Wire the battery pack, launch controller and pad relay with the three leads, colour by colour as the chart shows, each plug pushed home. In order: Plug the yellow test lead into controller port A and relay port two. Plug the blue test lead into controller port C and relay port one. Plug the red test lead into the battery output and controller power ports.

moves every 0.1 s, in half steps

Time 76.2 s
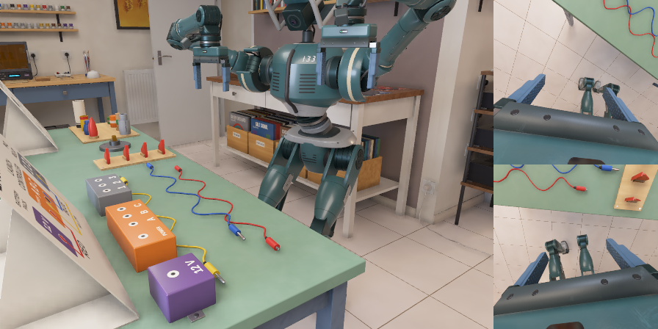C518 R471535547500600499421500562110e437494613 L555523463499600499422500562110e618476504

hold
B501501499
B504505496
B508510492
B512515489
B516520485
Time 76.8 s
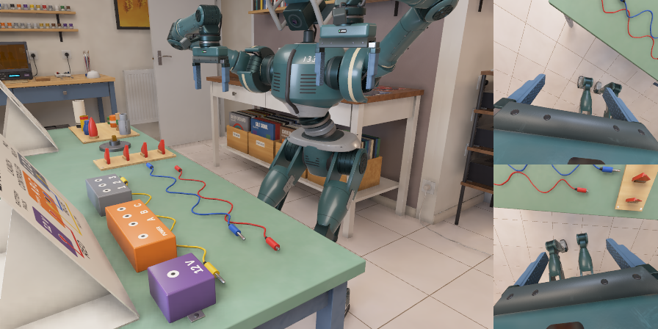C518 R471535546500600499422500563110e438494611 L553523460499600499423500564110e617476498

B520524481
B523528478
B525531476
B527534474
B529536472
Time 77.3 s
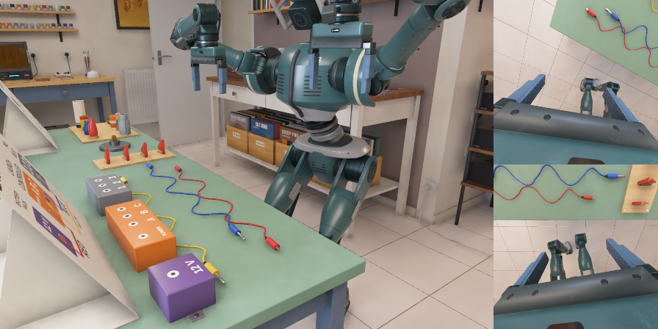C518 R470535533500600499428500569110e443494602 L545523441499600500429500570110e612476475

B531537471
B532537471
B531537471
B530537471
B529536472
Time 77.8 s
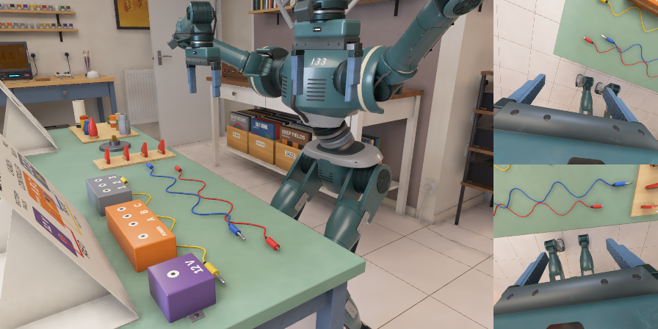C518 R468535518500600500436500576110e448494590 L533524418499600500436500577110e602476445

B528534474
B525531476
B522527479
B519523482
B516519485
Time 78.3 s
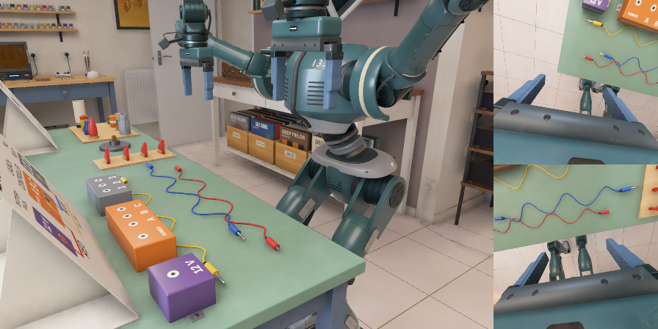C518 R465535507500600500442500581110e451494579 L522524402499600500443500582110e593476422

B512515488
B508510492
B504505496
hold
hold
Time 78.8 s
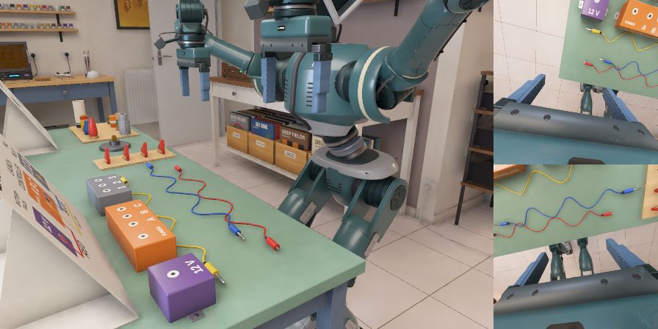C518 R464535502500600500444500583110e451494576 L517524396499600500445500584110e589476415

hold
hold
R498508492494508492500 L517498481494496500500
R495514482489518481500 L538496460488494499500
R491522474483528471500 L559496443482490499500
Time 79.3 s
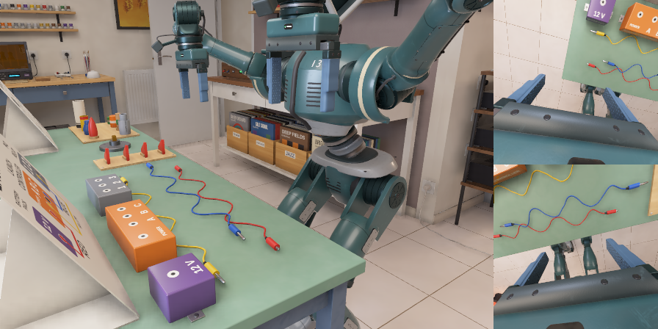C518 R463537501506600496450507586110e451496577 L521523392499600496443503582110e592476415

R488526465478534465500 L571496433480490499500
R482528461474540459500 L581496430478488499500
R476526459474544457500 L585496430478490497500
R470524461476548457500 L583500436478492497500
R464522462476550459500e495544530 L581502444480494497500
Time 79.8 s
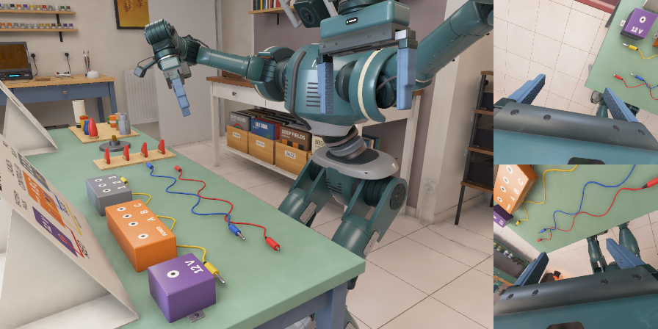C518 R458543491534588468491537592110e447508583 L541522375501597477436519575110e609482415

R458520464476552459500e498540534 L574506454482496499500
R453520468476552461494 L568508461484498499494
R447520471478552461500 L560510469486502501500
R443516475478552461492 L551512474488506501490
R439514479480554463500 L541514480488508501500
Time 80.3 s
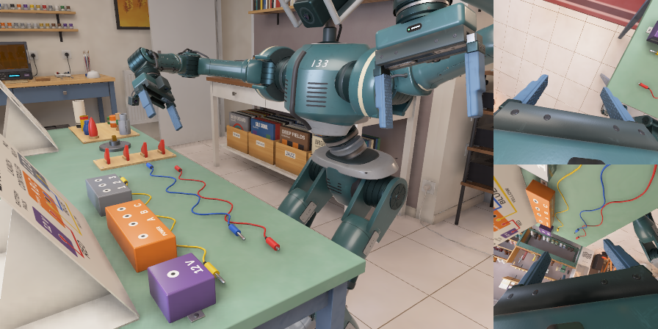C518 R445548483539564434548548574100e447519591 L558525365500593464436528572100e623496414

R435516483480556463496 L531514485490510504496
R432516489478556465500 L520512493490514506500e528566495
R432514495478556465494 L510512498492518508494e526554501
R434510499478554465500 L498508506492524508500
R434508501478554465494 L487504511492526510494
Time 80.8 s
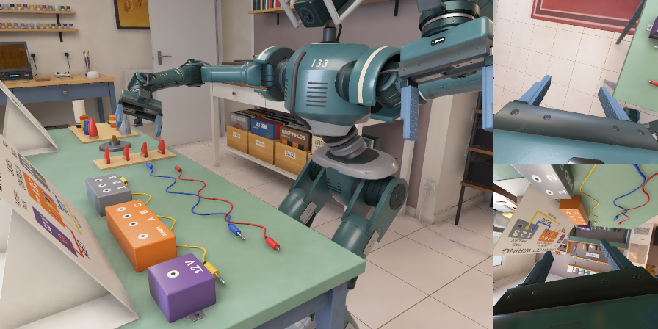C518 R428551480516539409589534530090e450528599 L562528363489589457445531578090e631511414

R436508503478556467500 L477502519493530514500
R442504505478556467493 L471496527493534516493
R452502508478556465500 L462490532493538518500
R460500506478556465491 L454486538493540518491
R468496504478556465500 L448482544495544520500
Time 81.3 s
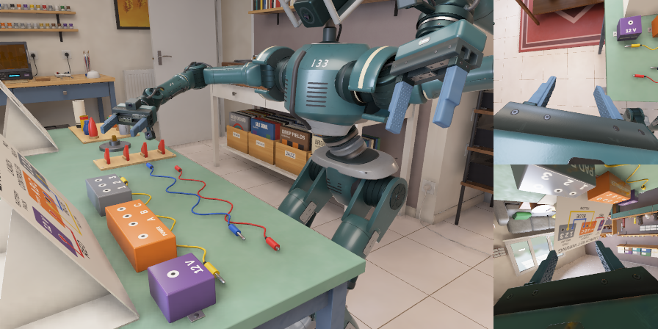C518 R414553481477521405597504478068e452528603 L554527371463583458468531589068e638510420

R476494505480554463490e493450482 L444478549497546524490
R484500507484554461500e493454478 L440476549497548524500
R490508508488556461490 L436476547497550522490
R492514508494558462500 L430486539499550518500
R492522510500558460490 L426498531503550514490
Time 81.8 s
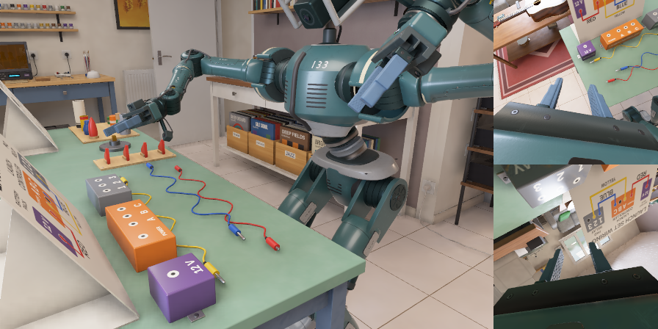C518 R410553483444521420574471440049e449517596 L539521382436573476499531595049e636516417

R487532515506558460500 L421520520504546506500
R485538521510558462493 L415542510504542498493e419548440
R481538525512556467500 L412562506504536490500e399558439
R481536527512554469500 L410578506503532482500e384562446
R483536527512552469500 L414588508499530474500e380558458
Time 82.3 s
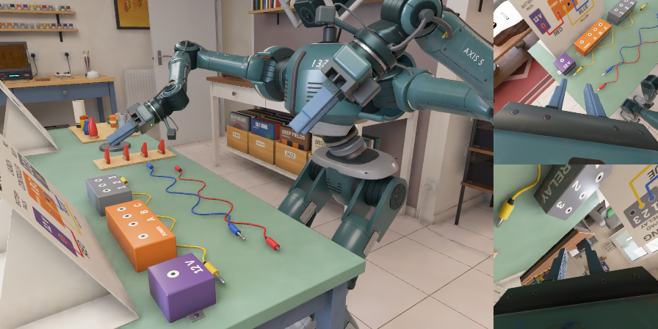C518 R406562488423547458523459412033e447510581 L518531386433574505536527590033e613530403

R487532525511550471500 L419592510495526470500
R491530526511548473500 L425596514492524466500
R495530524509546472500 L431598517490522461500
R499530522507546472500 L435600521484522457500
R505530520507548470500 L441600523478522453500
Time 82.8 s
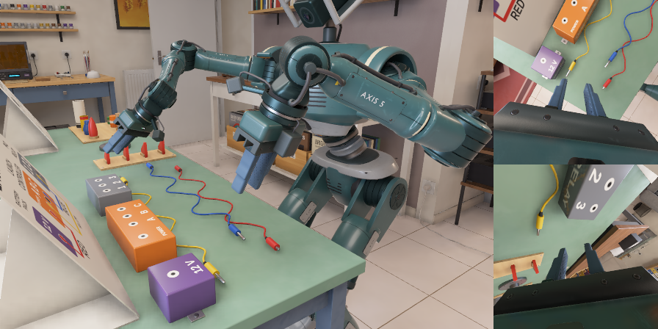C518 R403571495430571500468469410033e446510567 L496558390465593512564514575033e582539398

R513528519508550468500 L445596525472522451500
R519530517508550466500 L451586524466520448500
R523528513506546466500 L457568520460518450500
R526526509504542468500 L463550516458516454500e402478535
R526520505503536474500 L471530513460514462500e422468532
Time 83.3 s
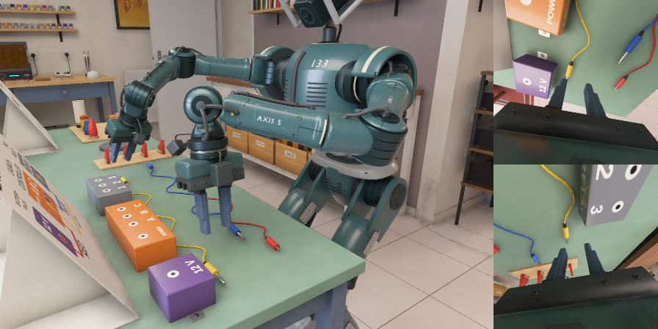C518 R408578499461587529427490432033e446515555 L483579396509598484580502560033e552538406

R522514503503528478500 L480514507465510472500e441470527
R516510501503518486500 L488506505477506483500e461482520
R508506500500510492500 L492502502488504489500e477486513
R504502500500506496500 L496500500494502496500e490490506
hold
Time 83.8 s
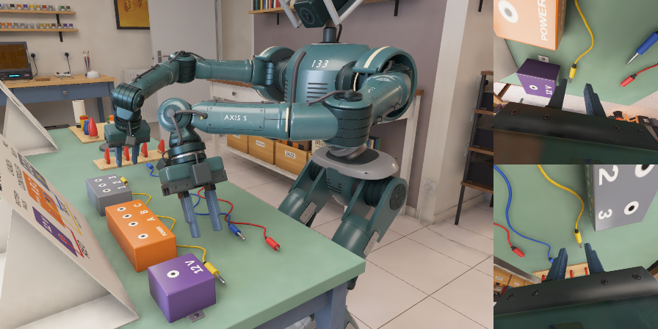C518 R412581499477591535417500445033e447518551 L480581397523591465583500555033e542533411

R500500500
L500500500500500500500
hold
hold
R490520510510500506490 L503520488490500494490
R479542517519500513488 L505540474481500487488
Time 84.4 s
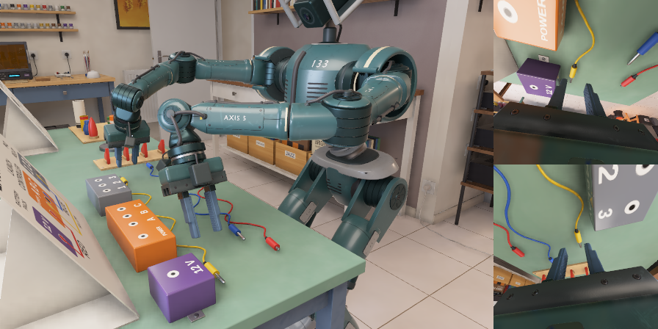C518 R411582500475589537417500445031e447519550 L480582396524589463583500555031e542534411

R475560521521500513500 L507558470479502485500
R479562519517500511500e507532472 L507560472483502489500
R485554515510500508500e505524482 L507552480
R492538508 L502540490
R496520504 L502520496500500500500
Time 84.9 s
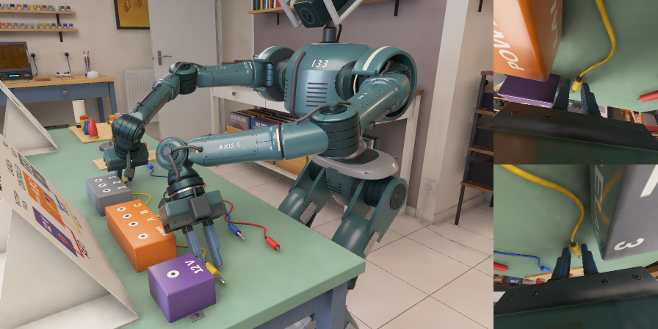C518 R407596504468582548416500445021e449526545 L482595390531582452584500555021e539540414

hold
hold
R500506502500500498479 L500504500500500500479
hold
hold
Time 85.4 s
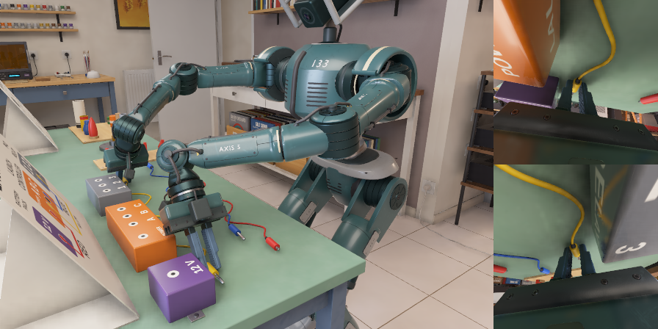C518 R407596504468582548416500445016e449526544 L482596390531582452584500555013e539540414

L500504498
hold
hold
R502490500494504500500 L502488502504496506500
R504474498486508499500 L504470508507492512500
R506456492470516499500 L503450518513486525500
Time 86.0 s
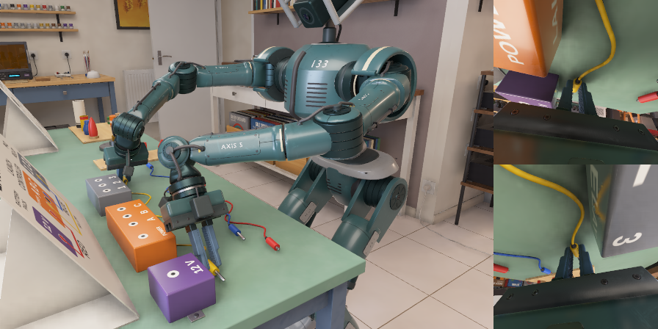C518 R407594504470584545415497447012e448525547 L482593391529584455582502557012e541539412

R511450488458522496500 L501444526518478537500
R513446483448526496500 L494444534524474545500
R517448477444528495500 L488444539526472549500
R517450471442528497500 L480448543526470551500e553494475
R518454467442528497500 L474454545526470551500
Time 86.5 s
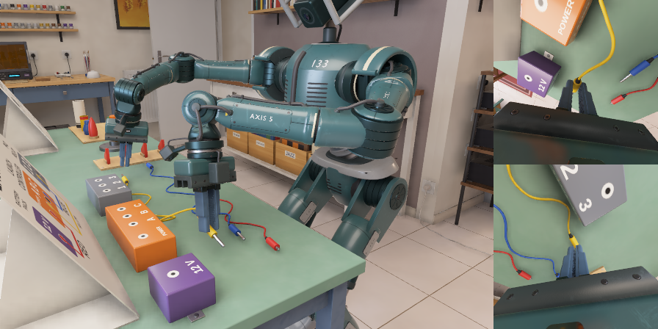C518 R411581499478597509406481473000e445519566 L480579400499597476563519576012e554536404

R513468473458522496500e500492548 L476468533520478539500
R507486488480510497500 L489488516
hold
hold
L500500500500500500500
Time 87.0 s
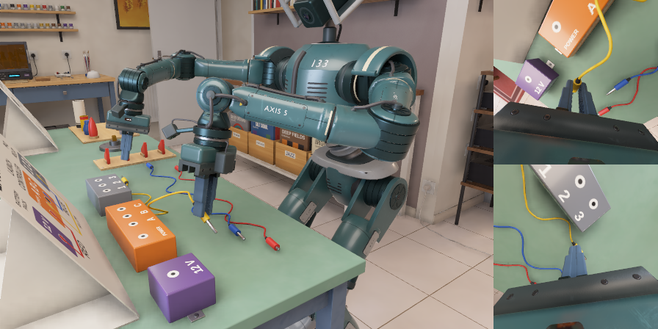C518 R412576496480598492403479486000e445518572 L477575404485598484552522583012e559537403

hold
R500500500502500500527
R498506504512494501500
R496514510526488501500
R495520512534486502500
R493522514536486502500
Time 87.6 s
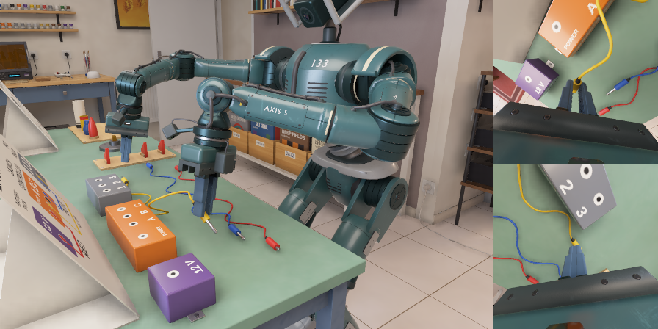C518 R412579497479598506405481476000e445518566 L477575404485598484551522583012e559537403

R493524514534486502500
R493524514534486502500
R493524514536484502500
R491524514536484502500
R491526512534486502500
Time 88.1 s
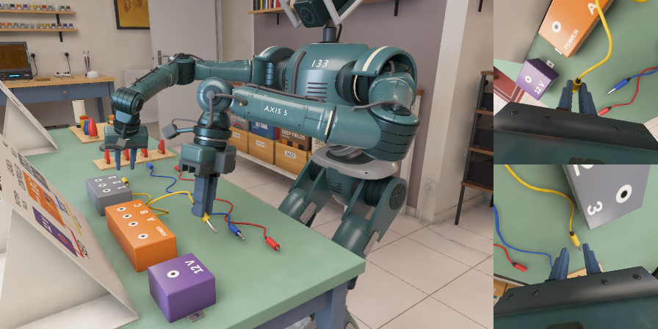C518 R410585501476591533409490459027e446520553 L477575404485598484551522583012e559537403

R493526512534486502500
R491532512528488501500
R491538512520492501500
R494538510512496501500e507518480
R498534506
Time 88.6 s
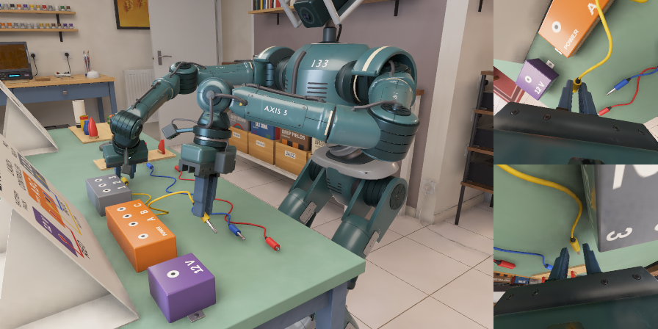C518 R408594504472582550413500450027e449526543 L477575404485598484551522583012e559537403

R498520504
hold
hold
R498504500500500500473
hold
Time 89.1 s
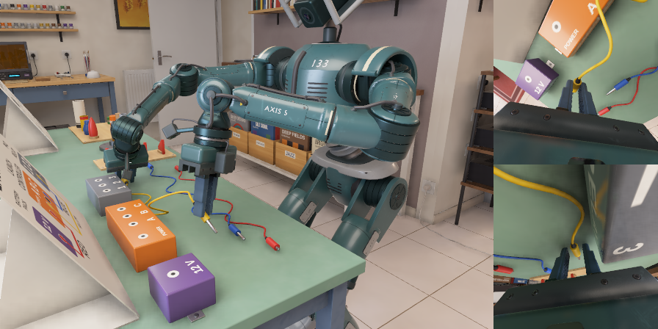C518 R407596504471582550413500450022e449527543 L477575404484598484551522583012e559537403

hold
hold
hold
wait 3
R502488500492502500500 L498500502502498504500
R504472498484506499500 L498498504504496508500
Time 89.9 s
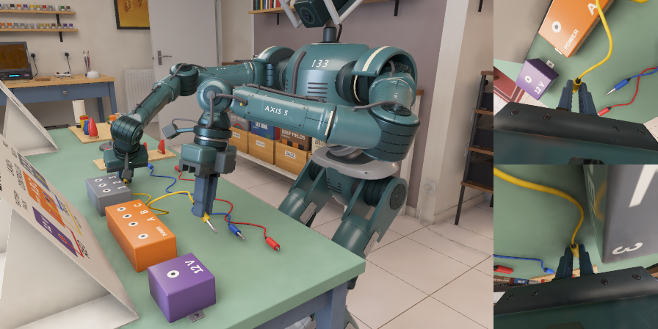C518 R408596504471582549413499450012e449526544 L477575404484597485551522583012e559537403

R506454492470514499500 L496494508507492514500
R509450484458522498500 L494492510511488521500
R511448481448526498500 L489492514515484527500
R515450477446526497500 L485488519515484529500
R515450473444526497500e492478576 L479486521515484529500
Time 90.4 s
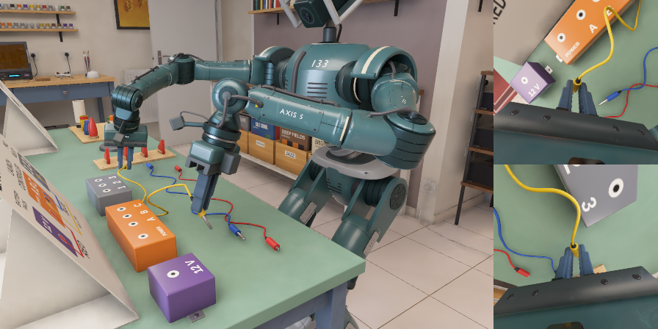C518 R410583500478596519406485470012e445520561 L475573407466594491537522590012e565540401

R516454469442526497500 L475486523515484529500
R514458465442528497500 L473486521515484531500
R514464461444528497500 L471484523515484531500
R510470458444526497500 L465486522515484531500
R506474456442526499500 L461488518515484531500
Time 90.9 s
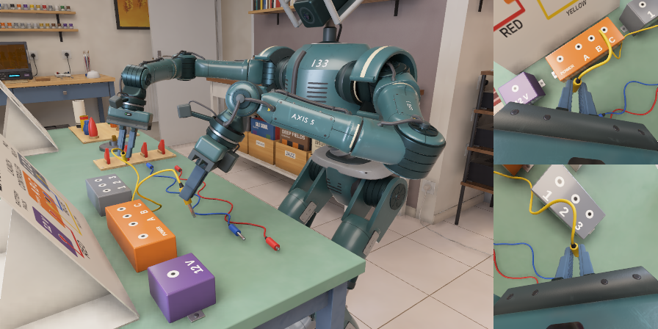C518 R414573491479594474402480504012e445520578 L467569413443582496518517597013e570545401

R502476456442526499500 L457490516515484529500
R498480454442526497500 L453492514515484529500
R490488451444526497500 L449496510515484529500
R486492451446526499500e503528520 L448498503515484529500e496520508
R484496455450522500500 L450500498513486527500e487524511
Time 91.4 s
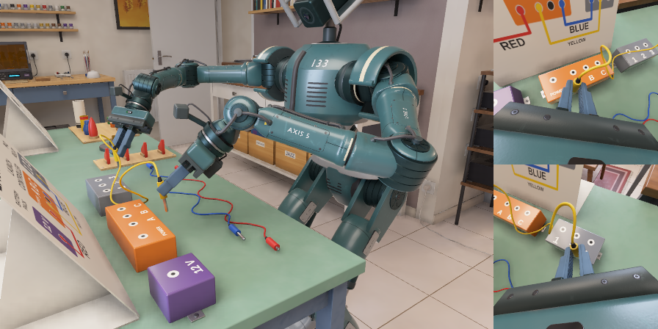C518 R413568480471574440406490533012e446527587 L456567416426567497502507600013e568551404

R482500463458518500500 L456504494511488523500
R479506471474512499500 L462510492505492512500
R481508475 L466508492502496506500
R487506483 L476506495
R492504490 L488504495
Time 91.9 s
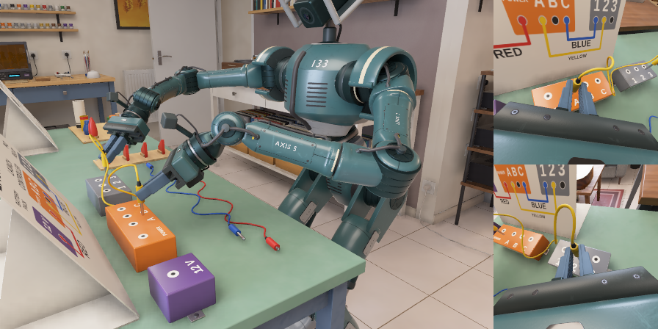C518 R408569471464558427410500544012e446532584 L445569415418557495494500600013e563555407

L496502498
hold
L498500500
R500500500
hold
hold
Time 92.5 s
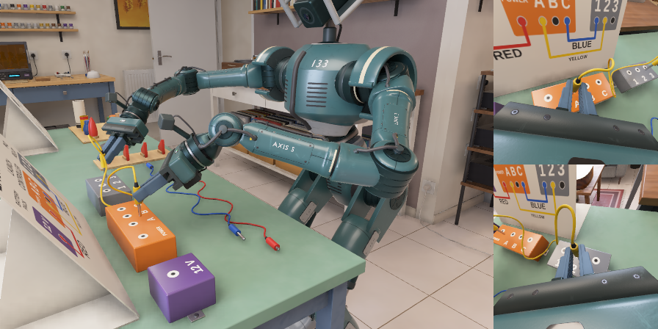C518 R408569470464558427410500544012e446532584 L444569414418557495494500600013e562555407

R498502494 L494504500
R495506488 L488506499
R495510486 L484508499
R495510488 L484508497
R494508490 L486510499
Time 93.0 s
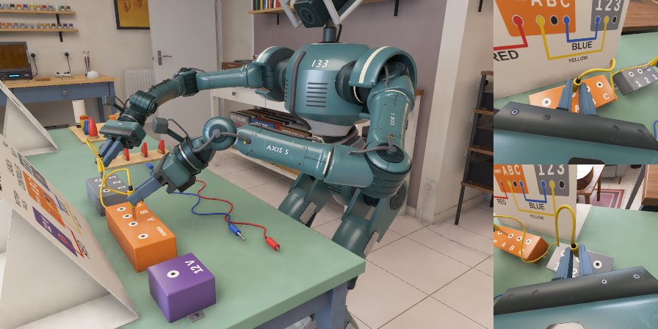C518 R406571467464558427410500544012e445533581 L441571414418557495494500600013e560556408

R496508492 L492510500
R498512498 L498512500
R500514500 L500514500
R500516500 L500516500
R500516500 L500516500
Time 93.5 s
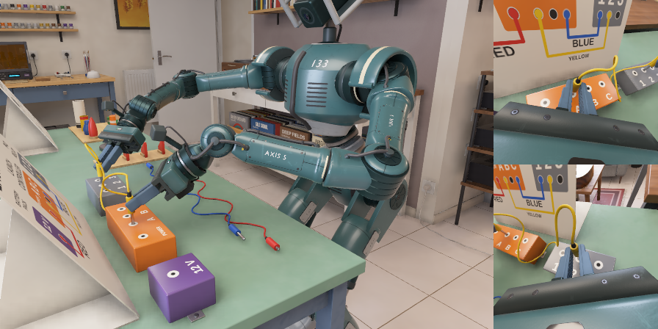C518 R406574467464558427410500544012e445535579 L441574414418557495494500600013e559557409

L500510500
R500504500 L500504500
hold
hold
R500512500 L500512500
R500524500 L500524500
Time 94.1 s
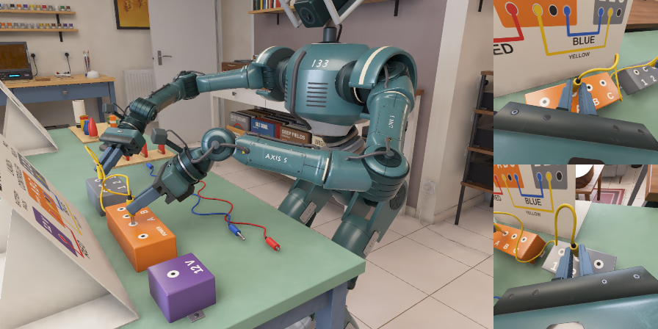C518 R406576467464557427410500544012e445536579 L441575414418557495494500600013e560558409

R500534500 L500534500
R500540500e500508494 L500540500
R502542502 L500542500
R500548500 L500548500
R500542500 L498536500
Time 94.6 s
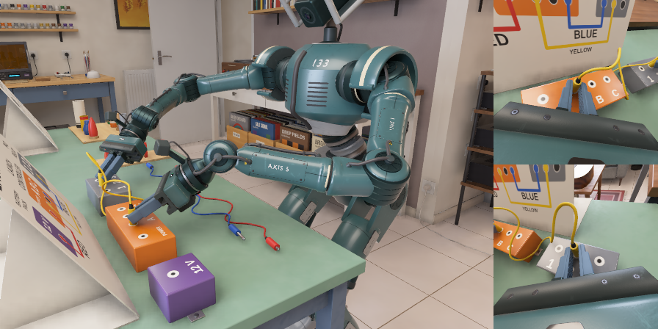C518 R406580467463556426410500544012e446538579 L441580414417555495494500600013e561560410

R500514500 L500514500
R500504500 L500504500
R500496500 L500498500
R500494500 L500496500
hold
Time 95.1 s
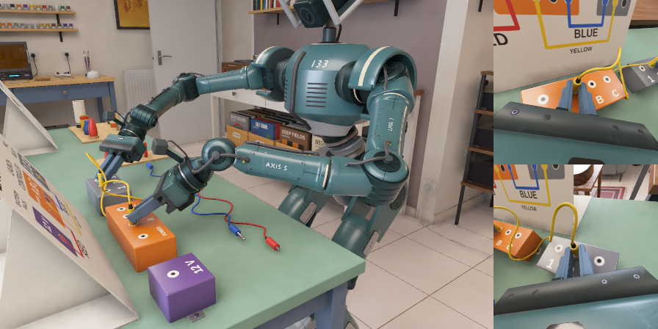C518 R406581467464558427410500544012e446537579 L440580414418557495494500600013e560560410

hold
R500494500498500502513 L500496500500500500512
hold
hold
hold
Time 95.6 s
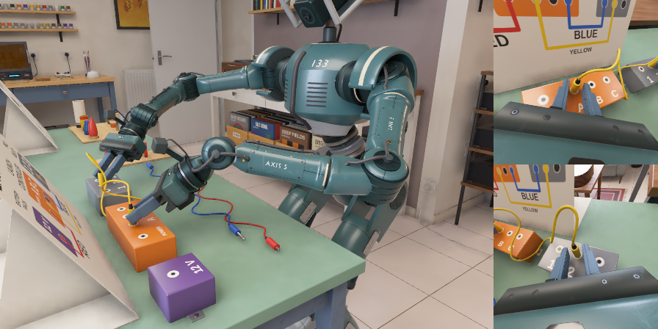C518 R406580467463557426410500544025e446537579 L440580414418557495494500600025e560560410

hold
hold
R509488520 L520486503
R518474541 L542472506500500498500
R523466557506498500500 L556466511498502494500
R525470561512492501500 L557472515494508490500
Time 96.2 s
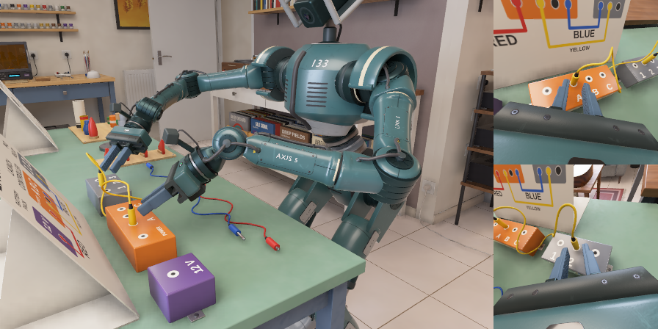C518 R409575474464558427410499544025e447535587 L448575415419558495494501600025e565558407

R525476567526484501500 L557478519489516477500
R525482573542476502500 L561482523482524463500
R526486581552470502500 L563486529478530453500e487440481
R528492589556466501500 L567490531476534449500
R528496593558464501500 L566494533475536447500
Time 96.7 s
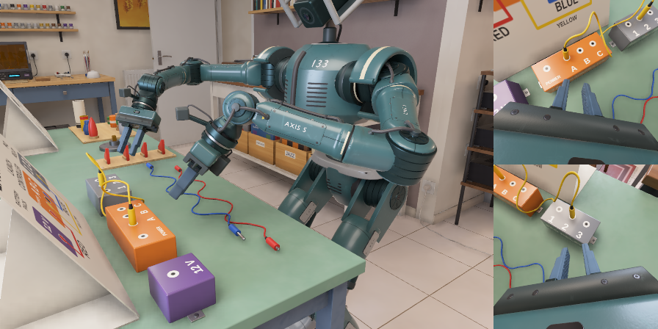C518 R416571494476581446403485521025e449524597 L464571421441580499518515597025e566546402

R524500593560464503507e504462504 L564498535475536447507
R522504591560464503500e502468500 L558502535475536447500
R518506587560464503500e498476490 L554506533475536445500
R516514583560464503500e497482486 L551512530475536445500
R512518577560464503500e495484480 L547518526475534447500e445466519
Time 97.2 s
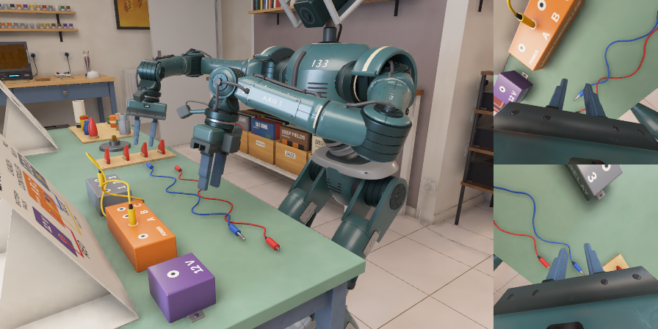C518 R421572517483598487404481480032e450518597 L479572430483598490556518581032e555537404

R509522568560466503500e491486472 L541522522475534447500e443448521
R505524560560466503500 L535524518474534449500e443436525
R504526548554468503500 L527524513476532453500e443442529
R502526534546472502500e493492476 L522524507480526459500e450454532
R501526520530482503500e493504472 L512524505487516473500e465470522
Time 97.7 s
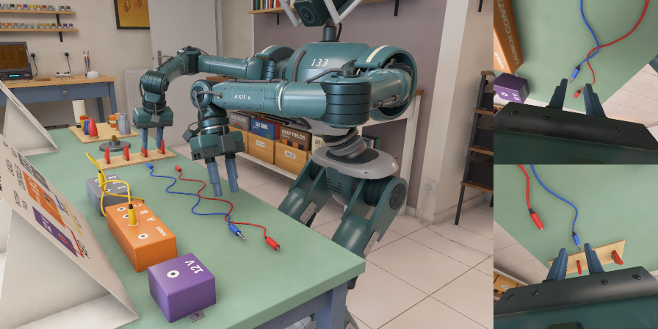C518 R422578532478593529415497448032e447515589 L487578434519593468581504559032e540523411

R499528512516492501500 L506526502495508486500e483488513
R500516504506498500500 L502516502498504496500
hold
hold
hold
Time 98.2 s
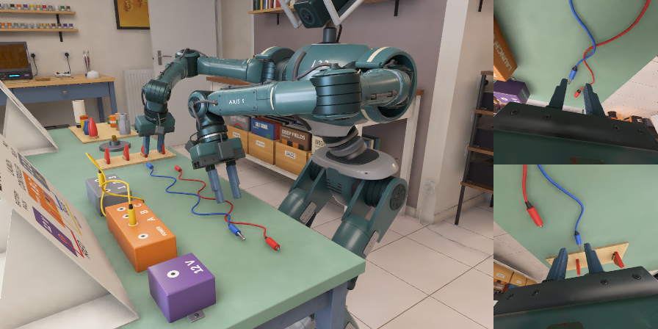C518 R422582533476591535417500444032e447517587 L488581435523591464583500555032e538522413

R489518512510500506496 L505520486490506494497e496494504
R479536523519502513500 L511540471481514487500e483490513
R475554527521502513500 L512554467479516487500e483484515
R479558523517502511500 L511558471482512491500e485496513
R485550515 L507550480490506496500e492506508
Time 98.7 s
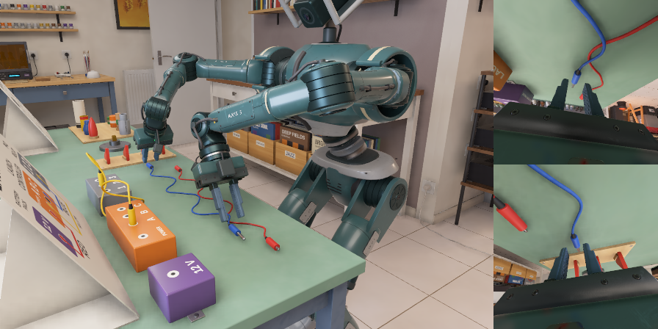C518 R418590537470584546416500445028e445521582 L490590429526584452588500548029e535520416

R492534508 L505536488e496516502
R498518504500500502500 L502518496e498512500
R500508502
R500502500500500500500 L500504500
R500502500500500498472 L500504500500502500471
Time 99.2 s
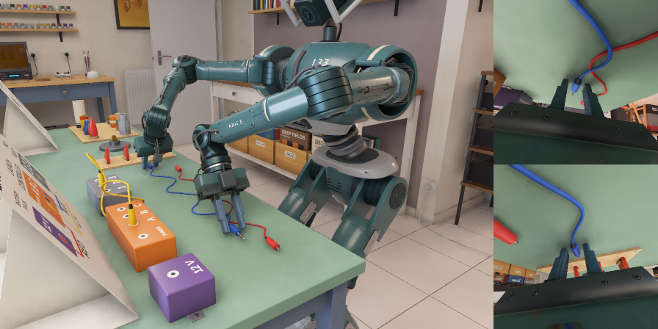C518 R417596539469582548416500446028e445522581 L491596427527582449588500547029e534522417

hold
R500502500500500500500
hold
hold
hold
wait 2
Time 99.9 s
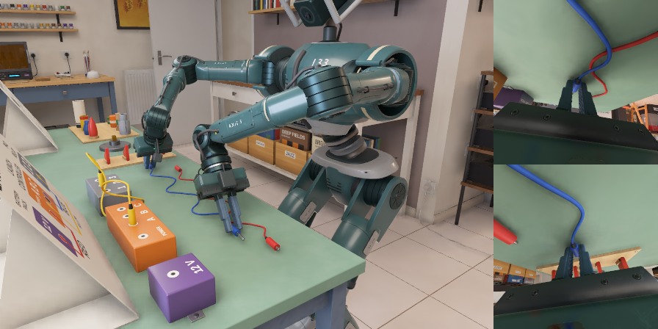C518 R417596539468582548416500446012e445522581 L491596427526582449589501546013e534522417

R502482498496502498500 L500484500504496504500
R502462494488506497500 L496464502508492510500
R501440480474514499500 L488442503513486523500
R501432470460520498500 L478432507518478533500
R502426452450524498500 L466424508524472543500
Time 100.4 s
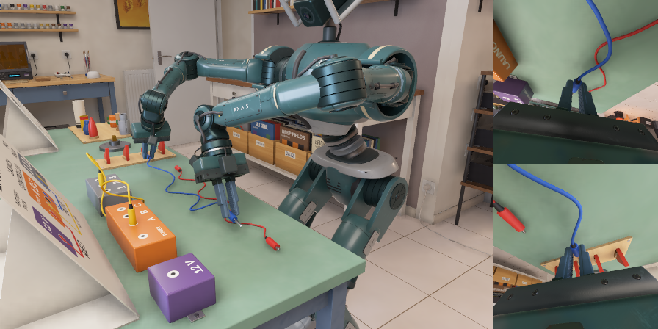C518 R417587536472588539413494452012e446519587 L489587428520588456585507552013e540517412

R503424438444528497500 L455422510528468549500e551470472
R504426422442530497500e507482516 L445426509530468551500
R502430412442528497500 L437432509530468549500
R501438404442528497500 L430438509528468549500
R501446400442528495500 L426446508528468551500
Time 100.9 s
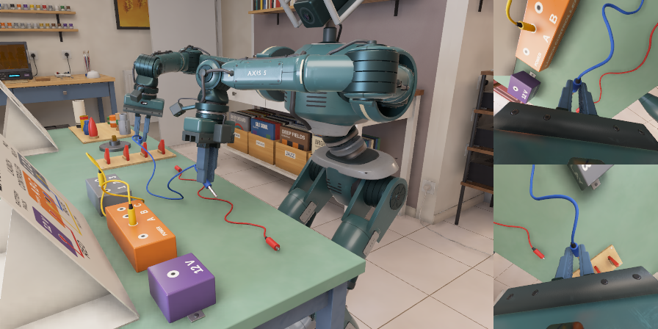C518 R418567515479598493403478486012e448515592 L474567430483597483556523580013e551513407

R499454394442528495500 L422454508528468551500
R499460390442528497500 L422460506528468551500
R497470390442528497500e495508484 L420470506528470551500
R497478394442528497500e495516486 L422478504528470551500
R493488400442528499500e495524486 L424488502528468551500
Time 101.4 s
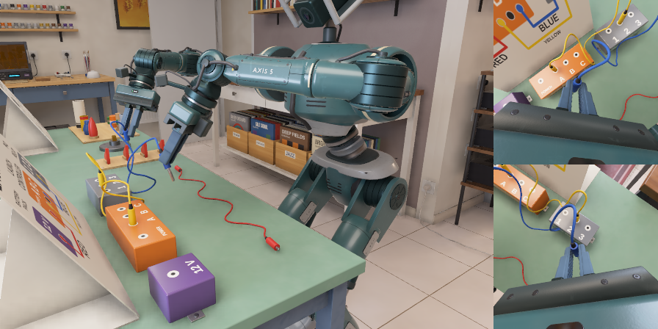C518 R418558490476586454403483518012e447518588 L455557432448585496524520595013e553518405

R493500406442528499500 L428498503528470551500e502538496
R492508422448526498500 L440508503524474545500
R495514436458520498500 L452514500520478539500
R495532444474512501500 L456532500513486525500
R493548448488504501500 L458548498506494510500
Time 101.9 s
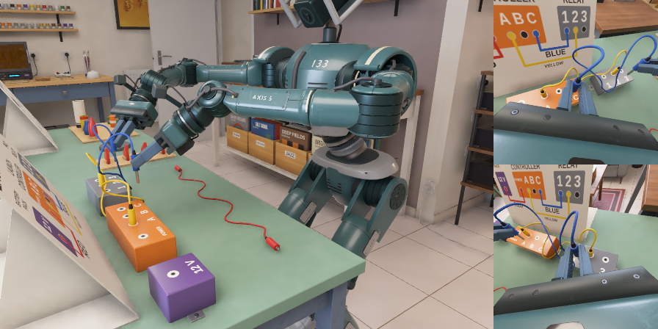C518 R416559467464559428410499544012e445526582 L438559432419558496495501600013e552529405

R492552462 L466550498
R493542478 L480542497
R496526492 L492526500
R498514498 L498514500
R500506500 L500506500
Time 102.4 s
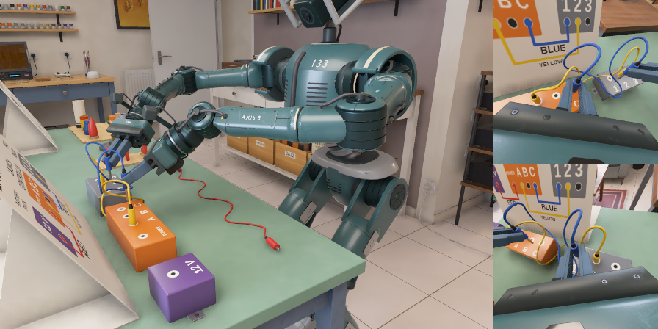C518 R414569461464558427410500544012e445531576 L433568432418558495494500600013e548534407

hold
R500502500
L500500500
hold
hold
R496502494 L492504500
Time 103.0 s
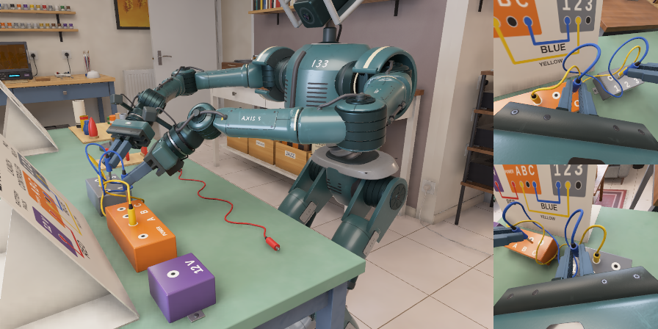C518 R414569461464558427410500544012e445532576 L433568432418558495494500600013e548534407

R495506488 L486508499
R493512484 L482512499
R493512486 L484510497500498502500
R492510490 L488510499
R496510492 L492510500
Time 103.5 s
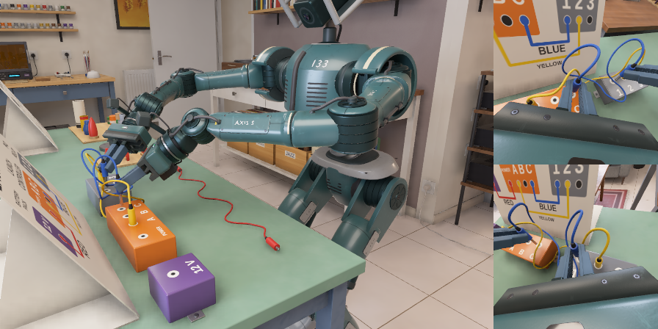C518 R412571458464558427410500544012e445533572 L429571431418557495493500600013e545536409

R498514496 L496514500
R500516500 L500516500
R500516502 L500516500
R500514500 L500514500e500498500
R500510500 L500510500e500498500
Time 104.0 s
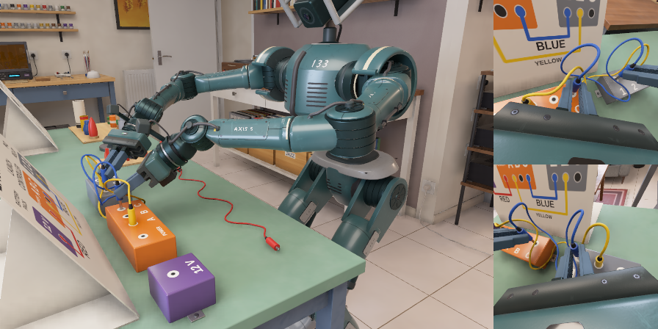C518 R412575458464558427410500544012e445535572 L429575431418557495493500600013e545537410

R500504500
L500502500
hold
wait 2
R500514500 L500512500
R500524500 L500524500
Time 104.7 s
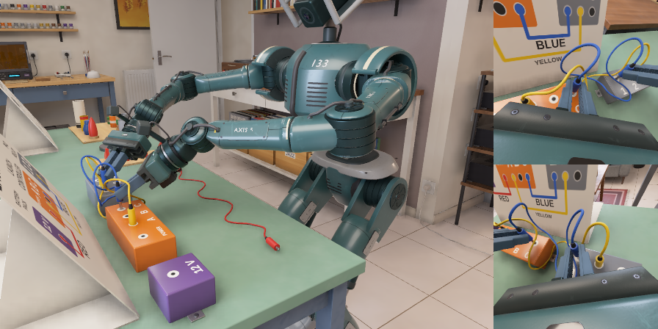C518 R412576457463557426410500544012e445536572 L429575431418557495493500600013e545538410

R500534500 L500534500
R500542500 L500540500
R500544500 L500542500
R500550500 L500548500
R500538500 L500534500
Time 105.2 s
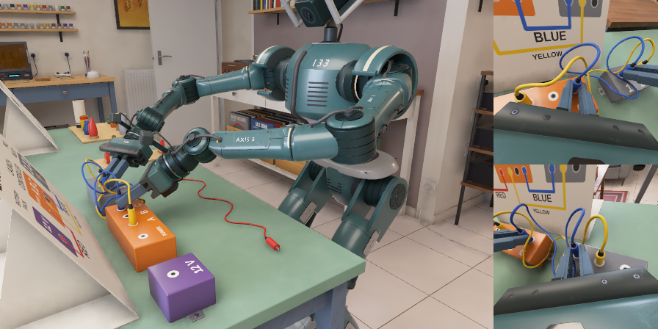C518 R412581458463555425410499544013e446539572 L429580431417555494493500600013e545542410

R500514500 L500514500
R500506500 L500506500
R500498500e496482494 L500498500
R500496500 L500496500
hold
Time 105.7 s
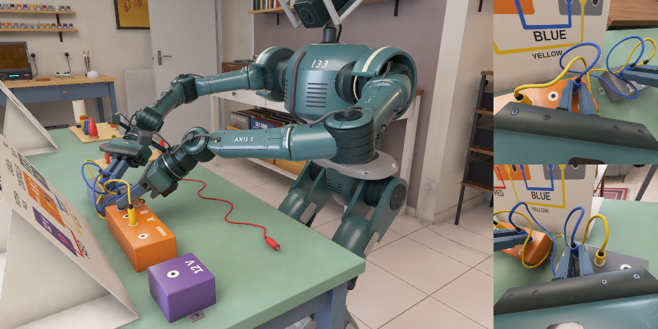C518 R412581457464557427410500544013e445537571 L429580431418557495494500600013e545541410

hold
R500496500500500500513 L500496500500500500512
hold
hold
hold
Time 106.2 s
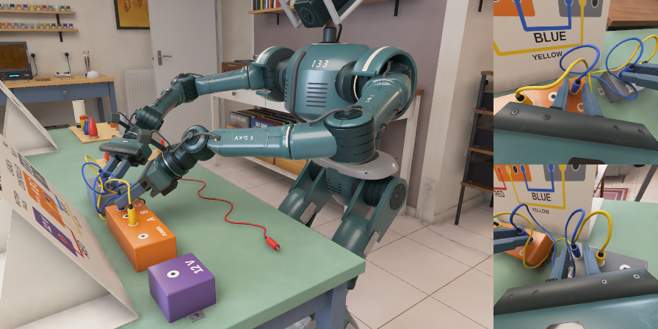C518 R412580457464557427410500544025e445537571 L429580431418557495493500600025e545541410

hold
hold
R509488516 L520488501
R518476535 L540476500500502498500
R526468551502500500500 L558468499e547476470
R531470558506496500500 L568472499496504494500
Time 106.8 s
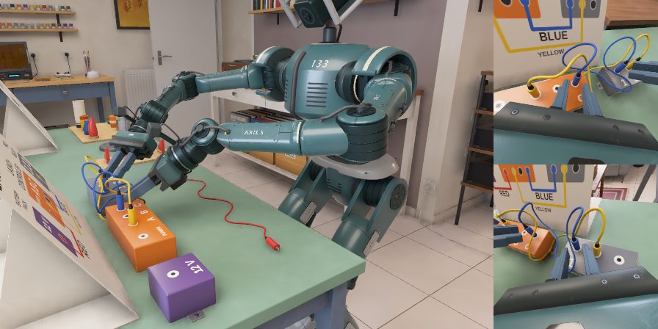C518 R415577462464557427410500544025e445535578 L434576431418557495494500600025e551538406

R533476562518490501500 L572478495491512484500
R535484562532482500500 L572484495485520471500
R541488568544476500500 L582488494480528461500
R546488578550472500500 L595490491478532455500
R548492586552470500500 L603492487476534453500
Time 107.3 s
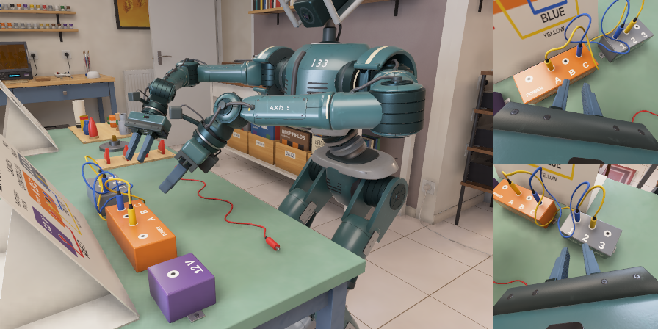C518 R425571482473577442405488527025e447524589 L457571430435576499514513598025e562525401

R548496588554468501507 L605496487474534451507
R548500586554468501500e506462510 L605500485474534451500
R548502584554470501500 L603504483476534451500
R544508582554470501500 L599510481476534451500
R540512580556470501500 L595512481474534451500e504476502
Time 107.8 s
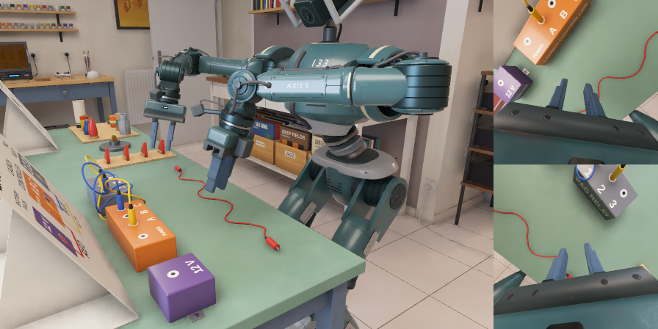C518 R438571504483596477402481493032e448516592 L484571426471596494550521584032e569517400

R536516576556470501500 L589516482474534451500e498474504
R535516568554470501500 L581518482474534451500
R529522559554470501500 L571522481474534451500
R524524551552470502500 L561524483476532453500
R516524541548474502500e492492452 L545524486478530457500
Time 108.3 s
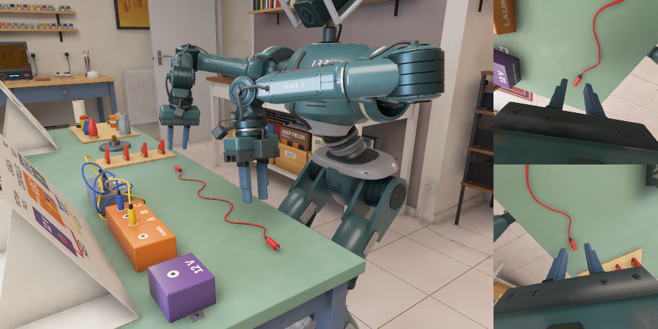C518 R446576521482596520409491460032e447513584 L504576421508596474579510561032e565513401

R511522529540478500500e494492452 L531522489482524465500
R505524518526486499500 L518524493489516477500
R504524510512494501500 L512524497494508490500
R502516504 L506516498
R502506500
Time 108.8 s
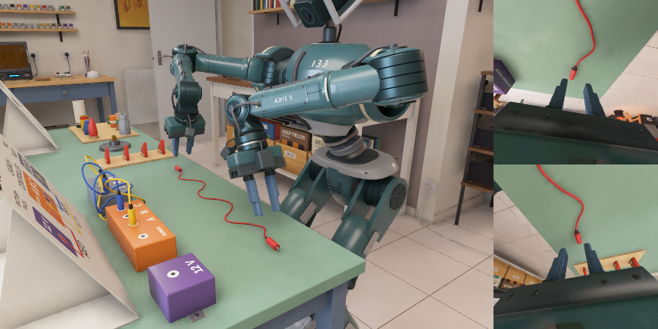C518 R447582525479591537414500450032e446513577 L509582419521591464587500550032e560514402

hold
hold
R489518512510500506496 L503518486490504494497
R481538521519500511500 L507536472479508489500
R477556525523500511500 L510552468479510487500
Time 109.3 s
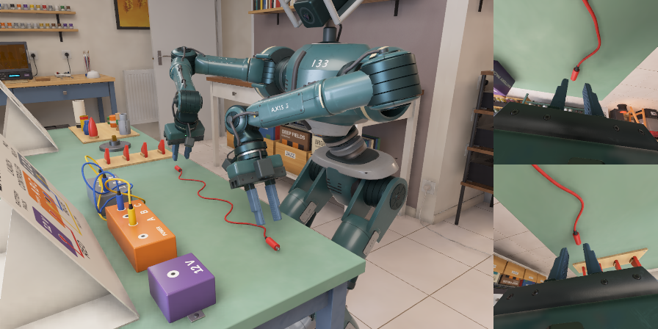C518 R445587528474586544413500450028e445515575 L509587416524586454588500547029e558516403

R479558523517500511500 L509556470482508491500
R487550517510500506500 L507548480490504496500
R494536510 L504536490e490514504
R498518504 L502520496e496502502
hold
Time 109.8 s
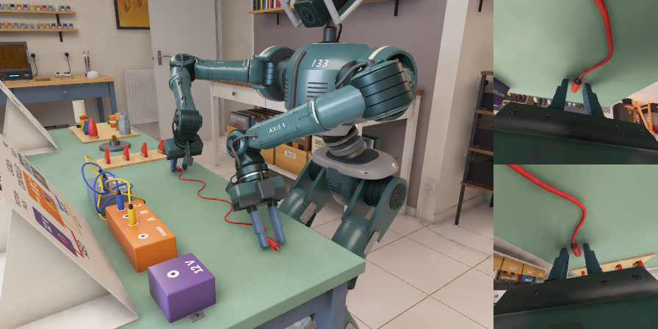C518 R442596531471582550413500450029e444521571 L511596412525582449589500545028e554520404

hold
R500504500500500500471 L500504500500500500472
hold
hold
hold
hold
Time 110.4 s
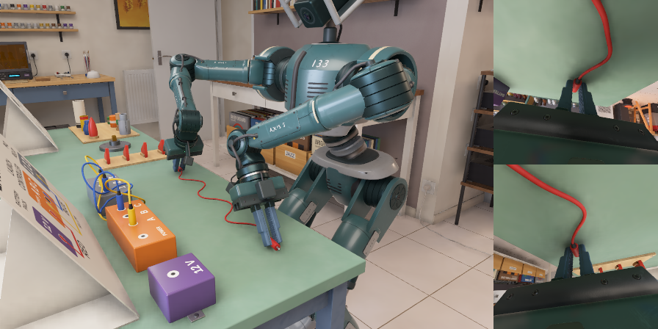C518 R442596531471582550413500450013e444521571 L511596412525582448589501545013e554520404

hold
hold
hold
R500488496494504500500 L498490496504496506500
R503472486484508499500 L496474496507492512500
R508458464470514499500e503474526 L494458494515484525500
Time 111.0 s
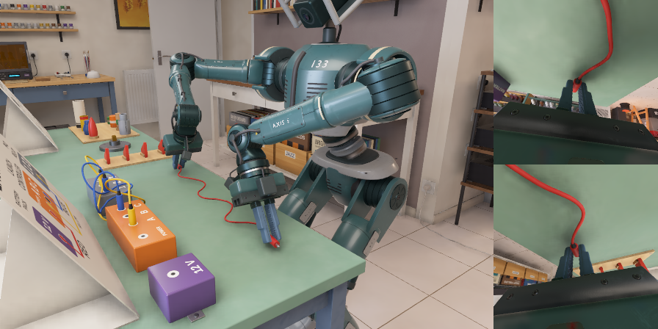C518 R443593529473585544412496453012e445520573 L510593412522585453588504548012e557519403

R515454443458520498500 L490452490520476537500
R520452415452524498500 L485454479526472543500
R525456393448524498500 L481456473528470545500
R526460375448524500500 L478458467526472545500
R528466371452522500500e500494456 L476464463524474543500
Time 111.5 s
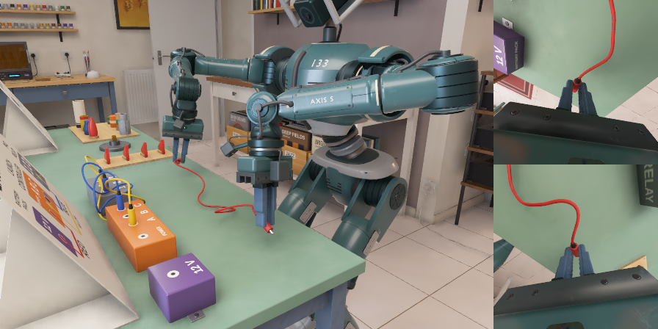C518 R449581503480598508404482478012e445516573 L506581405495597476567521571012e578517398

R526470367454520498500e500498448 L476470461522474539500
R524474367456520498500e503502442 L474474461520476537500
R522478367458520498500e505506438 L472478459520476537500
R521482365460518500500e509508430 L472482459520478535500
R519484365460518500500 L470484457518478535500
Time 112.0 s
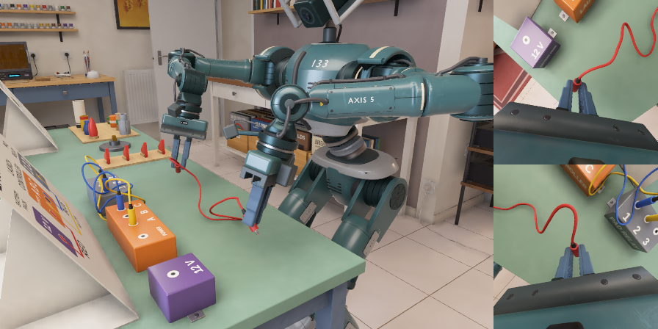C518 R455575469480595476402480503012e446516557 L499575395466594491543524587012e592520398

R517486365458518500500 L466484456518478535500
R515490365458518500500 L464486456520478535500
R511490364458518500500e523524429 L460490456520476537500
R505494364456520500500e530524425 L456494456520476537500
R498494366454522500500 L452494454522476539500
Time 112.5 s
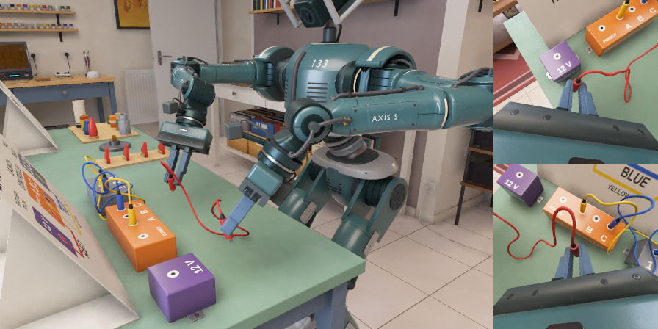C518 R458572433474580446405486527012e452522537 L488572383439579497516516597012e596524398

R492498369454522500500 L446496455522474541500e492514498
R486500377454520500500 L442498457522474541500
R481504397458518500500 L444500463518478535500
R478506421468514500500 L449506470515482527500
R477506445482508501500 L457506478509490516500
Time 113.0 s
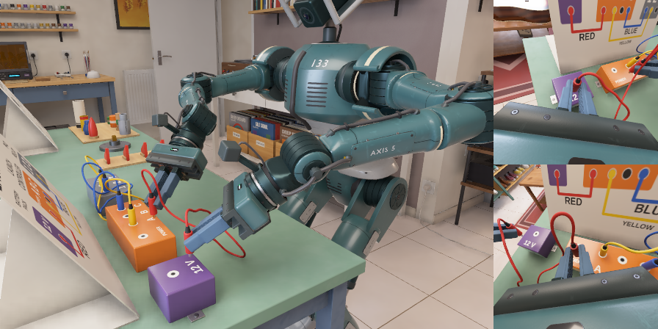C518 R454572406465559427410500544012e462533522 L474572373419558495494500600012e591529397

R478508463 L467508486
R485508477 L478506493
R492504490500500502500 L488504497
R496502496 L494500498
hold
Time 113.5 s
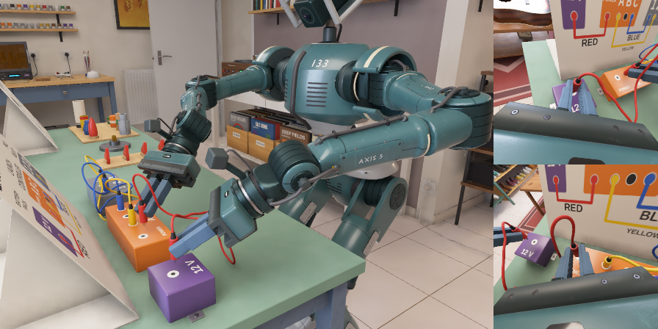C518 R451573402464558427410500544012e466535517 L470573372418557495494500600012e586531397

hold
hold
hold
hold
R496508498 L496510500
R496516496 L494520502
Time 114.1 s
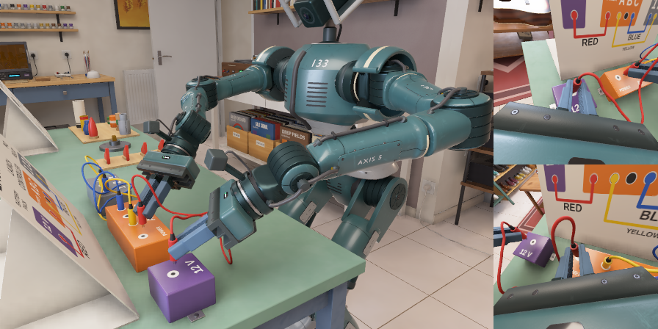C518 R450574402464558427410500544012e466535517 L470573372418557495494500600012e586531397

R496518496 L494522502
R498516496 L496518500
R500514498 L498516500
R502516498 L498518500
R500518500 L500518500
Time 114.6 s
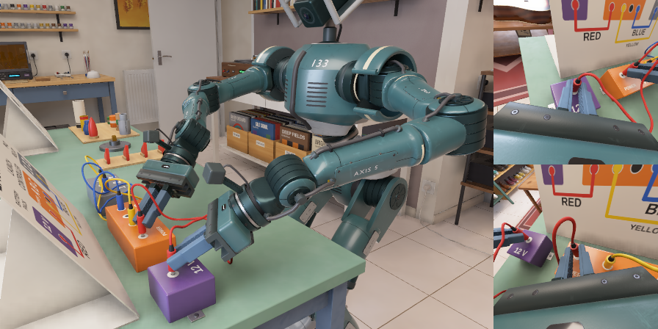C518 R450578401464557427410500544012e468538516 L469578372418557495494500600012e584533398

R500522500 L500522500
R500528500 L500528500
R500534500 L500536500500500496500
R500540500e506510496 L500542500
R500542500 L500546500
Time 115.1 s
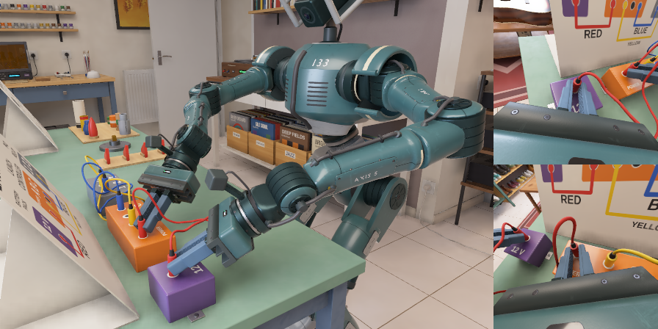C518 R450580401463555425410500544013e468540516 L469580372417555494494501600012e584535398

R500530500 L500530500
R500520500 L502520500
R500510500 L502510500e496486498
R500500500 L502502500
R500498500 L502500500
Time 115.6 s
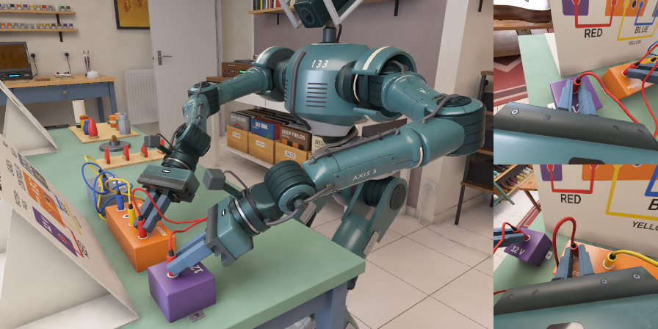C518 R450580401464557426410500544012e468539516 L469580372418557495494500600012e584534398

L502498500
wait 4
R500496502
hold
hold
R500498500
hold
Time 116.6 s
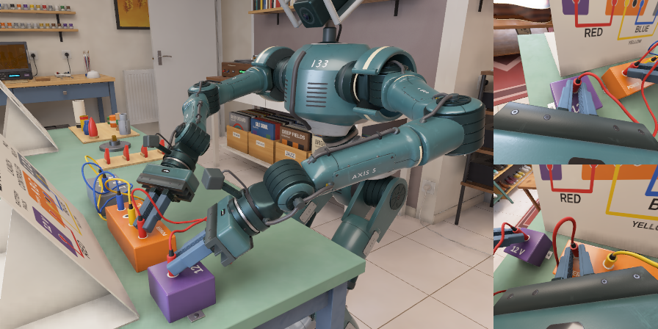C518 R450580401464558427410500544012e468538516 L469580372418557495494500600012e584533398

hold
hold
R500500500500500500500
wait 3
R500500500500500500513 L502498500500500500513
hold
hold
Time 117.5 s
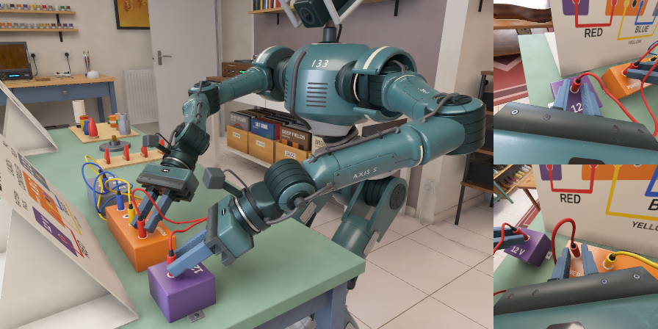C518 R450580401464558427410500544025e468538516 L469580372418557495494500600025e584533398

R502500500
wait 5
R498502500
hold
R500502500
hold
hold
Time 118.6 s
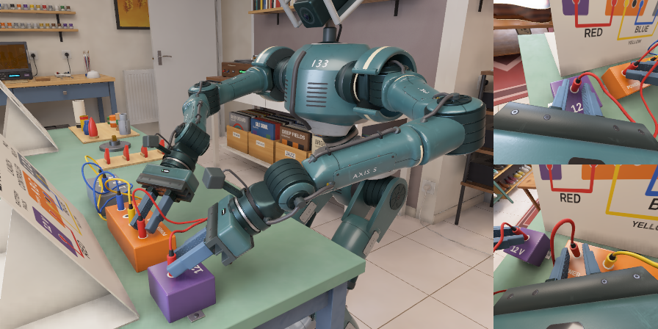C518 R450581401464558427410500544025e468538516 L469580372418557495494500600025e584533398

R507488516 L516490501
R516474533 L536478502
R524462551 L556464503
R531460560 L568458505
R533456570e455474556 L578456506
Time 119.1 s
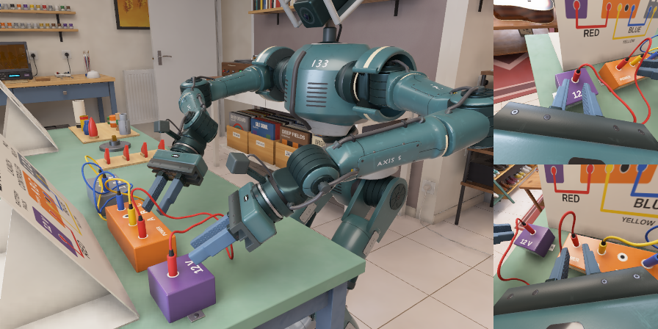C518 R455574410464558427410500544025e460536524 L479574372418557495494500600025e595530398

R537454574498500500528e459474556 L582456506500500500528
R535460572e468478549 L578460506
R533466564500500500533 L570464505502500500533
R526472549 L556472505
R518480537 L540480502
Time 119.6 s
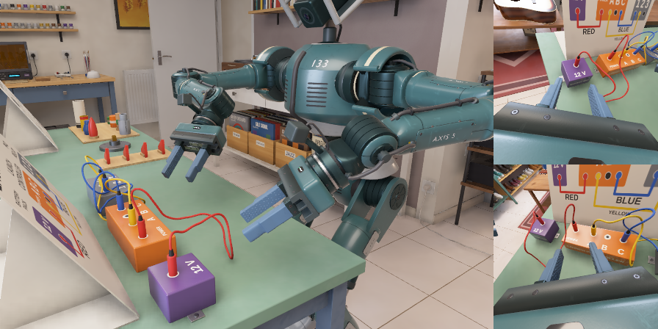C518 R463564428464557426410500544054e452530537 L498564374418557495493500600054e614527403

R509490520 L520490501
L508496500
hold
hold
hold
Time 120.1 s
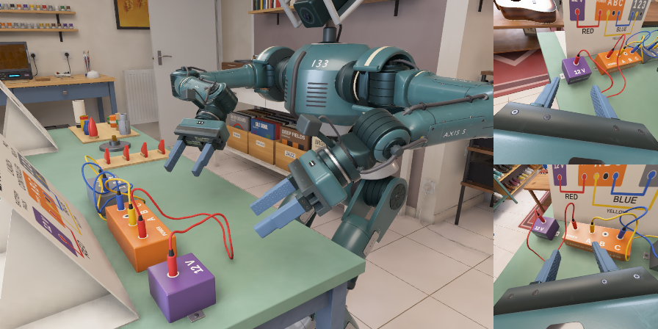C518 R464563430464557426410500544060e451530539 L501562374418557495494500600060e616527404

hold
hold
hold
hold
hold
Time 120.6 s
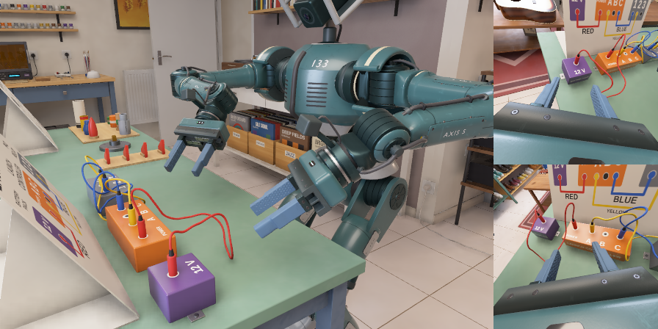C518 R464563430464557426410500544060e451530538 L501562374418557495494500600060e616527404

done
